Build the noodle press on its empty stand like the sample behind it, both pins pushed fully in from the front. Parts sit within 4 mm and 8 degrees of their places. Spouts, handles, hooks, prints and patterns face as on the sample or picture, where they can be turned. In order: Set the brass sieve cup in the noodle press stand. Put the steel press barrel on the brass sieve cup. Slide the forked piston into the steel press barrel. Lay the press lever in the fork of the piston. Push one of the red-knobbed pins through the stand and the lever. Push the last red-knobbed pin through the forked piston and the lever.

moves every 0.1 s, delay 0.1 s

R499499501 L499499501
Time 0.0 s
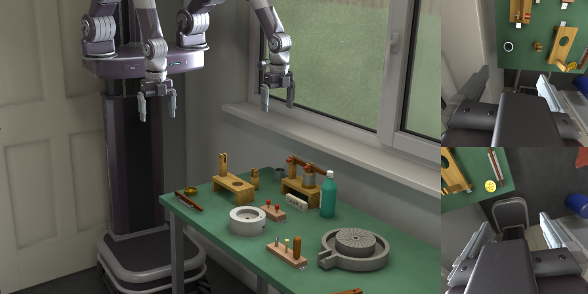C519 R445640721500600501412500453094e425519744 L549640748500600501412501453094e516530782

B500497503
B502490511
B504480521
B506469532
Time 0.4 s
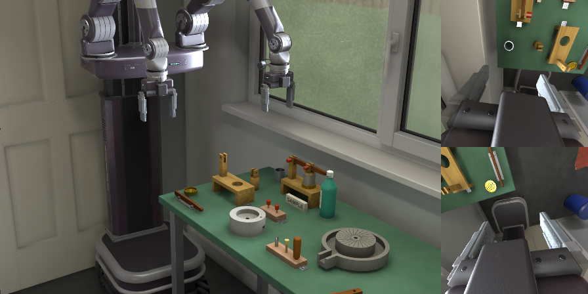C519 R446639720499600500413499451094e424519743 L548640750500600501413500451094e515530783

B508459542
B511452550
B513445557
B514440562
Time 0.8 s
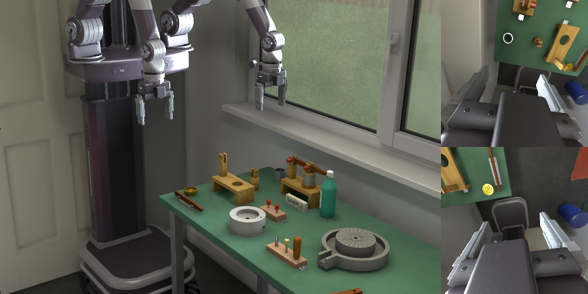C519 R444640711499600501420500440094e421519732 L542639754500600501420501440094e506530783

B515436568
B515434570
B515434569
B515435568
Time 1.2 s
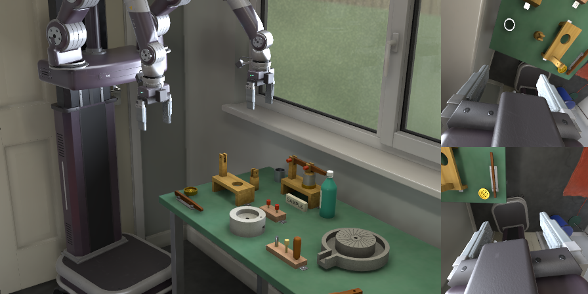C519 R445640699499600500433500425094e418519715 L532640760500600501434501425094e492530781

B515438566
B514443560
B512449554
B509456546
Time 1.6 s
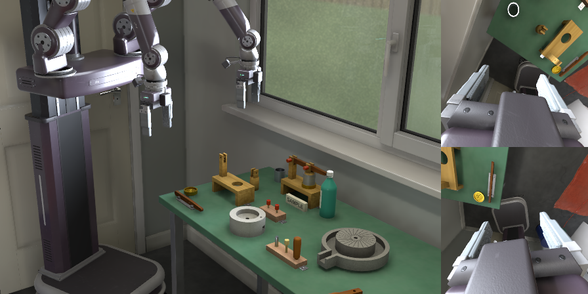C519 R449640686499600500449500414094e419519697 L523640764500600501449501414094e478530777

B507464538
R499499502 B505473528
B503484517
hold
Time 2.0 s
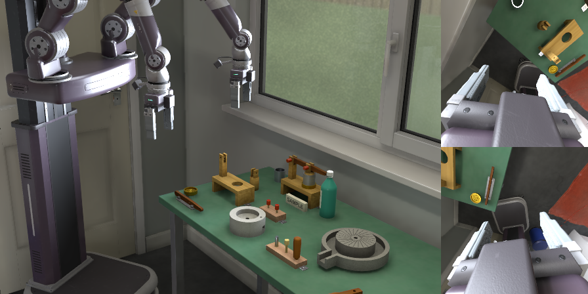C519 R451640680499600500458500409094e421519687 L517639765500600501458501409094e471530773

hold
hold
hold
hold
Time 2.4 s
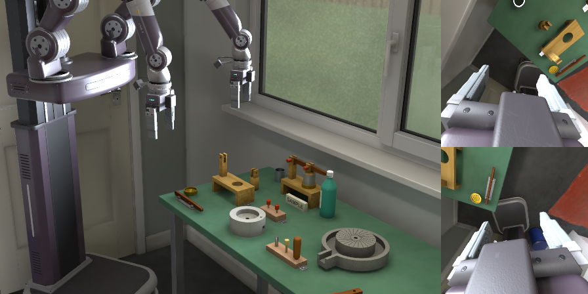C519 R452640681499600500459500409094e421519686 L517640766500600501459500409094e470530773

hold
R499501499 L499500499
R499505500e501506500 L499505500e501507500
R499511501e500512500 L499511501e500513500
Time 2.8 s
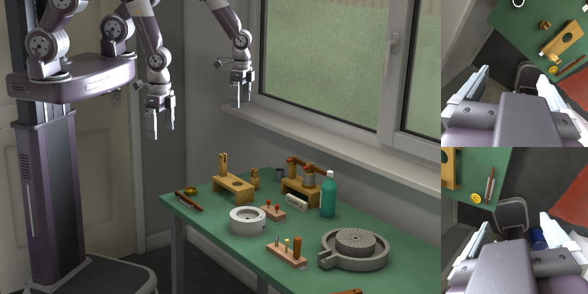C519 R452640681499600500458500409094e422520686 L517640765500600501459501409094e470530773

R499516500e499518500 L499516500e500518500
R499520500e501522500 L499520500e501522500
R499525500e503525499 L498525500e502525500
R499525500e503525499 L499525500e502525500
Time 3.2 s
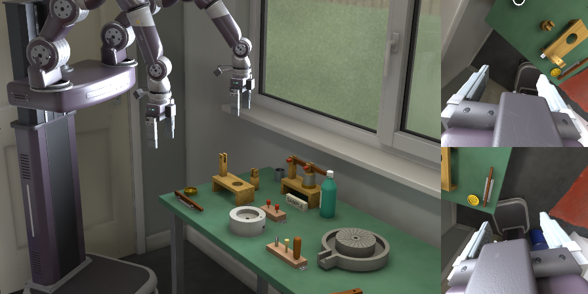C519 R452647681499600500458500409094e422527686 L517647766500600501459501409094e470537773

R499522500e501523499 L499521500e501523500
R499521500e501523500 L499521500e501522500
R499520500e500521500 L498519500e500521500
R499520500e500521500 L499520500e500522500
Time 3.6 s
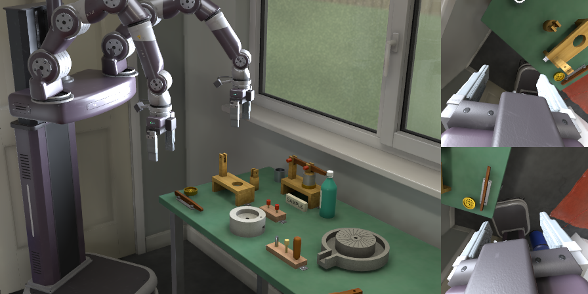C519 R452659681499600500458500409094e422537686 L517659766500600501459501409094e471547773

R499520500e500521500 L499520500e500522500
R499521499e500522499 L499520500e501522500
R499521499e501522499 L499520499e501522500
R499520500e501521500 L499520499e501522499
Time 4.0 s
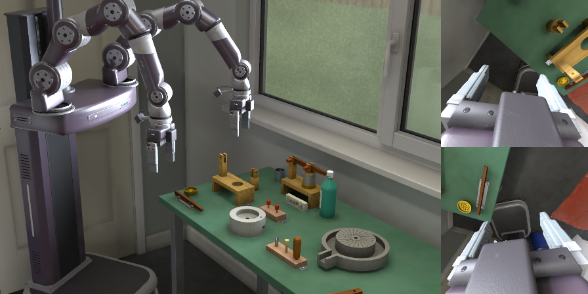C519 R452667681499600500459500409094e422546686 L517667766500600501459501409094e471557773

R499519500e500520500 L499519500e501521500
R499519500e500520500 L499518500e500521500
R499519500e500521500 L499519500e500522500
R499519500e500521500 L499519500e500521500
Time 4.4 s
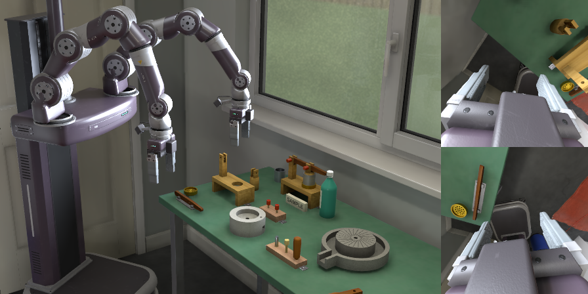C519 R452677681499600500458500409094e422555686 L517677766500600501459501409094e471566773

R499520500e500521500 L499520500e501521500
R499519500e500520500 L499519500e500521500
R499515500e498518500 L499515500e499519500
R499510500e497513500 L499509500e498513500
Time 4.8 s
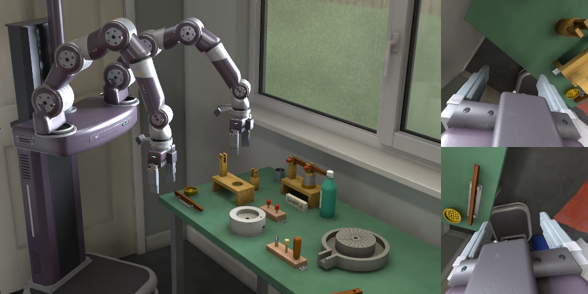C519 R452685681499600500458500409094e422564686 L517686766500600501459501409094e471574773

L499503500
hold
hold
hold
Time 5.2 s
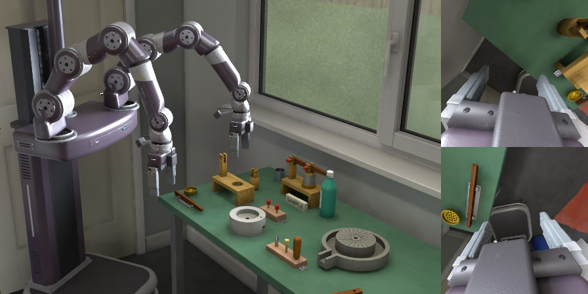C519 R452687681499600500458500409094e421567686 L517687766500600501459501409094e470578773

hold
R497500494 L494499499500499500500
R494500487 L487500498500497500500
R490500475 L476500495500494500500
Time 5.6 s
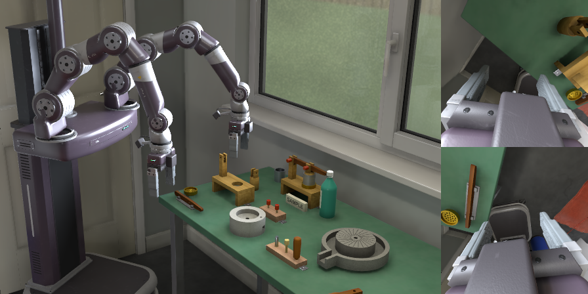C519 R451687679499600500458500409094e421567686 L515687766500600501460500409094e470577773

R487500465 L466500490500491500500
R486499460 L459498482500487500500
R486499460 L456496474500485500475
R489499470 L459495465500484500500
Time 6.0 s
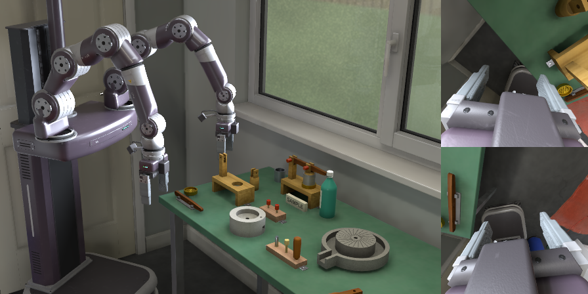C519 R446687665499600501458501409094e418567677 L501687760500600501475501403089e464572770

R493500482 L464495460500484501500
R497500491 L468498457500484501500
L471503455499484501500
L473509455499484500500
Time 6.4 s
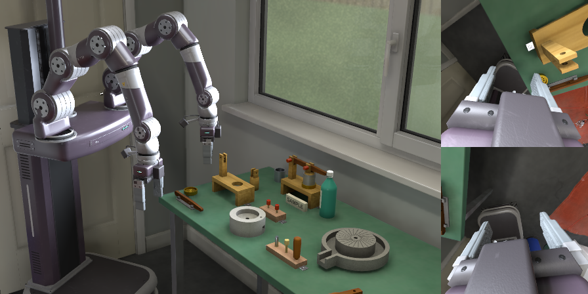C519 R444687658499600501459500409094e416567671 L486686742500600501498501400069e456567759

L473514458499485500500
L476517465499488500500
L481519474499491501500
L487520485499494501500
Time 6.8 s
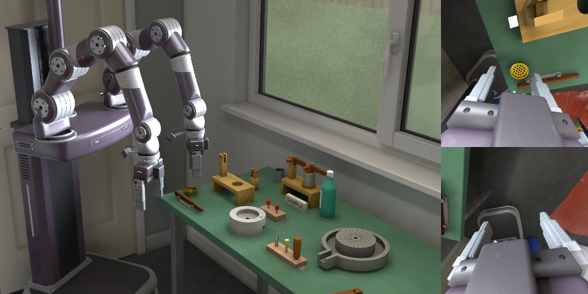C519 R444687657499600500458500409094e416567671 L476692726501600501518501402069e451571746

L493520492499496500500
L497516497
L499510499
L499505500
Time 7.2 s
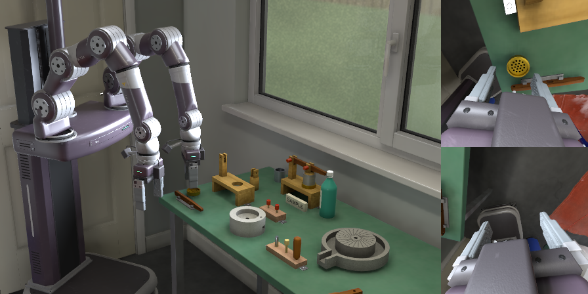C519 R444687658499600500458500409094e416567671 L473700723500600501523501403069e452578741

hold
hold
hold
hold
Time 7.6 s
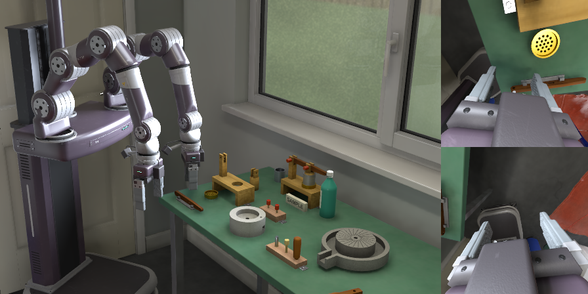C519 R444687658499600500458500409094e416567671 L473701722500600501523500403069e453579740

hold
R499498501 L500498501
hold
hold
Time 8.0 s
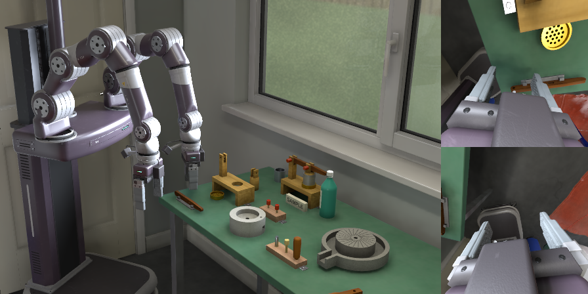C519 R444687658499600500458500409094e416567671 L473701723500600500523500403069e453578740

hold
L503500499500498499500
L508499497501496498500
L515499493501492497500
L522499490502489496500
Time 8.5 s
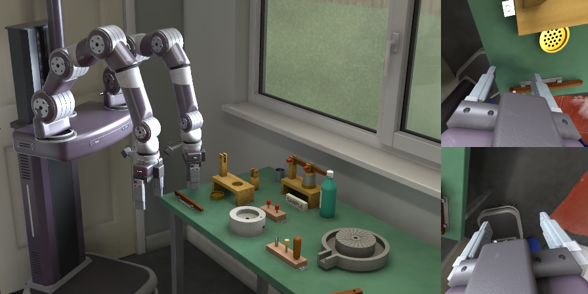C519 R444687658499600500458500409094e416567672 L474701722501600501526501403069e453579740

L527499488502487496500
L528498487502486495500
L527498487502486495500
L525498489502487495500
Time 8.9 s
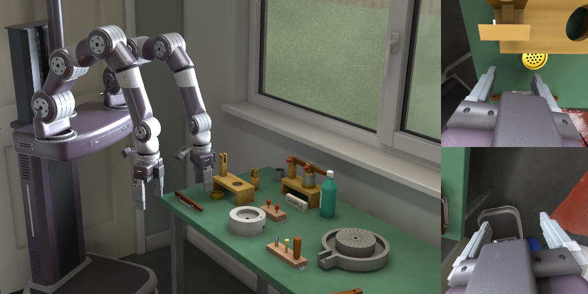C519 R444687658499600500458500409094e416567672 L485701717507600505543502410069e455583738

L518499492501491496500
L511499495500494497500
hold
L501499500
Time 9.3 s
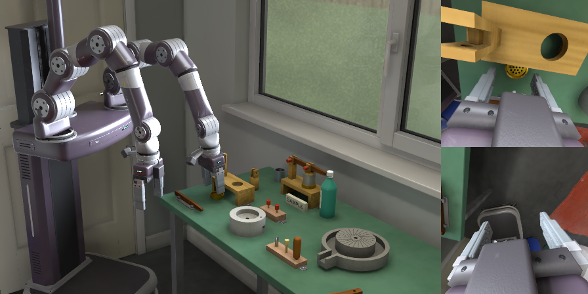C519 R444687658499600500458500409094e416567672 L494701713511599508556501417069e457587736

hold
R500499501
hold
L500502501
L500506501
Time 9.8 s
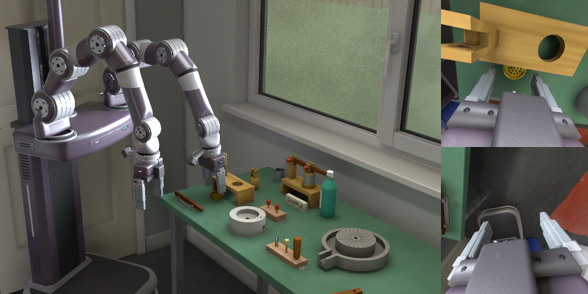C519 R444687658499600500458500409094e416567672 L494701713511599508557500418069e457587736

L501511502501500500500
L502513502
L502511502
L501507502
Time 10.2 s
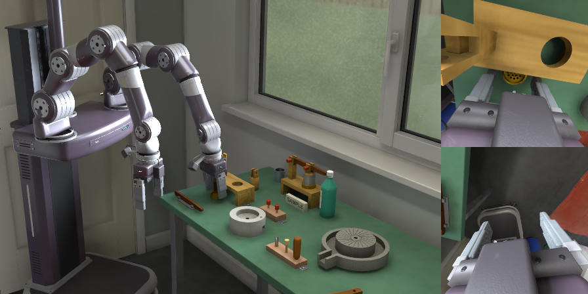C519 R444687658499600500458500409094e416567672 L495706713511599509557501418069e458591735

L500504502
L499501501
hold
L499499500500500500460
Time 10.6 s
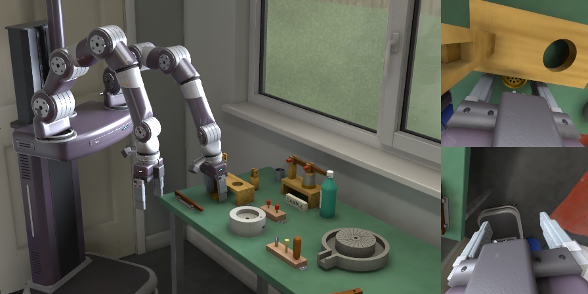C519 R444687658499600500458500409094e416567672 L495707714511599509557501418069e459593735

L500499501500500500460
L500499501500500500460
L499499501500500500490
L499498500500500500490
L496496498500500500490
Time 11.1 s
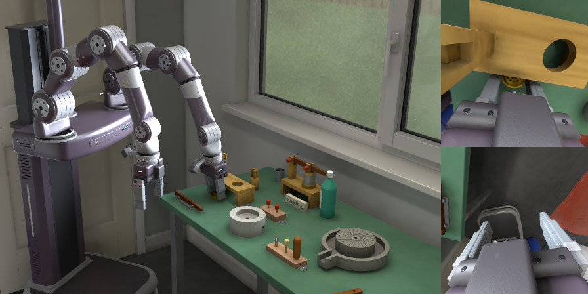C519 R444687658499600500458500409094e416567672 L495707714511599509557501418048e459592735

L493493496
L490489494
L489483494
L493475496
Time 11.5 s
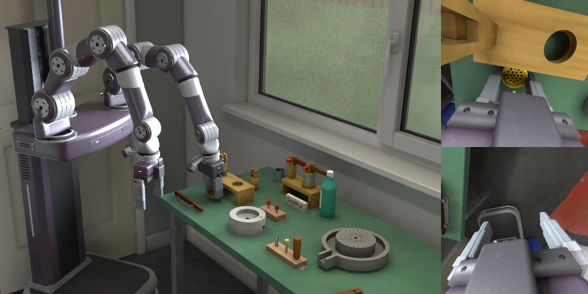C519 R444687658499600500458500409094e416567672 L493706712511599509557501418048e457590734

L497469499
L501468501
L504470501
L511478501
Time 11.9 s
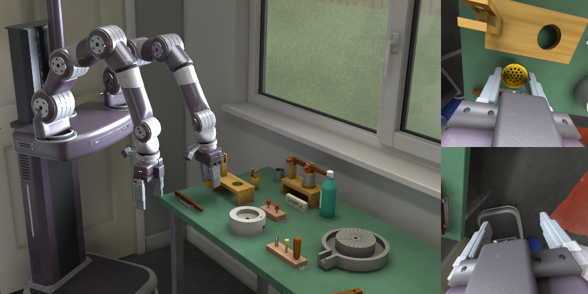C519 R444687658499600500458500409094e416567672 L491693711511599509557501418048e453581736

L519486502
L529492503
L535496503
L533503503499500499500
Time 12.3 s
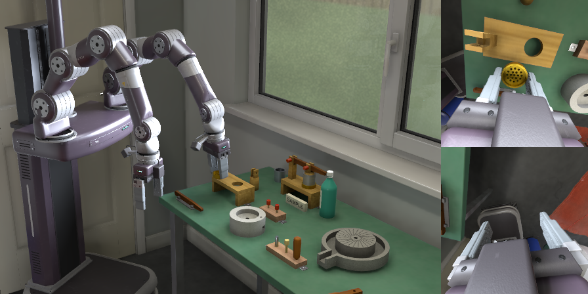C519 R444687658499600500458500409094e416567672 L498687711511599509557501418048e456580739

L527508502
L518508502
L510505501
L504502501
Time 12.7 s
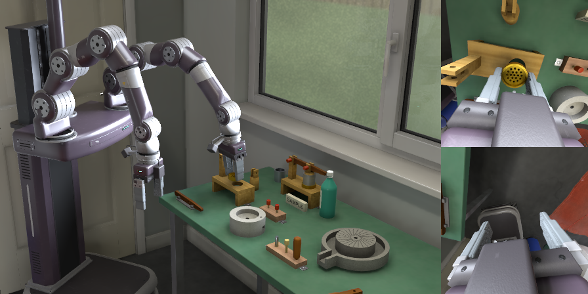C519 R444687658499600500458500409094e416567672 L511689712511599509557501418048e462587740

hold
hold
hold
L500500500
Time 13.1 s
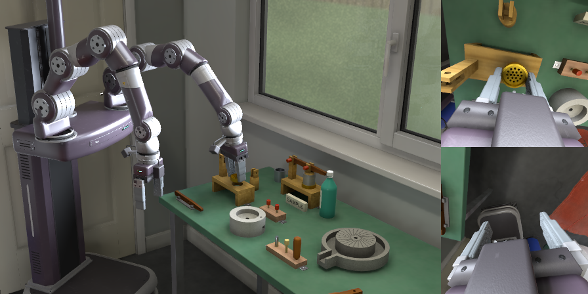C519 R444687658499600500458500409094e416567672 L513690712512599509557501418048e463588740

L500502500
L500504500
L499505501
L499505501
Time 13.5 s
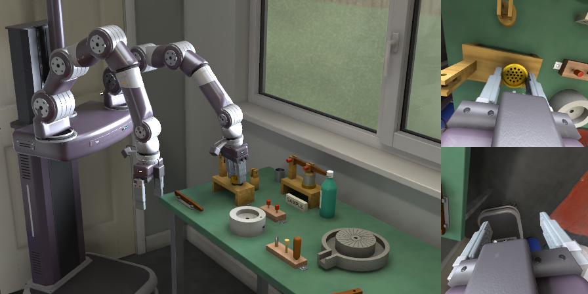C519 R444687658499600500458500409094e416567672 L513692712511599509557501418048e463590739

L499504501
L499503500
L499502500
hold
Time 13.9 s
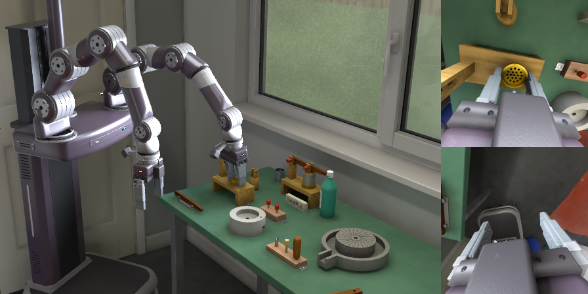C519 R444687658499600500458500409094e416567672 L513694712512599509557501418048e463591739

L499499500
hold
hold
L499500500500500500516
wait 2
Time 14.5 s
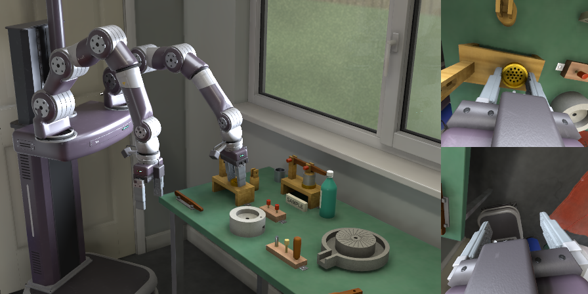C519 R444687658499600500458500409094e416567672 L513694712512599509557501418049e464591739

hold
L499495501
L499490501
L500485502
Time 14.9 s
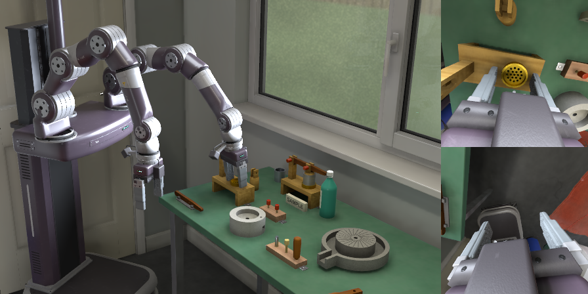C519 R444687658499600500458500409094e416567672 L512694712512599509557501418064e463591739

L503481504500501500500
L508483509500503499500
L514490516501504498500
L523493523501506498500
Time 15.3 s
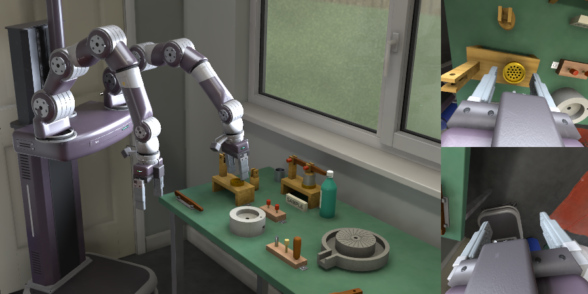C519 R444687658499600500458500409094e416567672 L514688714512599509555500417064e463587741

L530492530501508498500
L534490534501508497497
L536488536501509496500
L536489536502510496500
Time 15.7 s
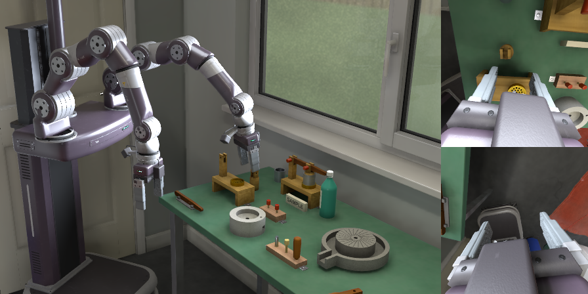C519 R444687658499600500458500409094e416567672 L526684726516598509546500411061e467586748

L537492537502510496500
L537498536502509496500
L536505535501509496500
L531511531501508496500
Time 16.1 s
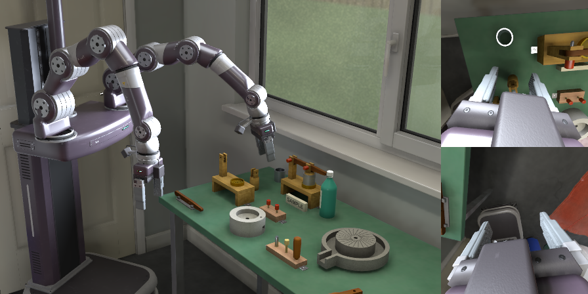C519 R444687658499600500458500409094e416567672 L542681741522597508533500405061e473589758

L525514525501506497500
L517516517501504498500
L510518509501502498500
L504516503
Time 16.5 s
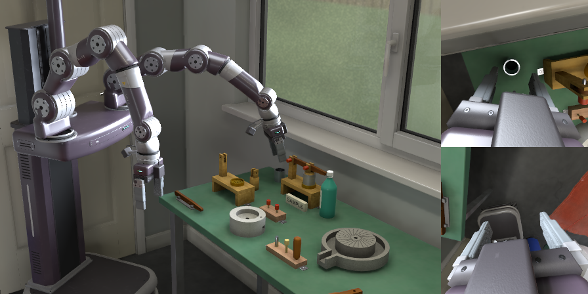C519 R444687658499600500458500409094e416567672 L553687752525596507524501403061e479598764

L500512501
L499507501
hold
hold
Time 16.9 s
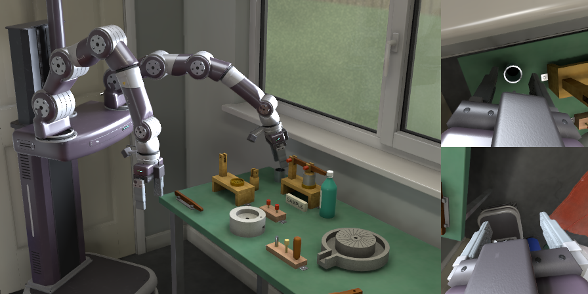C519 R444687658499600500458500409094e416567672 L555693753527596507523501403061e480603764

L499498499500501500500
hold
L499499500
L499502501
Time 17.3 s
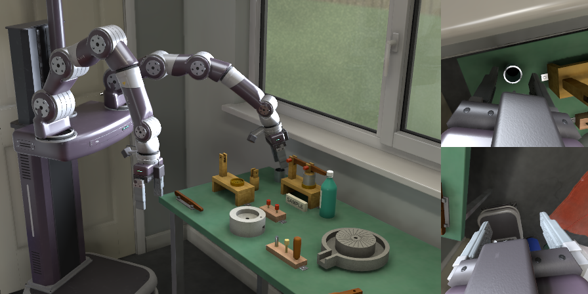C519 R444687658499600500458500409094e416567672 L555693753527596507522501402061e480603764

L499506501
L499512500
L499519500
L499520501
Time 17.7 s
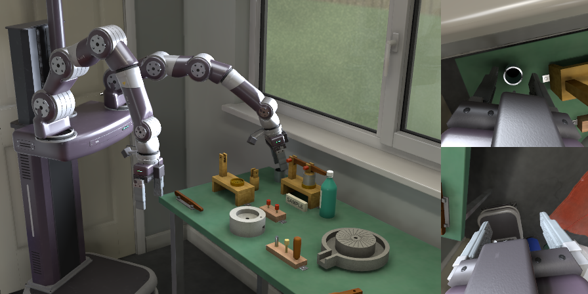C519 R444687658499600500458500409094e416567672 L555696753527596507522501403061e481606764

L499515501500499499500
L499508501
L498503500
hold
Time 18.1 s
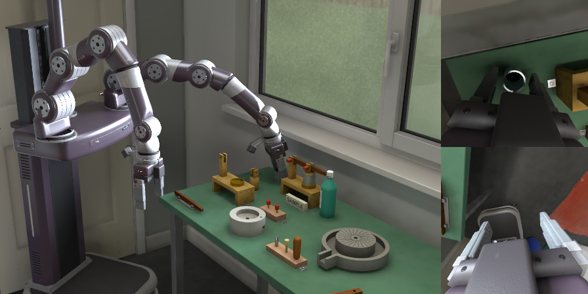C519 R444687658499600500458500409094e416567672 L555704754527596507523501403061e482611764

hold
L499499500500500500460
L499499500500500500460
L499499500500500500460
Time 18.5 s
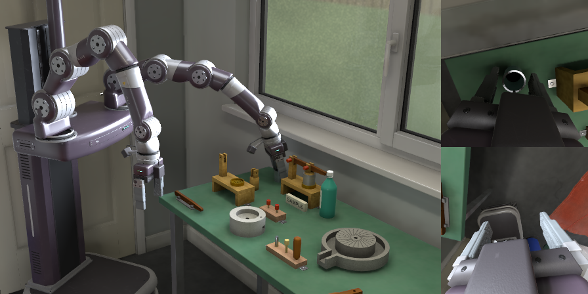C519 R444687658499600500458500409094e416567672 L555704754527596507523501403044e481611764

L499499500500500500490
L499495500500500500490
L499489500499500500490
L498482500
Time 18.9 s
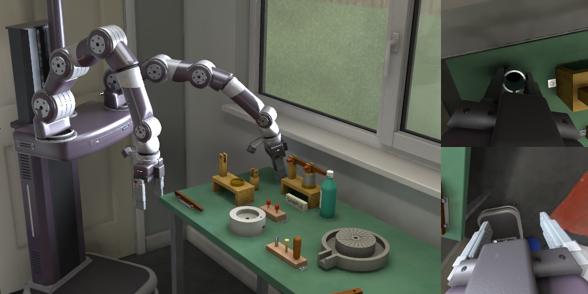C519 R444687658499600500458500409094e416567672 L555703753527596507523501403040e481611764

L496477498500500500500
L492473494
L487473488500499500500
L480472482500498500500
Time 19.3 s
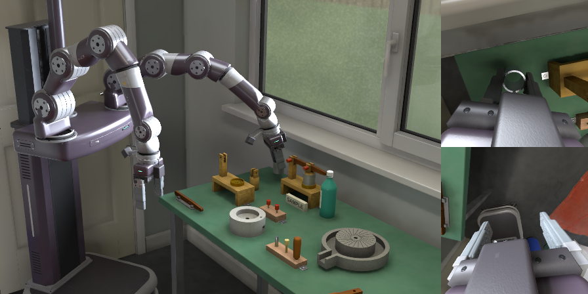C519 R444687658499600500458500409094e416567672 L553693752527596507523500403040e480602763

L473469475
L469467471500498501500
L466469468500497501500
L464475465500497501500
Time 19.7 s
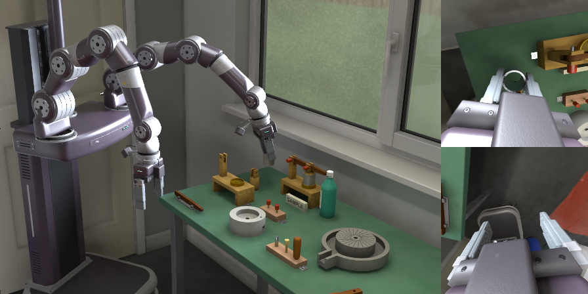C519 R444687658499600500458500409094e416567672 L542681741527596508526500404040e473588758

L462482464500497501500
L461488463500497500500
L460496463500497500500
L464503465500497500500
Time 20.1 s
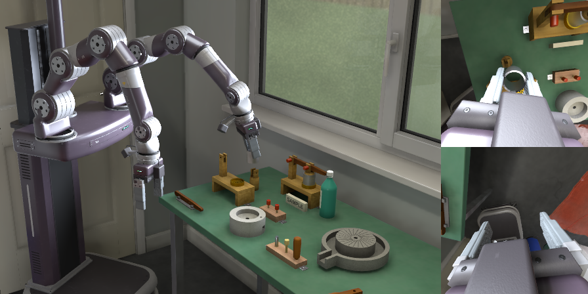C519 R444687658499600500458500409094e416567672 L528675727527596509530500405040e463578750

L470508471500498501500
L478512480
L487515488499499500500
L493515495
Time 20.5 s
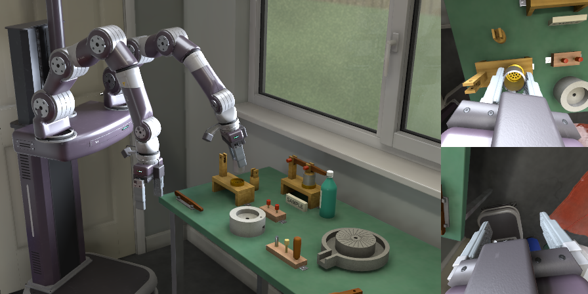C519 R444687658499600500458500409094e416567672 L515679714527596510533501406040e457578742

L497512498
L499507500500500500500
hold
hold
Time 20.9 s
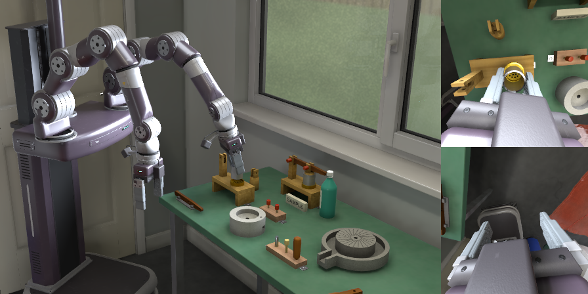C519 R444687658499600500458500409094e416567672 L514684713526596510534500406040e457582740

hold
L500500500
L501502499
L501504500
L500504500
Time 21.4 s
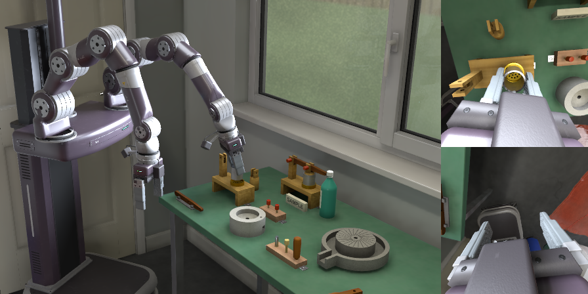C519 R444687658499600500458500409094e416567672 L514684713526596510534500406040e458583740

L499504501
L499505501
L499505501
L500504501
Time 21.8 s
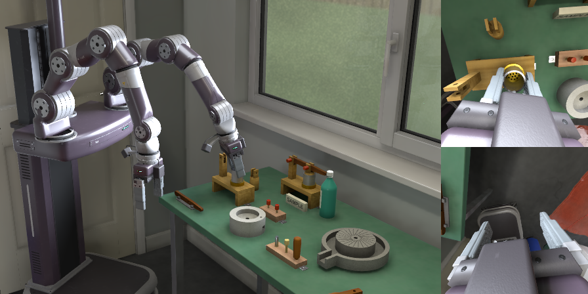C519 R444687658499600500458500409094e416567672 L514687713526596510534500406040e458584740

hold
L499499500
L499499500
hold
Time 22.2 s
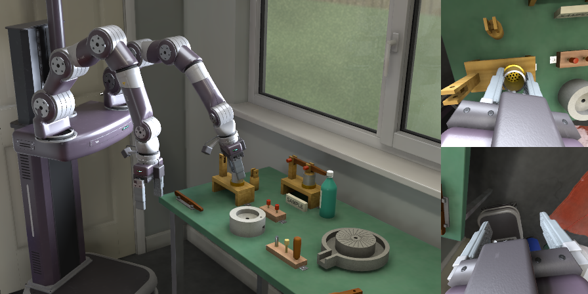C519 R444687658499600500458500409094e416567672 L514688713526596510534500406040e459585739

L499499501500500500516
hold
hold
hold
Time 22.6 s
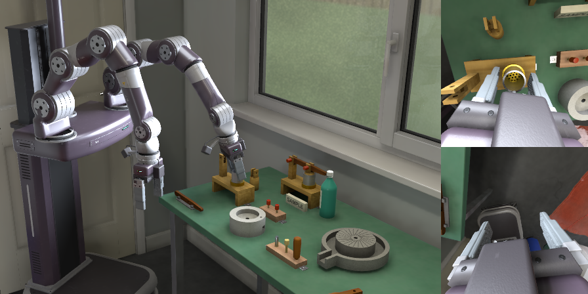C519 R444687658499600500458500409094e416567672 L514688713526596510534500406056e459585739

L500498500
L500493500
L499487501
L500480503
L502478506500498500500
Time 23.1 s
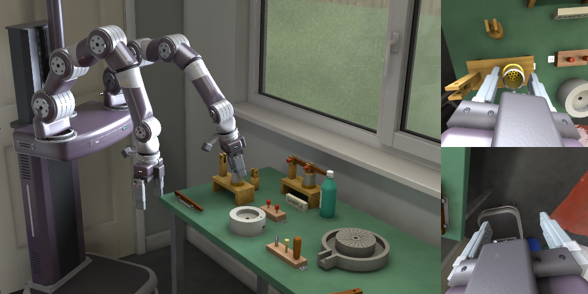C519 R444687658499600500458500409094e416567672 L514686713527596510534500406056e458583740

L508484512499494502500
L514492520499491503485
L521498529498488504500
L525500534497486504500
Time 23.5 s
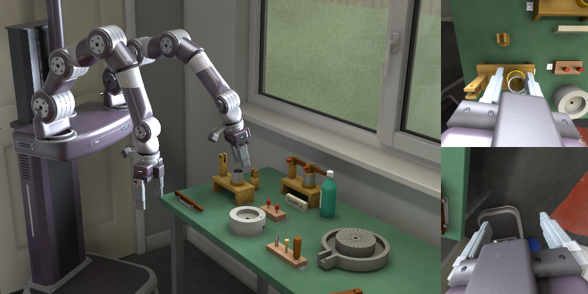C519 R444687658499600500458500409094e416567672 L519679719523597511543500410041e459580744

L524500533497486504500
L519501527498488503500
L513505518499492502500
L506511510500496501500
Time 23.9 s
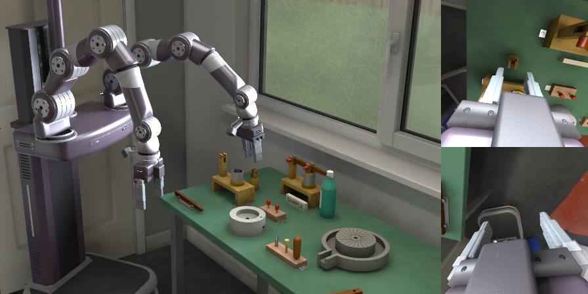C519 R444687658499600500458500409094e416567672 L528680731516598511558500419041e467584751

L502512504500498500500
L500509501
hold
L499501500
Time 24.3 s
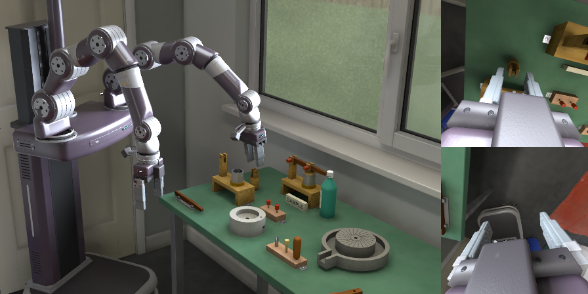C519 R444687658499600500458500409094e416567672 L530685734514598511561500421041e470588752

hold
hold
L499503501
L499508501
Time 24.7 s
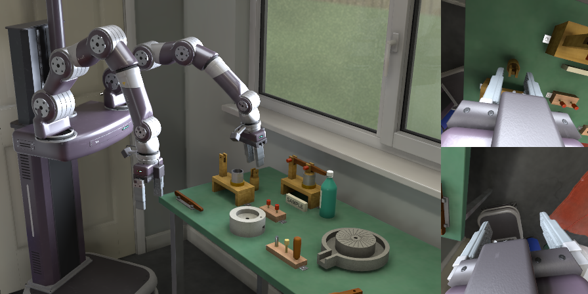C519 R444687658499600500458500409094e416567672 L530685733514598511561500421041e470588752

L499515501
L499520501
L500517501501500500500
L500511500
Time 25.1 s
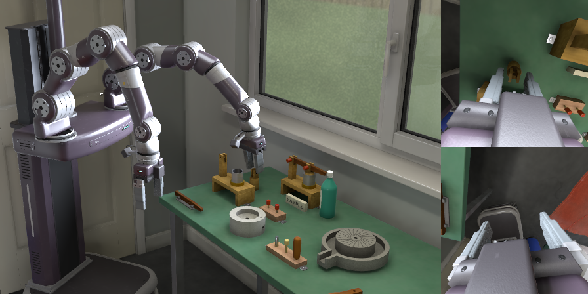C519 R444687658499600500458500409094e416567672 L529692734514598511561501421041e471592751

L499504500
hold
hold
L499499500500500500460
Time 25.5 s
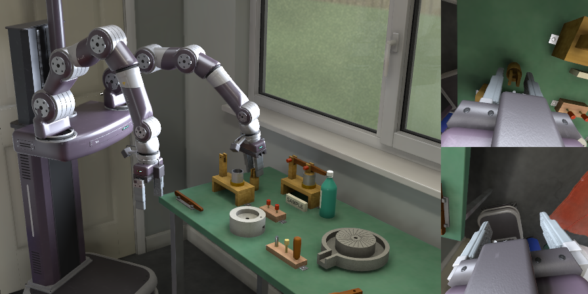C519 R444687658499600500458500409094e416567672 L529694734514598512561501421041e472595751

hold
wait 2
L500499501
hold
hold
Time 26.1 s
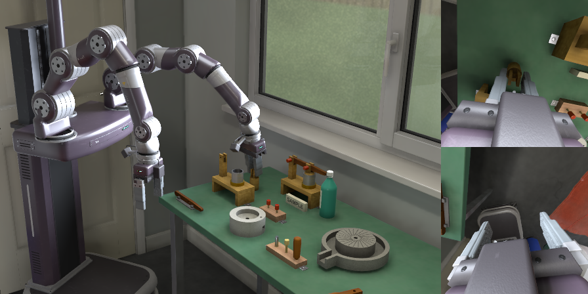C519 R444687658499600500458500409094e416567672 L530694734514598512561501421020e472595751

hold
L499498500
L499493500
L499487500
L498481500499501500500
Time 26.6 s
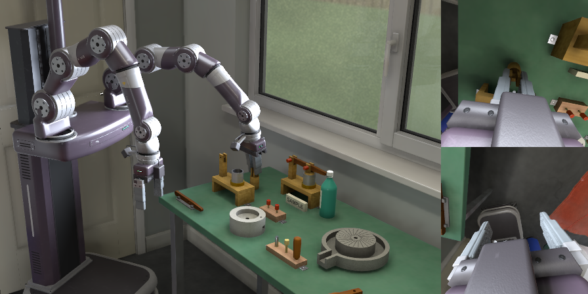C519 R444687658499600500458500409094e416567672 L530693734514598512561501421020e472594751

L498477499500503500500
L497477498500507500500
L496480496500510500500
L495479494500514500500
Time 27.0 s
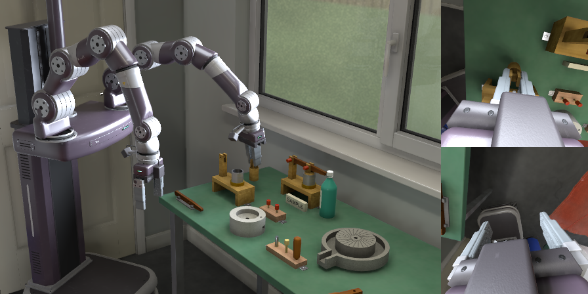C519 R444687658499600500458500409094e416567672 L529684733515598511555501417020e469588752

L493477493500517500500
L493476492500518500500
L493477492500518500500
L493478492500519501500
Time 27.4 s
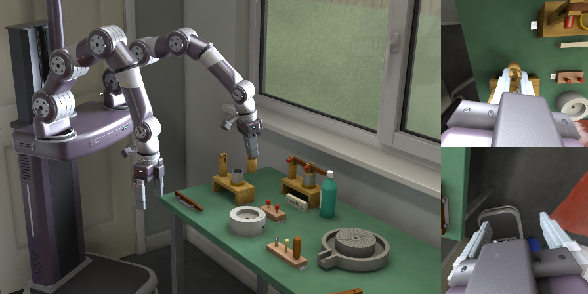C519 R444687658499600500458500409094e416567672 L527675729517598507533501406020e465580752

L493480492500519501500
L493482492500519500500
L493483492500519500500
L493485492500518500500
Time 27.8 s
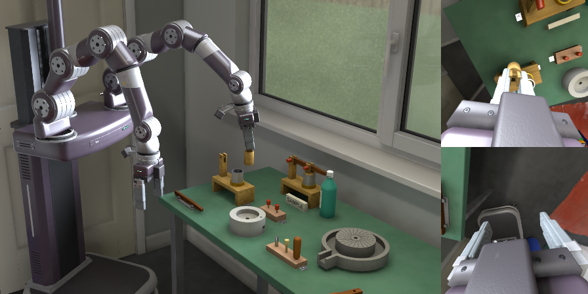C519 R444687658499600500458500409094e416567672 L524667726518598502508501400020e461574753

L493487492500518500500
L493488492500518500500
L493489492500519500500
L493491492500519500500
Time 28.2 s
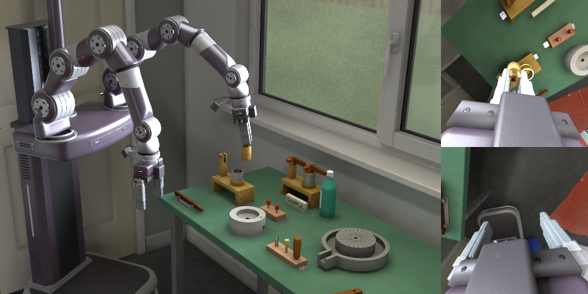C519 R444687658499600500458500409094e416567672 L522662722518598498481501402020e458570753

L493493492500518500500
L493494492500518500500
L492495492500519501500
L492497492500519501500
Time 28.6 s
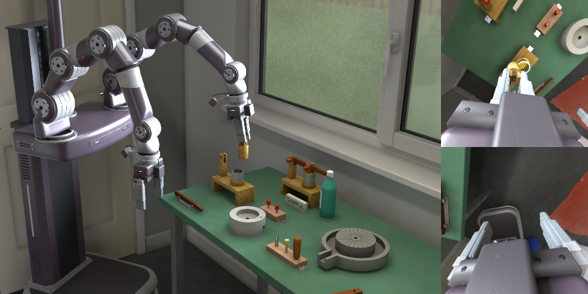C519 R444687658499600500458500409094e416567672 L518659718516598493451502413020e456568753

L493499492499518500500
L493501492499518500500
L492502493500518500500
L493502494500516500500
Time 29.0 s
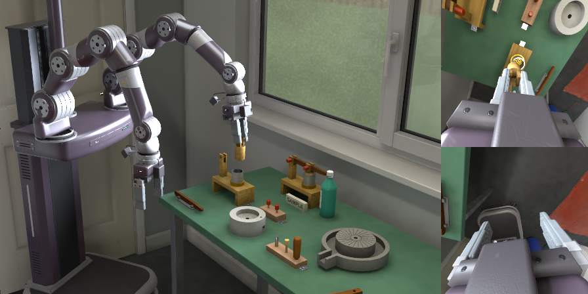C519 R444687658499600500458500409094e416567672 L515659715512599488429501430020e456568753

L494504495500513500500
L496509497500508500500
L498512499500504500500
L499512500
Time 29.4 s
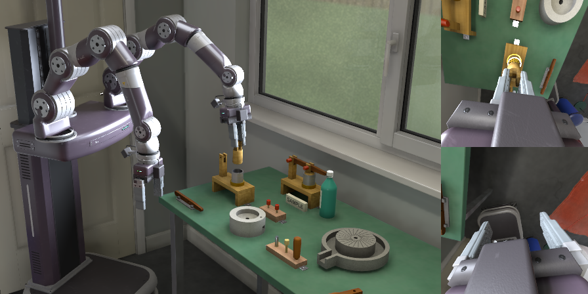C519 R444687658499600500458500409094e416567672 L514662713510599487418501442020e456569752

L499509500
L499505500
hold
hold
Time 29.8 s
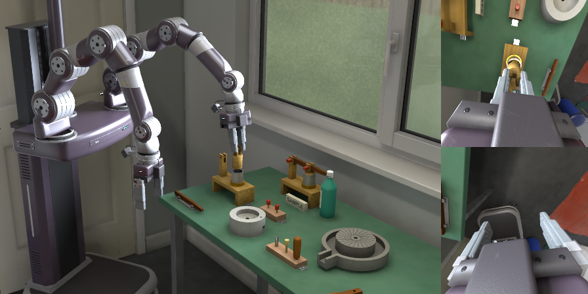C519 R444687658499600500458500409094e416567672 L514666712510599487418501443020e457571751

hold
L499500500500501499500
L500502499
L500503499
L499504500
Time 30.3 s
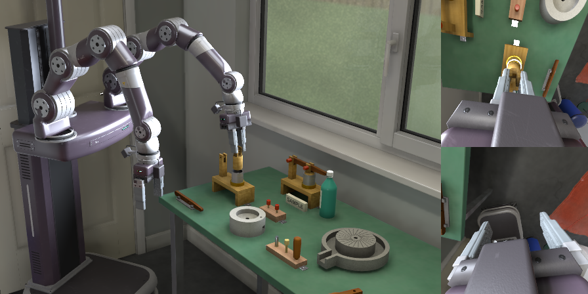C519 R444687658499600500458500409094e416567672 L514666712511599487417501444020e457571751

L499505500
L499506501
L499509501
L499514501
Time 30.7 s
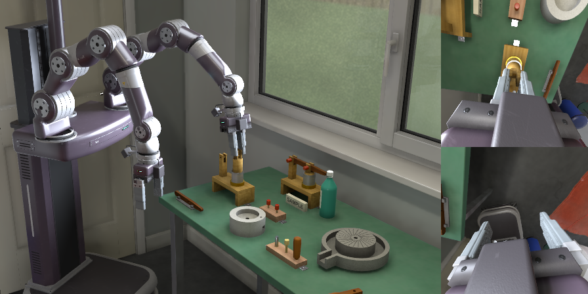C519 R444687658499600500458500409094e416567672 L514669712511599487417501444020e458573750

L499517501
L500517501
L500514501
L499511501
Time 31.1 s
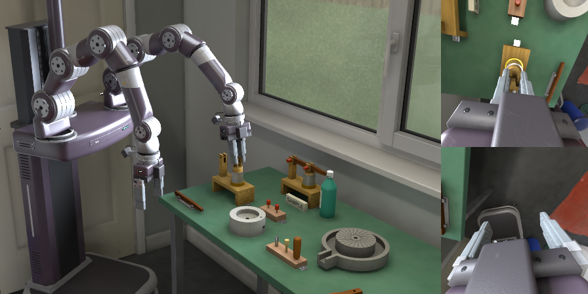C519 R444687658499600500458500409094e416567672 L514677712510599487417501444020e460576749

L499505500
L499501500
hold
hold
L499499501500500500516
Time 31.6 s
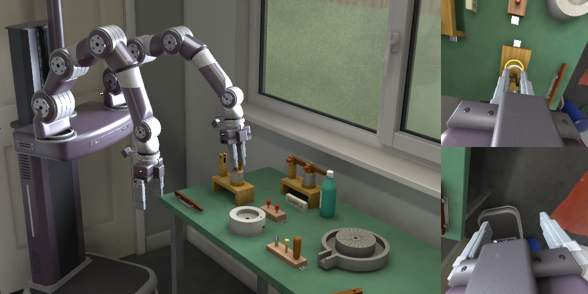C519 R444687658499600500458500409094e416567672 L514679712511599487417501444020e461578748

hold
hold
hold
L499498501
L499493501
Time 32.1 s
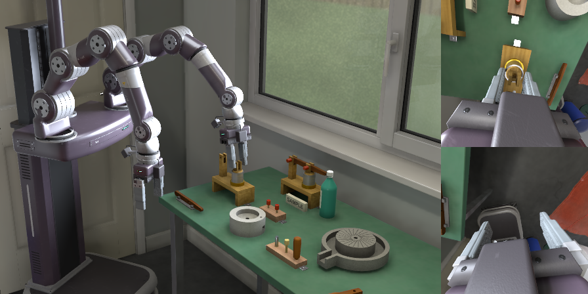C519 R444687658499600500458500409094e416567672 L514679712511599487417501444036e461578748

L499486500
L497479500
L492477500
L482483499502500501500
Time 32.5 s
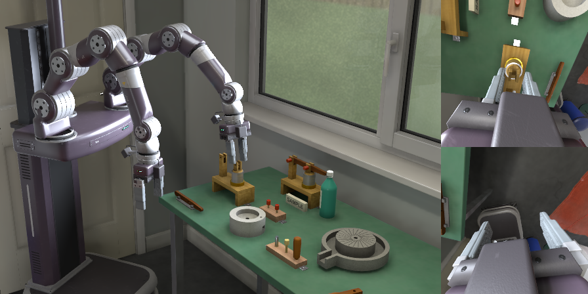C519 R444687658499600500458500409094e416567672 L513674712511599487417501444036e459575749

L470493498503500502500
L460506497503500503500
Re500501500 L454516497504500504492e487493489
L453525497504500504500
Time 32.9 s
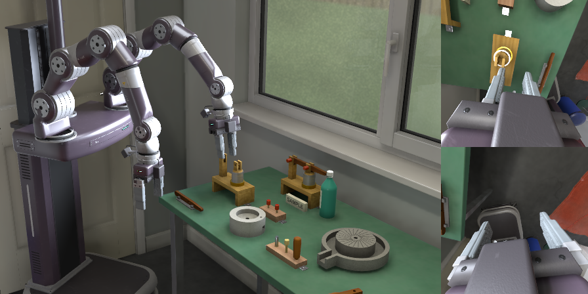C519 R444687658499600500458500409094e416567672 L502671711509599490417502444036e453569749

L455531497504500503500
L456534497504500503500
L458532497504500503500
L462528498503500503500
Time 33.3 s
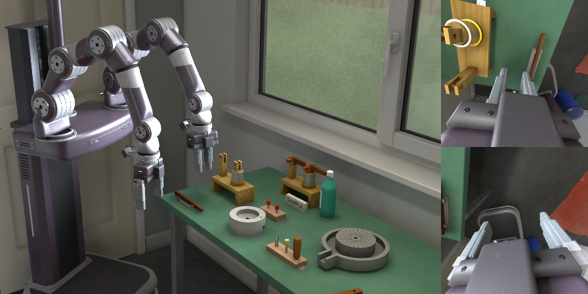C519 R444687658499600500458500409094e416567672 L482684709504600496417501444028e448571742

L468523499502500503500
L479519499501500502500
L488518500501500501500
L494515500
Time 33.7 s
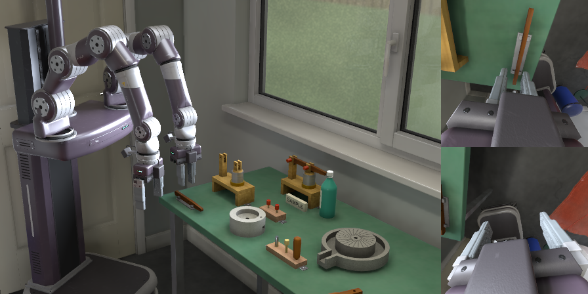C519 R444687658499600500458500409094e416567672 L469695708501600500417501444028e446576735

L499510500
L500504501
hold
L499499501
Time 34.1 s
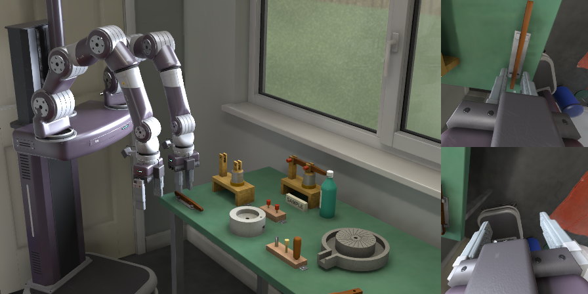C519 R444687658499600500458500409094e416567672 L468700708500600501417501444028e446580733

hold
L500500501
L500503500
L499506500
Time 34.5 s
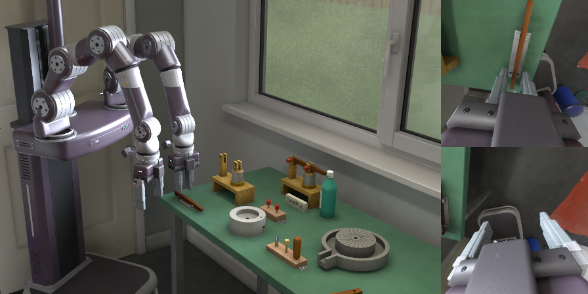C519 R444687658499600500458500409094e416567672 L468700708500600501417501444028e447580733

L499512500
L500516499
L500514499500499500500
L499508499
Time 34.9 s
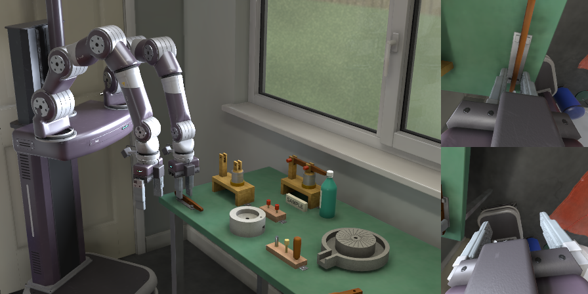C519 R444687658499600500458500409094e416567672 L468705708500600501417501444028e448584731

L499503500
hold
hold
L500499500500500500472
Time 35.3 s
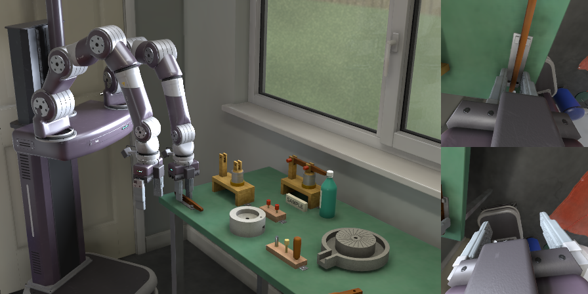C519 R444687658499600500458500409094e416567672 L467707707500600501418501443028e448586730

hold
hold
L499500501
L499499501
L499493501
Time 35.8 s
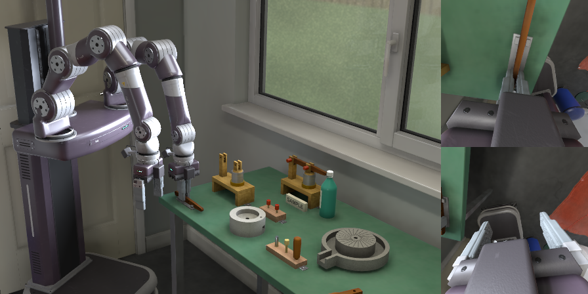C519 R444687658499600500458500409094e416567672 L468707707500600501418501443008e448586730

L500486501
L502480502
L506477503500500499500
L514476506502500498500
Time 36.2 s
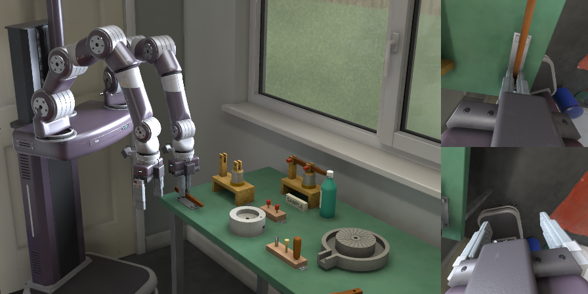C519 R444687658499600500458500409094e416567672 L468702707500600501418501443008e447582732

L523476509503500496500
L532472511504500495500
L537468513504500494500
L540465514505500493500
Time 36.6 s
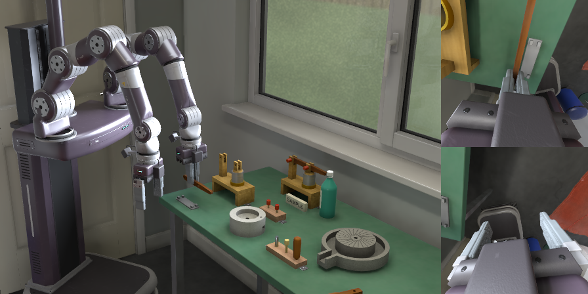C519 R444687658499600500458500409094e416567672 L477692711505600504418507443008e448576737

L542464515506500492500
L542464515505500492500
L540465514505500493500
L535470512505500494500
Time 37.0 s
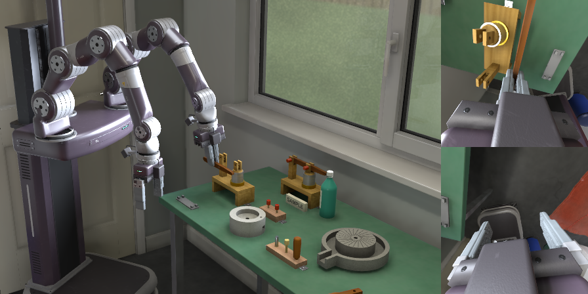C519 R444687658499600500458500409094e416567672 L495677717515598511419519444008e450570743

L528477510504500495500
L519490507502500496500
L510502504
L504508502501500499500
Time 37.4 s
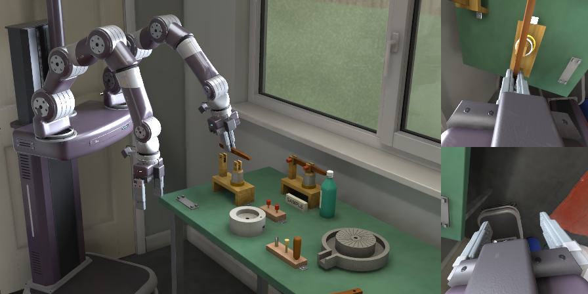C519 R444687658499600500458500409094e416567672 L507667721522596516421527445008e452569746

L501508501
L499505500
hold
hold
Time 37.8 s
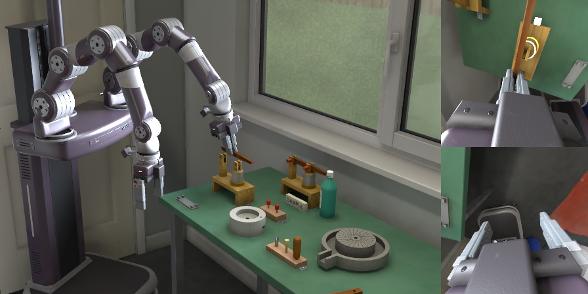C519 R444687658499600500458500409094e416567672 L509671721523596517421528445008e453571745

hold
L500500499
L500502498499500499500
L498504498
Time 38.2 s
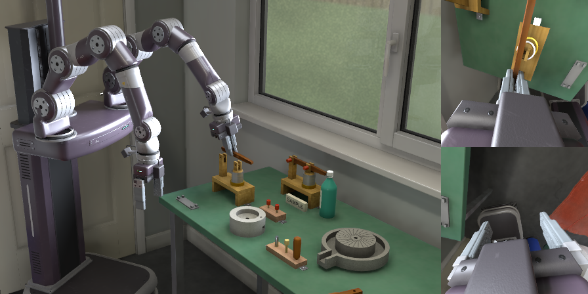C519 R444687658499600500458500409094e416567672 L509671721523596517421528445008e453571745

L497505499
L496505499
L497505499500500501500
L499504500496500506500
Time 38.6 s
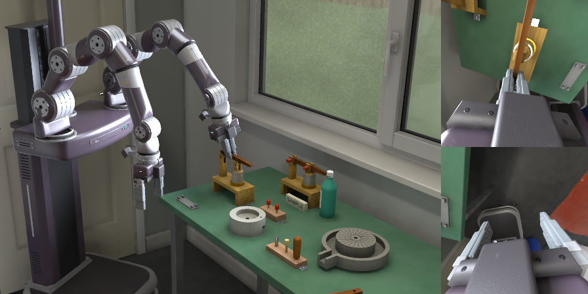C519 R444687658499600500458500409094e416567672 L508673720523596516421528445008e453572744

L500505501491500512500
L500506501489500515500
L500507501490501514500
L500505500493500508500
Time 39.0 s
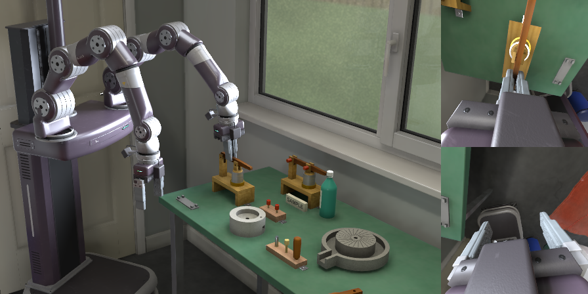C519 R444687658499600500458500409094e416567672 L508676720506600505418507443008e458574747

L500504500497500503500
L499502500
hold
hold
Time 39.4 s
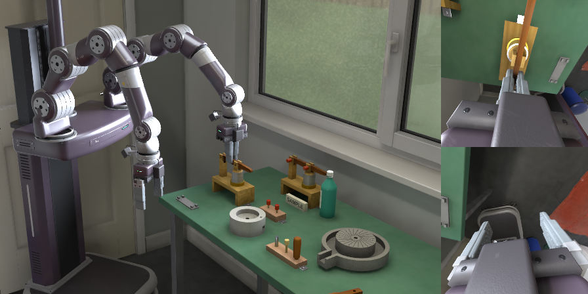C519 R444687658499600500458500409094e416567672 L508678720500600500418501443008e461577748

hold
R504499502500499499500 L500499501500500500516
R511499503500497497500 L500498501
R522499505500494494500 L499493501
R532499506500492492500 L499486501
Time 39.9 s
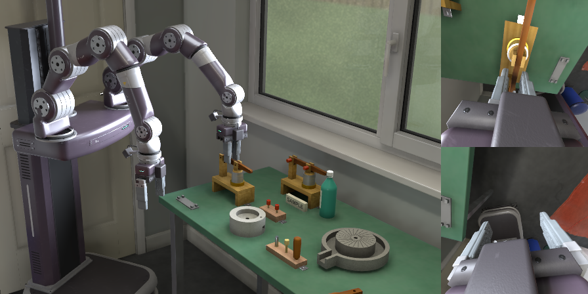C519 R446687658501600500460501408094e417567672 L508678720500600501418501443024e461577748

R542499506500490490500 L501481504
R549499505500488488500 L503481509499500499500
R554498504500487487500 L508487518497500498500
R555498504500486486460 L513495529496500497500
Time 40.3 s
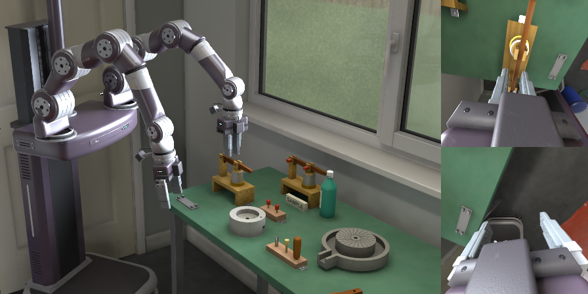C519 R464687661515599502474505403094e421571674 L509671722501600500418501443024e459573751

R555498504500486486460 L518499540495500496500
R555497504500487486460 L520500546494500496500
R554497505501487486469 L520499544494500496500
R554497506501487486500 L517499538495500496500
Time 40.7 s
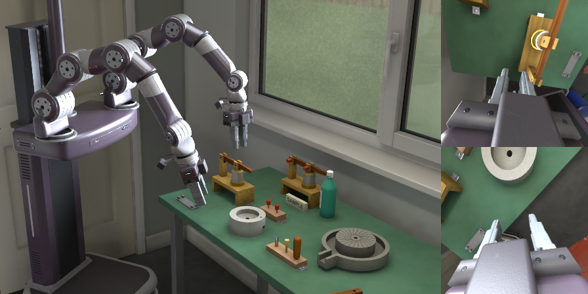C519 R484687662530595506493508401054e427579674 L515670735505600493418501443024e461569762

R553497508500487486500 L511499527497499497500
R552497511500487486500 L507499517498499498500
R551496516500486486500 L503499508
R549496521500487486500
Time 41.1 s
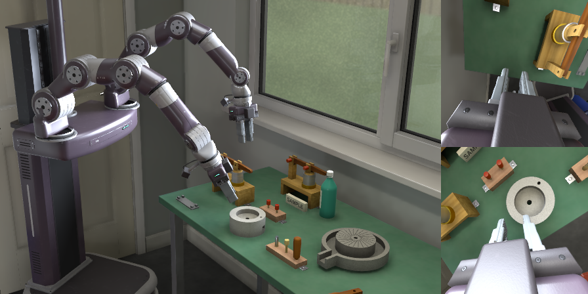C519 R508686665545588514514509401033e433590674 L521670749510599486418500443024e463569770

R547496526500487486500e516532506 Le501502499
R542497529501488486500
R534498528501490488500
R526499525500492491500
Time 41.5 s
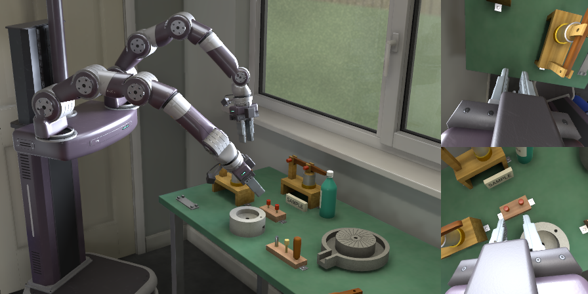C519 R530686677559577526536504407033e439604677 L522670750510598486418500443024e463569770

R516504518500494494500
R508510510500497496500
R502511503
R500508501
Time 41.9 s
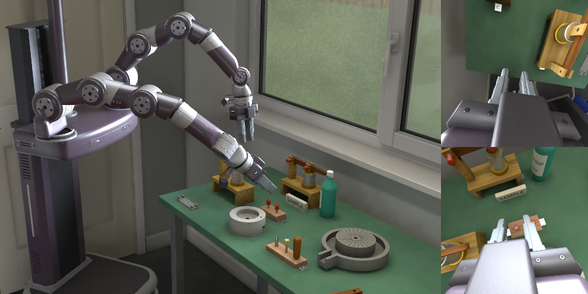C519 R538688685562572531545500411033e442614680 L522670750510599486418500443024e463569770

R499504500
hold
hold
hold
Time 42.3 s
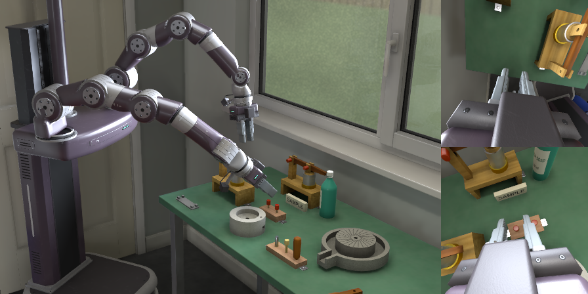C519 R539691685563571531545500410033e442616680 L522670750510599486418500443024e463569770

hold
R498499499
L498498499
hold
R498498500
hold
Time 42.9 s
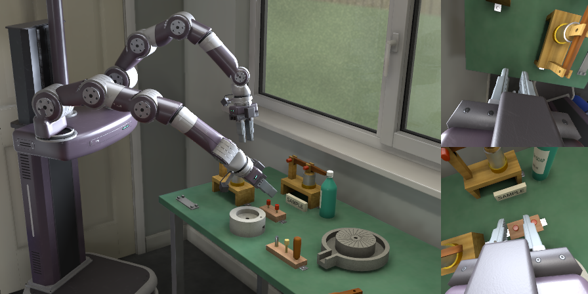C519 R539691685563571531545500410033e442616680 L522670750510599486418500443024e463569770

hold
R499503500
R499506500
R499511501
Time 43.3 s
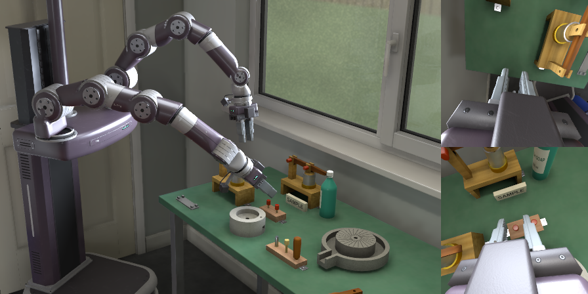C519 R539692685563571531545500410033e442617680 L522670750510599486418500443024e463569770

R499514501501500500500
R499513501
R499509501
L499499500
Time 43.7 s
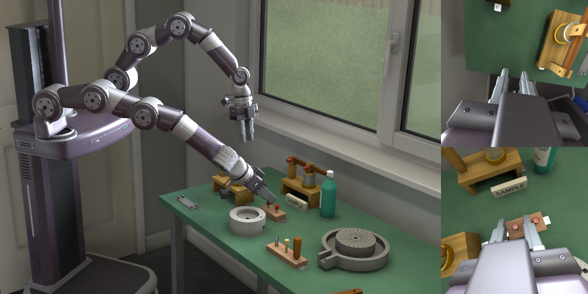C519 R539697685563571532545501410033e442622679 L522670750510599486418500443024e463569770

hold
R498499500500500500467
hold
hold
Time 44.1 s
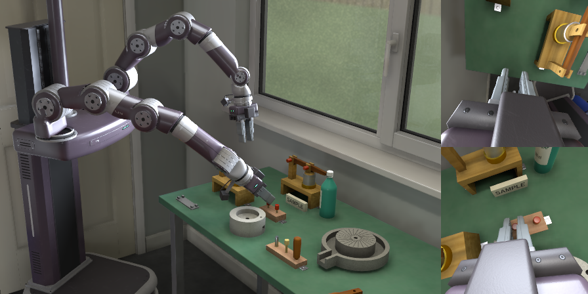C519 R539698685563571532545501410012e442624680 L522670750510599486418500443024e463569770

hold
R498498500
R498493500
R499486500
R498478500
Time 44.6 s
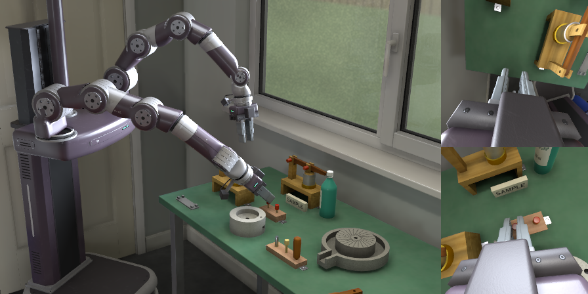C519 R539696685563571532545501410012e442623680 L522670750510599486418500443024e463569770

R496476500501501501500
R493483499504504502500
R489491498506507503500
R486496498508509505500
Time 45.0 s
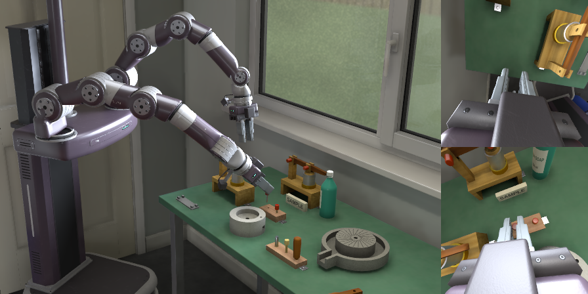C519 R537689685563571532541505409012e442614680 L522670750510599486418500443024e463569770

R484497498510511506500
R482497499511513507500
R482497499512513507500
R482497500512513507500
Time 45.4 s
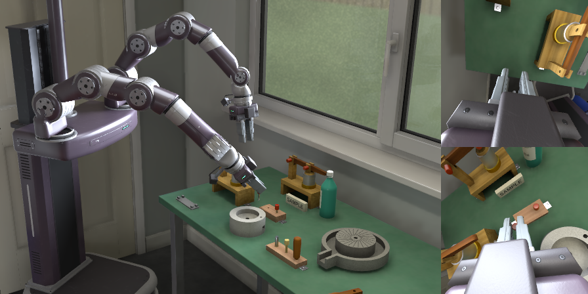C519 R530688684562572531523522405012e439607679 L522670750510599486418500443024e463569770

R482498500512513507500
R483497501511513507500
R483497501511513507500
R483498502512512507500
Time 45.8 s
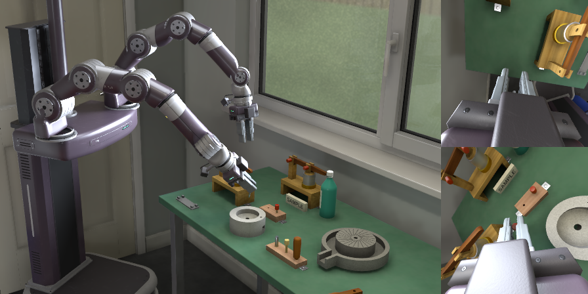C519 R524687684561573531501539408012e437600679 L522670750510599486418500443024e463569770

R484497502512513507500
R485497502511513507500
R485497503511513507500
R485497503512513507500
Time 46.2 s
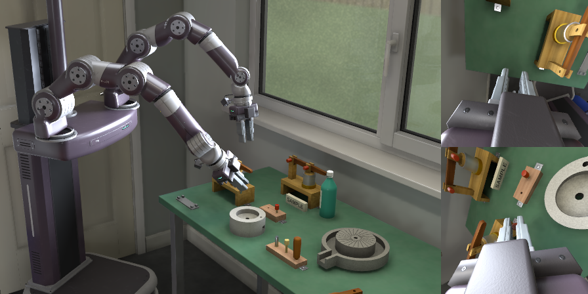C519 R517686685559574532478553418012e434595679 L522670750510599486418500443024e463569770

R484498504512513507500
R485497504511512507500
R486497505512513507500
R486497505512513507500
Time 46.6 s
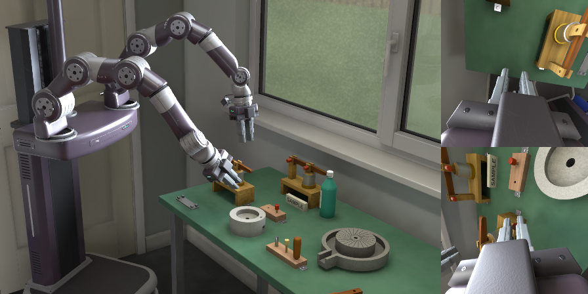C519 R511685687558574533457563435012e432591679 L522670750510599486418500443024e463569770

R486497506511513506500
R486498506511513507500
R486497507512513507500
R487497507512513507500
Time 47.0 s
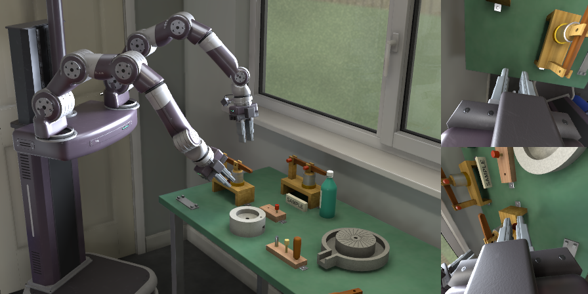C519 R505684689557574534439567456012e430587680 L522670750510599486418500443024e463569770

R487497508511513506500
R488497508511513506500
R488497508512513507500
R488497509512513507500
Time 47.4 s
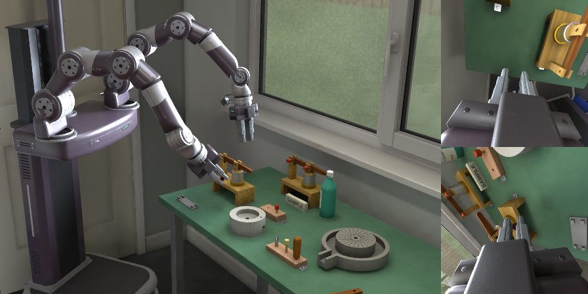C519 R500683692557574536427565482012e428584681 L522670750510599486418500443024e463569770

R488498510511512507500
R488498510511512507500
R489496510512513506500
R489497511512513506500
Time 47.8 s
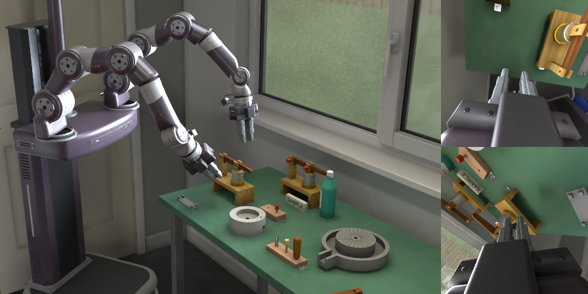C519 R495682696556574537419558507012e427581682 L522670750510599486418500443024e463569770

R490497511511513507500
R490497511511513507500
R490497512512513507500
R490497513512513507500
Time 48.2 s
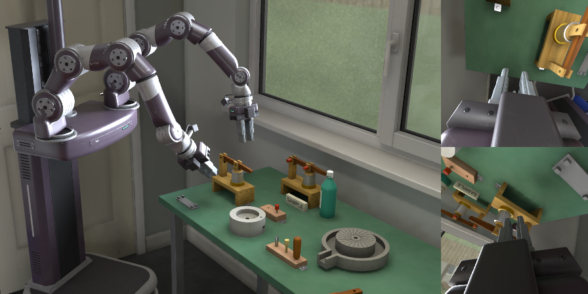C519 R491681701556573538418546533012e425578685 L522670750510599486418500443024e463569770

R490497513511513506500
R491497514511513506500
R491497514512513507500e502495506 Le501502500
R491497514512513507500
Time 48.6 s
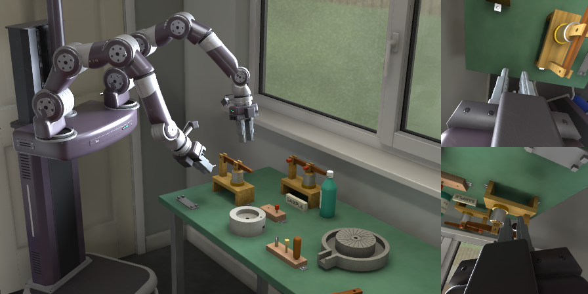C519 R488680707557572539423531556012e424576688 L522670750510599486418500443024e463569770

R492497514512513506500
R492497515511513506500
R492497516511512507500
R493498514510510506500
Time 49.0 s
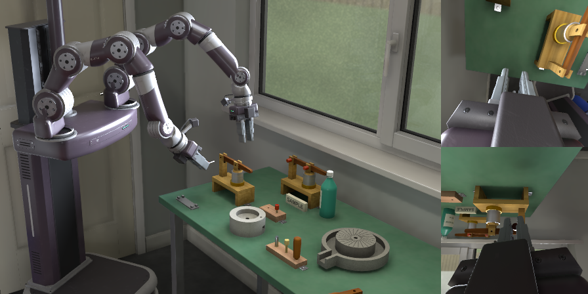C519 R484679713558571540434512574012e424574691 L522670750510599486418500443024e463569770

R496497512508509504500
R502498510505506503500
R507498511503503502500
R509499509
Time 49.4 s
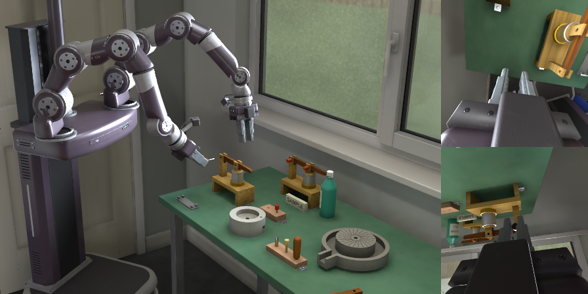C519 R484679718558571541442500582012e424574695 L522670750510599486418500443024e463569770

R507499506
R504499503500500499500
hold
hold
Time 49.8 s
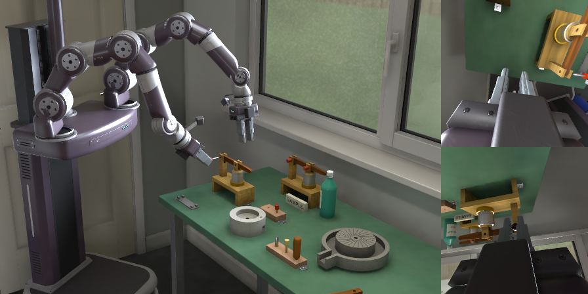C519 R487679721558570541443499582012e425574697 L522670750510599486418500443024e463569770

hold
R500500500500501500500
R501500501500502500500
R502500502
R503499503
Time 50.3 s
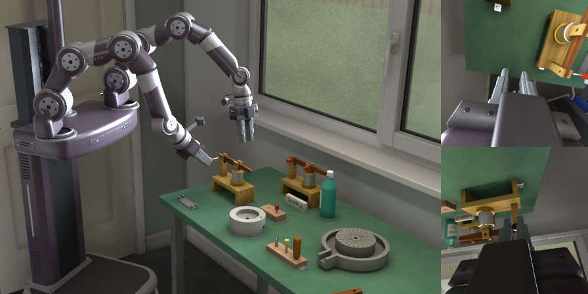C519 R488679721558570540444499583012e425575697 L522670750510599486418500443024e463569770

R504499503
R504499503
R506499505
R509499506
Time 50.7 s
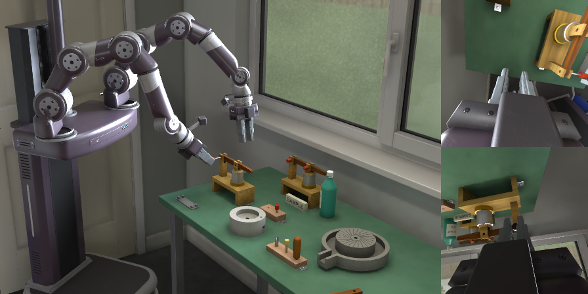C519 R490679723559570540444499583012e426575698 L522670750510599486418500443024e463569770

R512498508
R514498509
R513498508
R509499506
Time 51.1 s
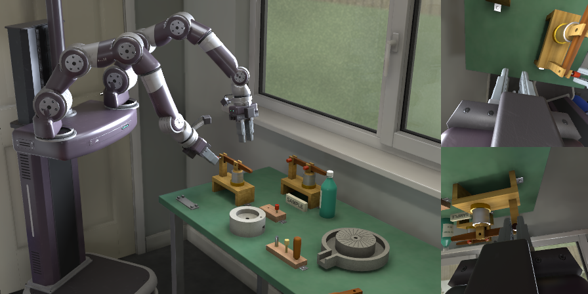C519 R494679725558571540444499583012e427577700 L522670750510599486418500443024e463569770

R506499504
hold
hold
hold
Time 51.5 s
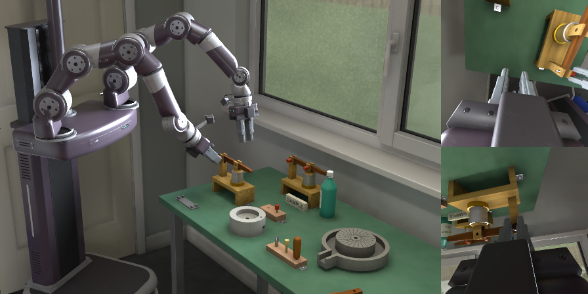C519 R495679727558571540444499583012e428577701 L522670750510599486418500443024e463569770

R502498501
R500498500
hold
R500498500500500499516
hold
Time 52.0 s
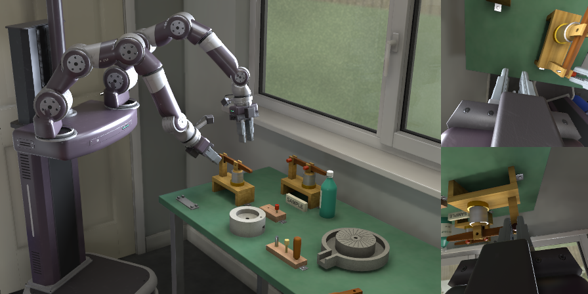C519 R495679727558571540444499583014e428577701 L522670750510599486418500443024e463569770

hold
hold
R498498499
R495494497
R491490494
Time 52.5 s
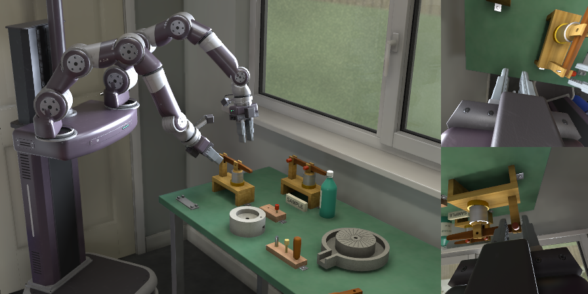C519 R495679726559571540444500583028e428577701 L522670750510599486418500443024e463569770

R491491492499498499500
R494493490497496499500
R498497488494494498500
R501500485491491497500
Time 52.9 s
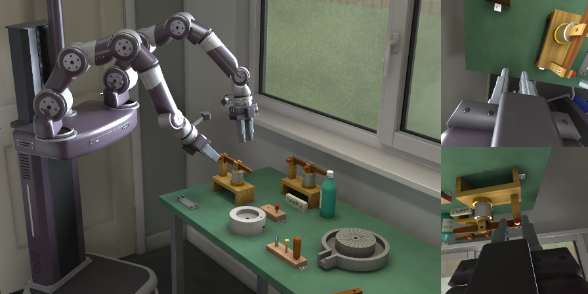C519 R493676723558571540441503581028e425574699 L522670750510599486418500443024e463569770

R502502483489489496500
R503502481487487496500
R504502480486487495500
R505502481487487495500
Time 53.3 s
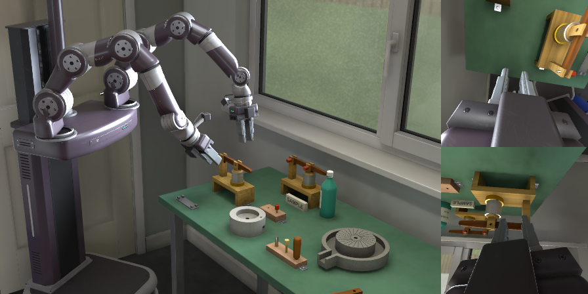C519 R494677716556574538430517569028e426574695 L522670750510599486418500443024e463569770

R505502481487487496500
R506502481486487496500
R506502482486487495500
R507501483487487495500
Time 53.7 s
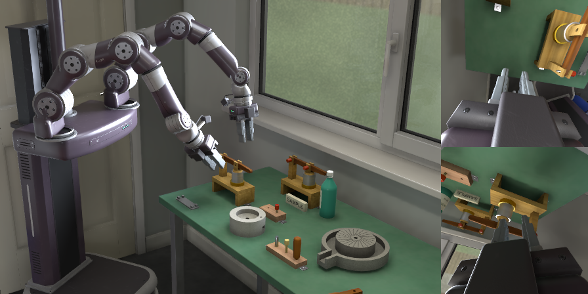C519 R497678707554578533419536546028e427575691 L522670750510599486418500443024e463569770

R507501483487487495500
R508502483487487495500
R508502484486486496500
R509501485486487495505
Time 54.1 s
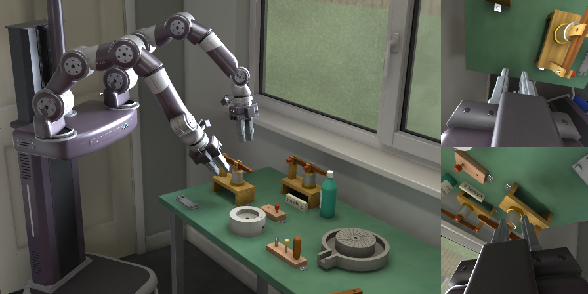C519 R501679700553580529415549520028e428577689 L522670750510599486418500443024e463569770

R509502485487487495500
R509502485487487495500
R510501486487487495500
R510501487486487496500
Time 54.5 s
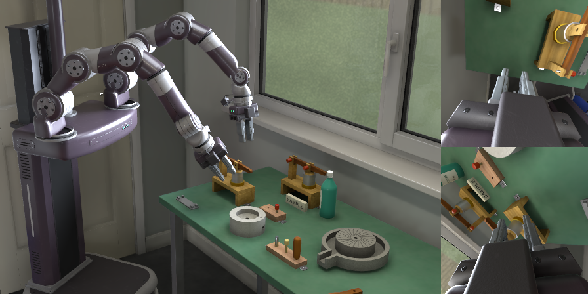C519 R505680694553581523418556493033e430579687 L522670750510599486418500443024e463569770

R512501487486487495500
R512501487487487495500
R512501488487487495500
R513501488486487495500
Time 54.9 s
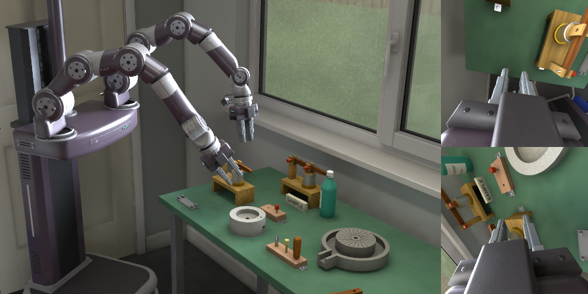C519 R511681688555582518426558465033e432582686 L522670750510599486418500443024e463569770

R513501489486487495500
R513501490487487496500
R514501491487486495500
R515501491487486495500
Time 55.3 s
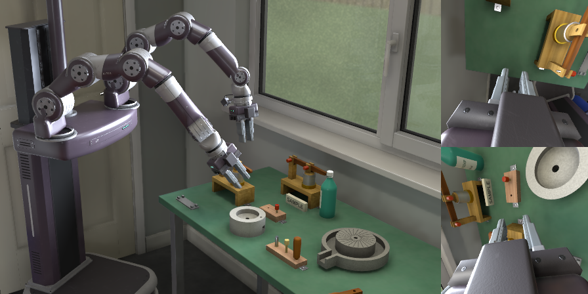C519 R517682684557581513439552440033e434586685 L522670750510599486418500443024e463569770

R515500491487487495500
R516500492487487495500
R516501493486487495500
R516501493486487495500
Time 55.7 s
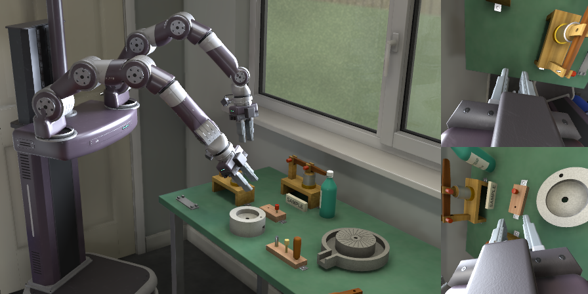C519 R524683680560579510458542420033e437591684 L522670750510599486418500443024e463569770

R517500493487487495500
R518500494487487495500
R518501495487487495500
R518500496486487495500
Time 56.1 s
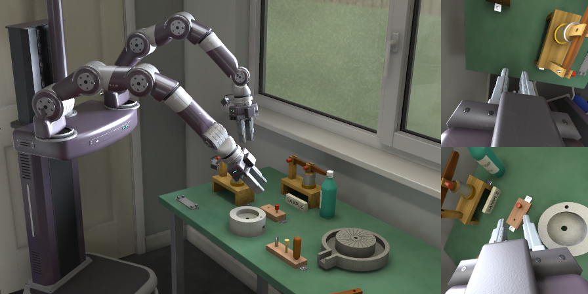C519 R532684677564576507478527406033e439597683 L522670750510599486418500443024e463569770

R518500496487487495500
R519500496487487495500
R517500497488488496500
R514501498490490496500
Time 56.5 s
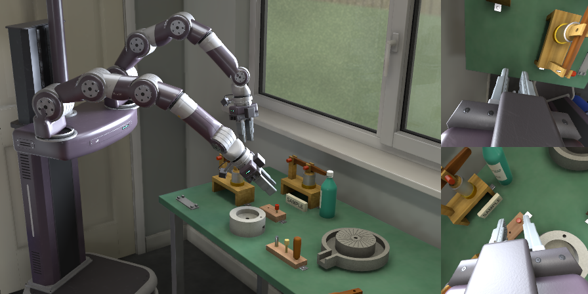C519 R541685676568573505498509400033e442605683 L522670750510599486418500443024e463569770

R510506499494494497500
R505511499497497498500
R502511500
R499509500
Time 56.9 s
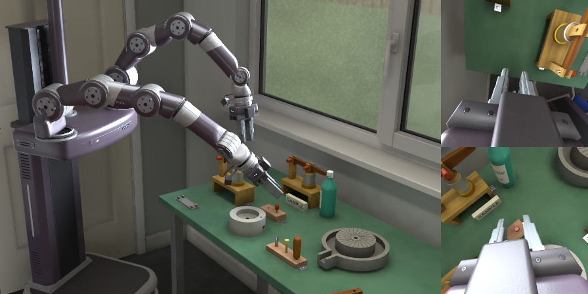C519 R545688675570571505507500400033e444613683 L522670750510599486418500443024e463569770

R498505500
hold
hold
hold
R499502500
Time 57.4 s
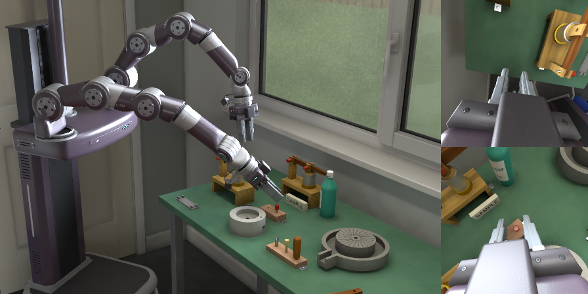C519 R545691675570571505507501400033e444616683 L522670750510599486418500443024e463569770

R499506500499499500500
R499511500
R499514500
R499513500
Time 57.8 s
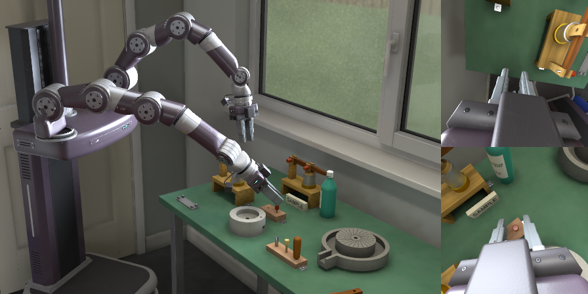C519 R545695675570571505508500400033e444619683 L522670750510599486418500443024e463569770

R499508500
hold
hold
R498499500
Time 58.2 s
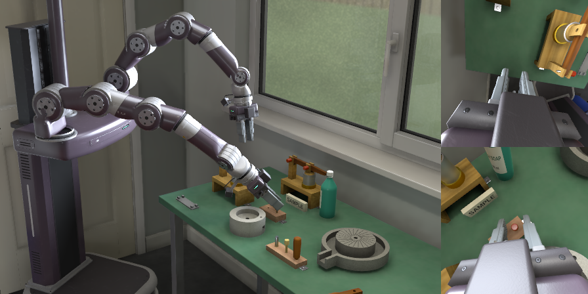C519 R545698675570571505508500400033e444623683 L522670750510599486418500443024e463569770

R498499500500500500467
hold
hold
hold
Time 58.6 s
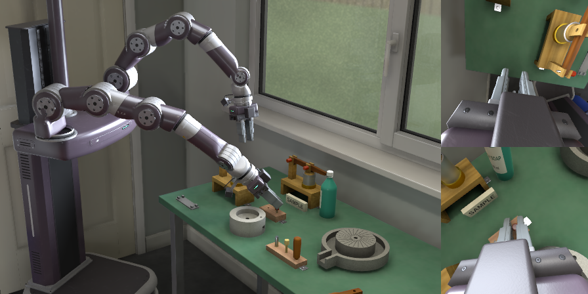C519 R545698676570571505508500400012e444623683 L522670750510599486418500443024e463569770

R498495500
R498489500
R498482500501500500500
R497477501501501500500
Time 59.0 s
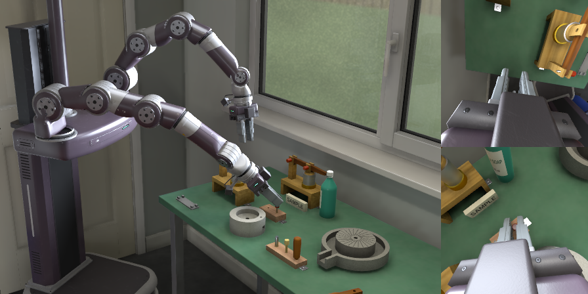C519 R545695676570571505508500400012e444621683 L522670750510599486418500443024e463569770

R496479501503503501500
R493488502505505503500
R490495502508508504500
R488497503510511505500
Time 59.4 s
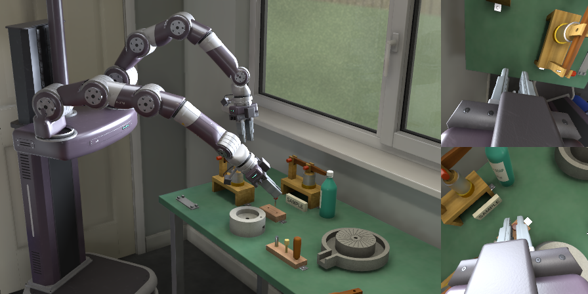C519 R543689676568573505502506400012e444613683 L522670750510599486418500443024e463569770

R486497503511513506500
R485498503512513506500
R485498502512513506500
R486498502513513506500
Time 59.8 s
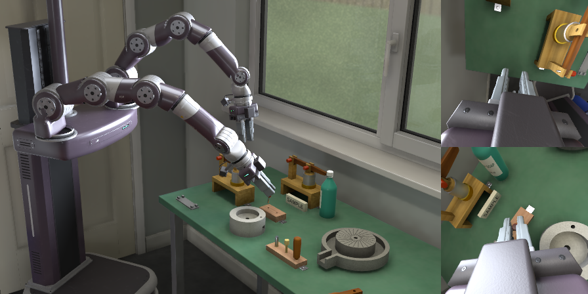C519 R539688677564577505484520403012e443606684 L522670750510599486418500443024e463569770

R485498502513513507500
R485498502512513507500
R485497502512513506500
R485498502512513506500
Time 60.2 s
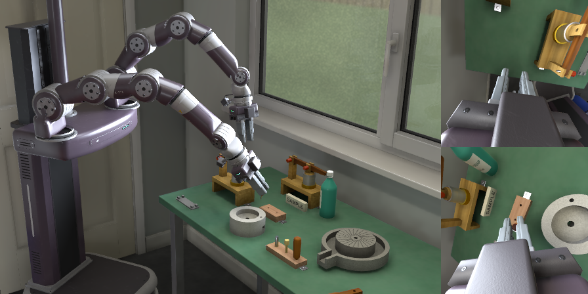C519 R533687678557582508463534413012e443601683 L522670750510599486418500443024e463569770

R485498502512513506500
R485498502512513506500
R486497502513514506500
R485498502513513507500
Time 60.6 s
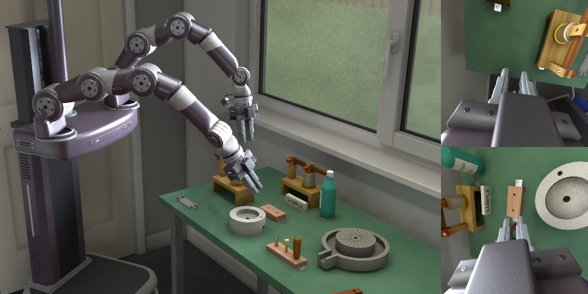C519 R527687679551585512442545432012e441597683 L522670750510599486418500443024e463569770

R485498502512513507500
R485497502512513506500
R485497502512513506500
R486497503512513506500
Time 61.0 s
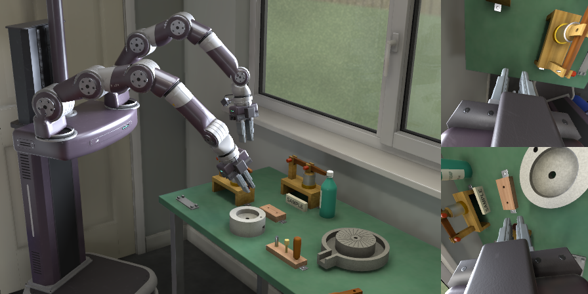C519 R521686680546587518427549452012e440593681 L522670750510599486418500443024e463569770

R486497503513513506500
R486498503513513506500
R486497503512513506500
R486497504512513507500
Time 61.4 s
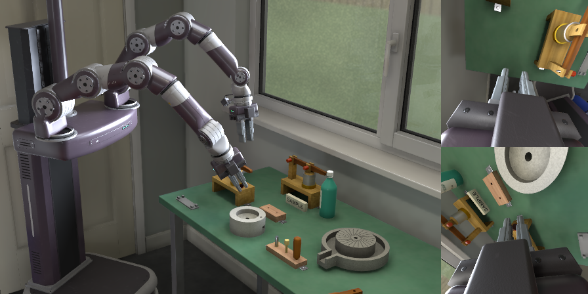C519 R516685681543587525415548477012e438591679 L522670750510599486418500443024e463569770

R487497504512513506500
R487497504512514506500
R487497504512514506500
R487496505513513506500
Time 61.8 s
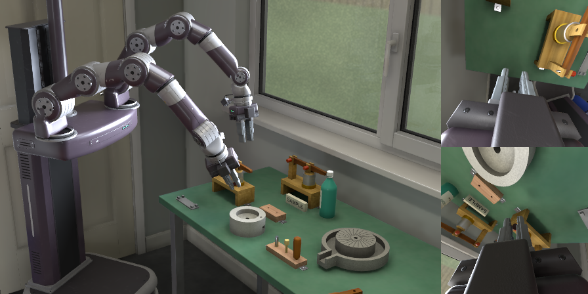C519 R510684683540586533409540507012e437588678 L522670750510599486418500443024e463569770

R487496506513513506500
R488497506512513506500
R488497507512513506500
R489497507512513506500
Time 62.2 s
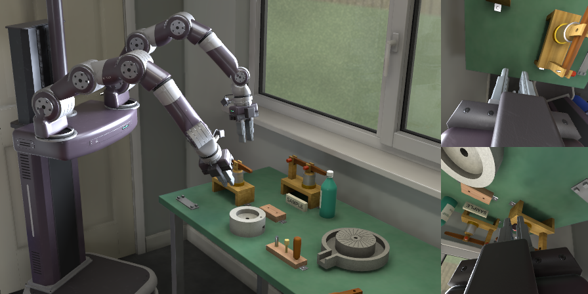C519 R505683686540582540409529531012e435586676 L522670750510599486418500443024e463569770

R489496508512513506500
R489496509513513506500
R489496510513513506500 L497499498
R490496510512513506500 L495498494499500499500
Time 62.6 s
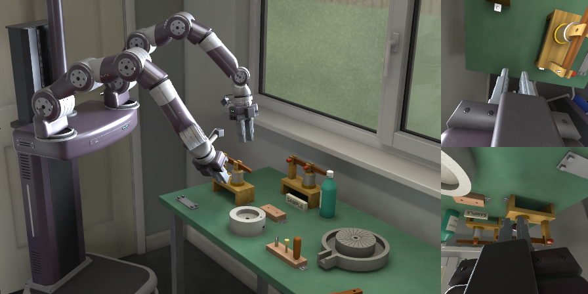C519 R500682689541578547416512553012e433584675 L522670750510599486418500443024e463569770

R491496510512513506500 L490496487498500498500
R491497511513513506500 L483494478496501497500
R491496512513513506500 L476493470495501496510
R492496513512513506500 L472492464494500495500
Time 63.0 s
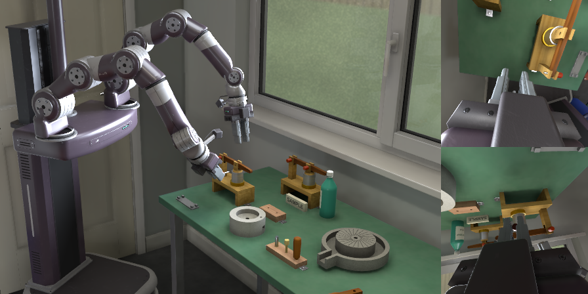C519 R497681694544573552428494569012e432582675 L517669743513597482418501443024e459567768

R493497513511512505500 L472492464494500496500
R494497512510511505500 L475494469494500496500
R499497511507508504500 L483499477495500497500
R505498511504504502500 L491504484
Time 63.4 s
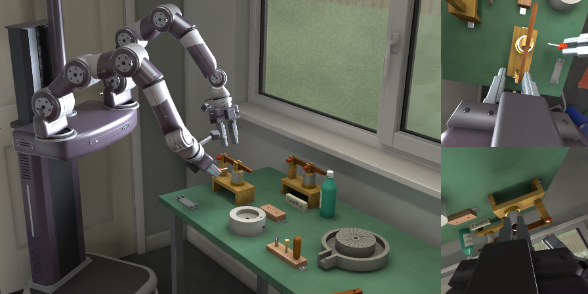C519 R495680699547569555441478578012e431581677 L507667730519595475418502443034e451562764

R509499510502502500500 L497508489
R509499508501501500500 L500509494499501500500
R505499505 L500506498
hold
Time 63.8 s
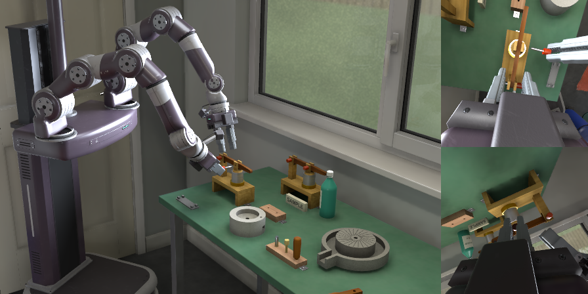C519 R498679703548567556445474579012e433582679 L505670724520594472417501444034e451563761

R500498501
hold
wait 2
L500503499500500500492
L501508497
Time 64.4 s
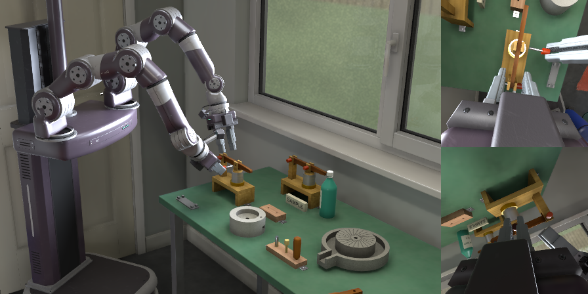C519 R499679703548567556445474579012e433582680 L505670724520594472417501444034e451564761

R501500501 L502514496
R503500503500499499500 L502518495
R504500504 L502517496
R504499504 L501511497500500500500
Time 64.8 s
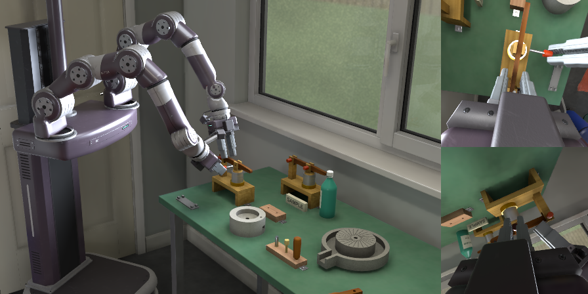C519 R499679704548567556445474579012e434583680 L506676723520594472417501444026e454568759

R504499504
R505499504 L499500500500500500474
R507499505
R509499507
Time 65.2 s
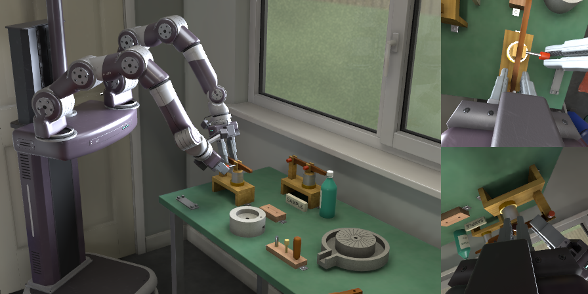C519 R502679706548567556444474579012e434584681 L506679722520594472417501444021e456571758

R512499509
R514499510
R513499509
R510499507
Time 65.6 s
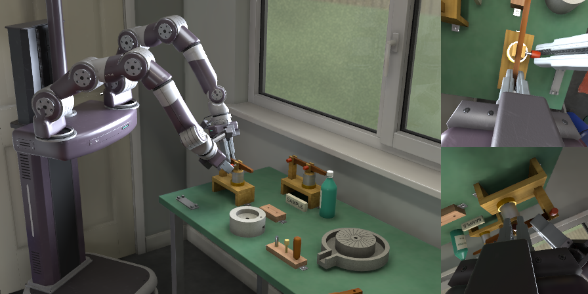C519 R505680708548567556444474579012e436585683 L507679722520594473418501443008e456571758

R506499505
hold
hold
R500499501
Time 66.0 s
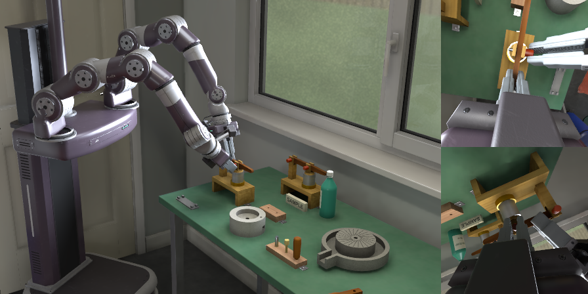C519 R508680710548568556444474579012e437586684 L507679722520594473418501443008e456571758

R498499499
R497499499
R498499500500500500516 L499499500500500500520
hold
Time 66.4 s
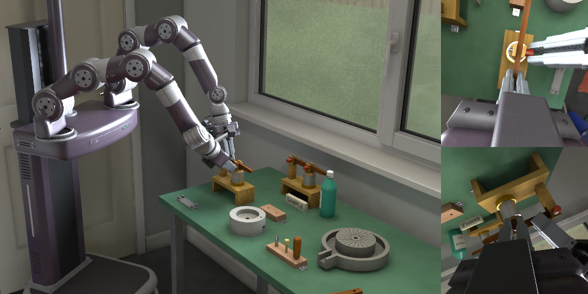C519 R507680709549567556444474579013e437586684 L507679722520594472417501444009e456571758

hold
hold
R498498499
R497496497 L498496502
R495493495 L497491503
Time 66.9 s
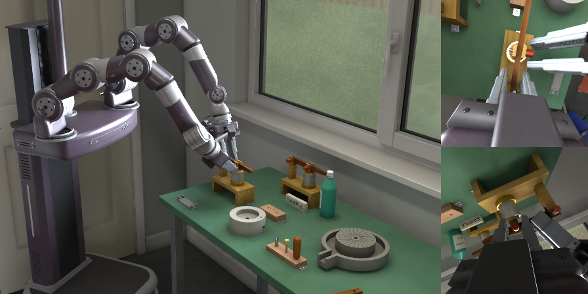C519 R507679709548567556444474579028e437586684 L507679722520594472417501444028e456570758

R490488491 L495482505
R486483486 L494475507
R485480484 L493473508
R486481485 L494474508
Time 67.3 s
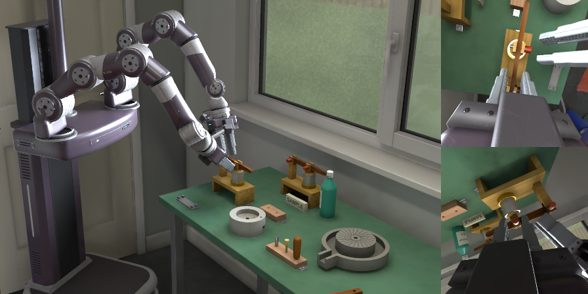C519 R504675705549567556444474579028e433581682 L505673724520594472417501444028e452565760

R489485489 L496480506
R493491493 L497488503
R497496497 L498494502
hold
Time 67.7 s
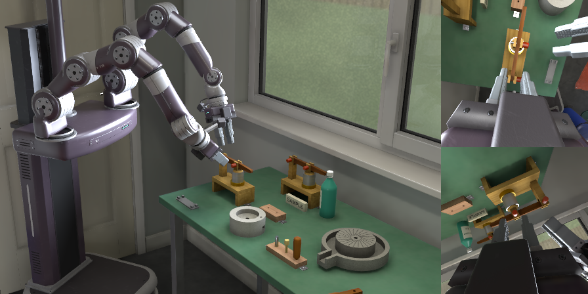C519 R499669700549567556444474579028e429575679 L503664726520594472418501443028e448560763

hold
hold
hold
hold
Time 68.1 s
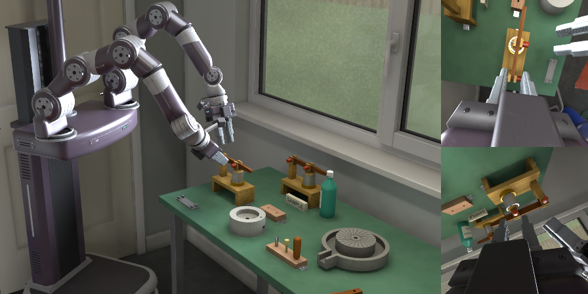C519 R499668700548567556444474579028e429575679 L503664727520594472417501444028e447560763

hold
hold
hold
hold
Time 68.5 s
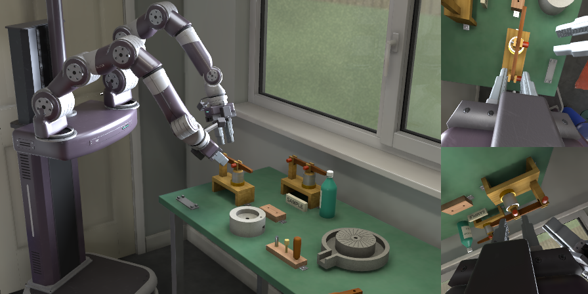C519 R499669700548567556444474579028e429575679 L503664727520594472417501444028e447560763

done
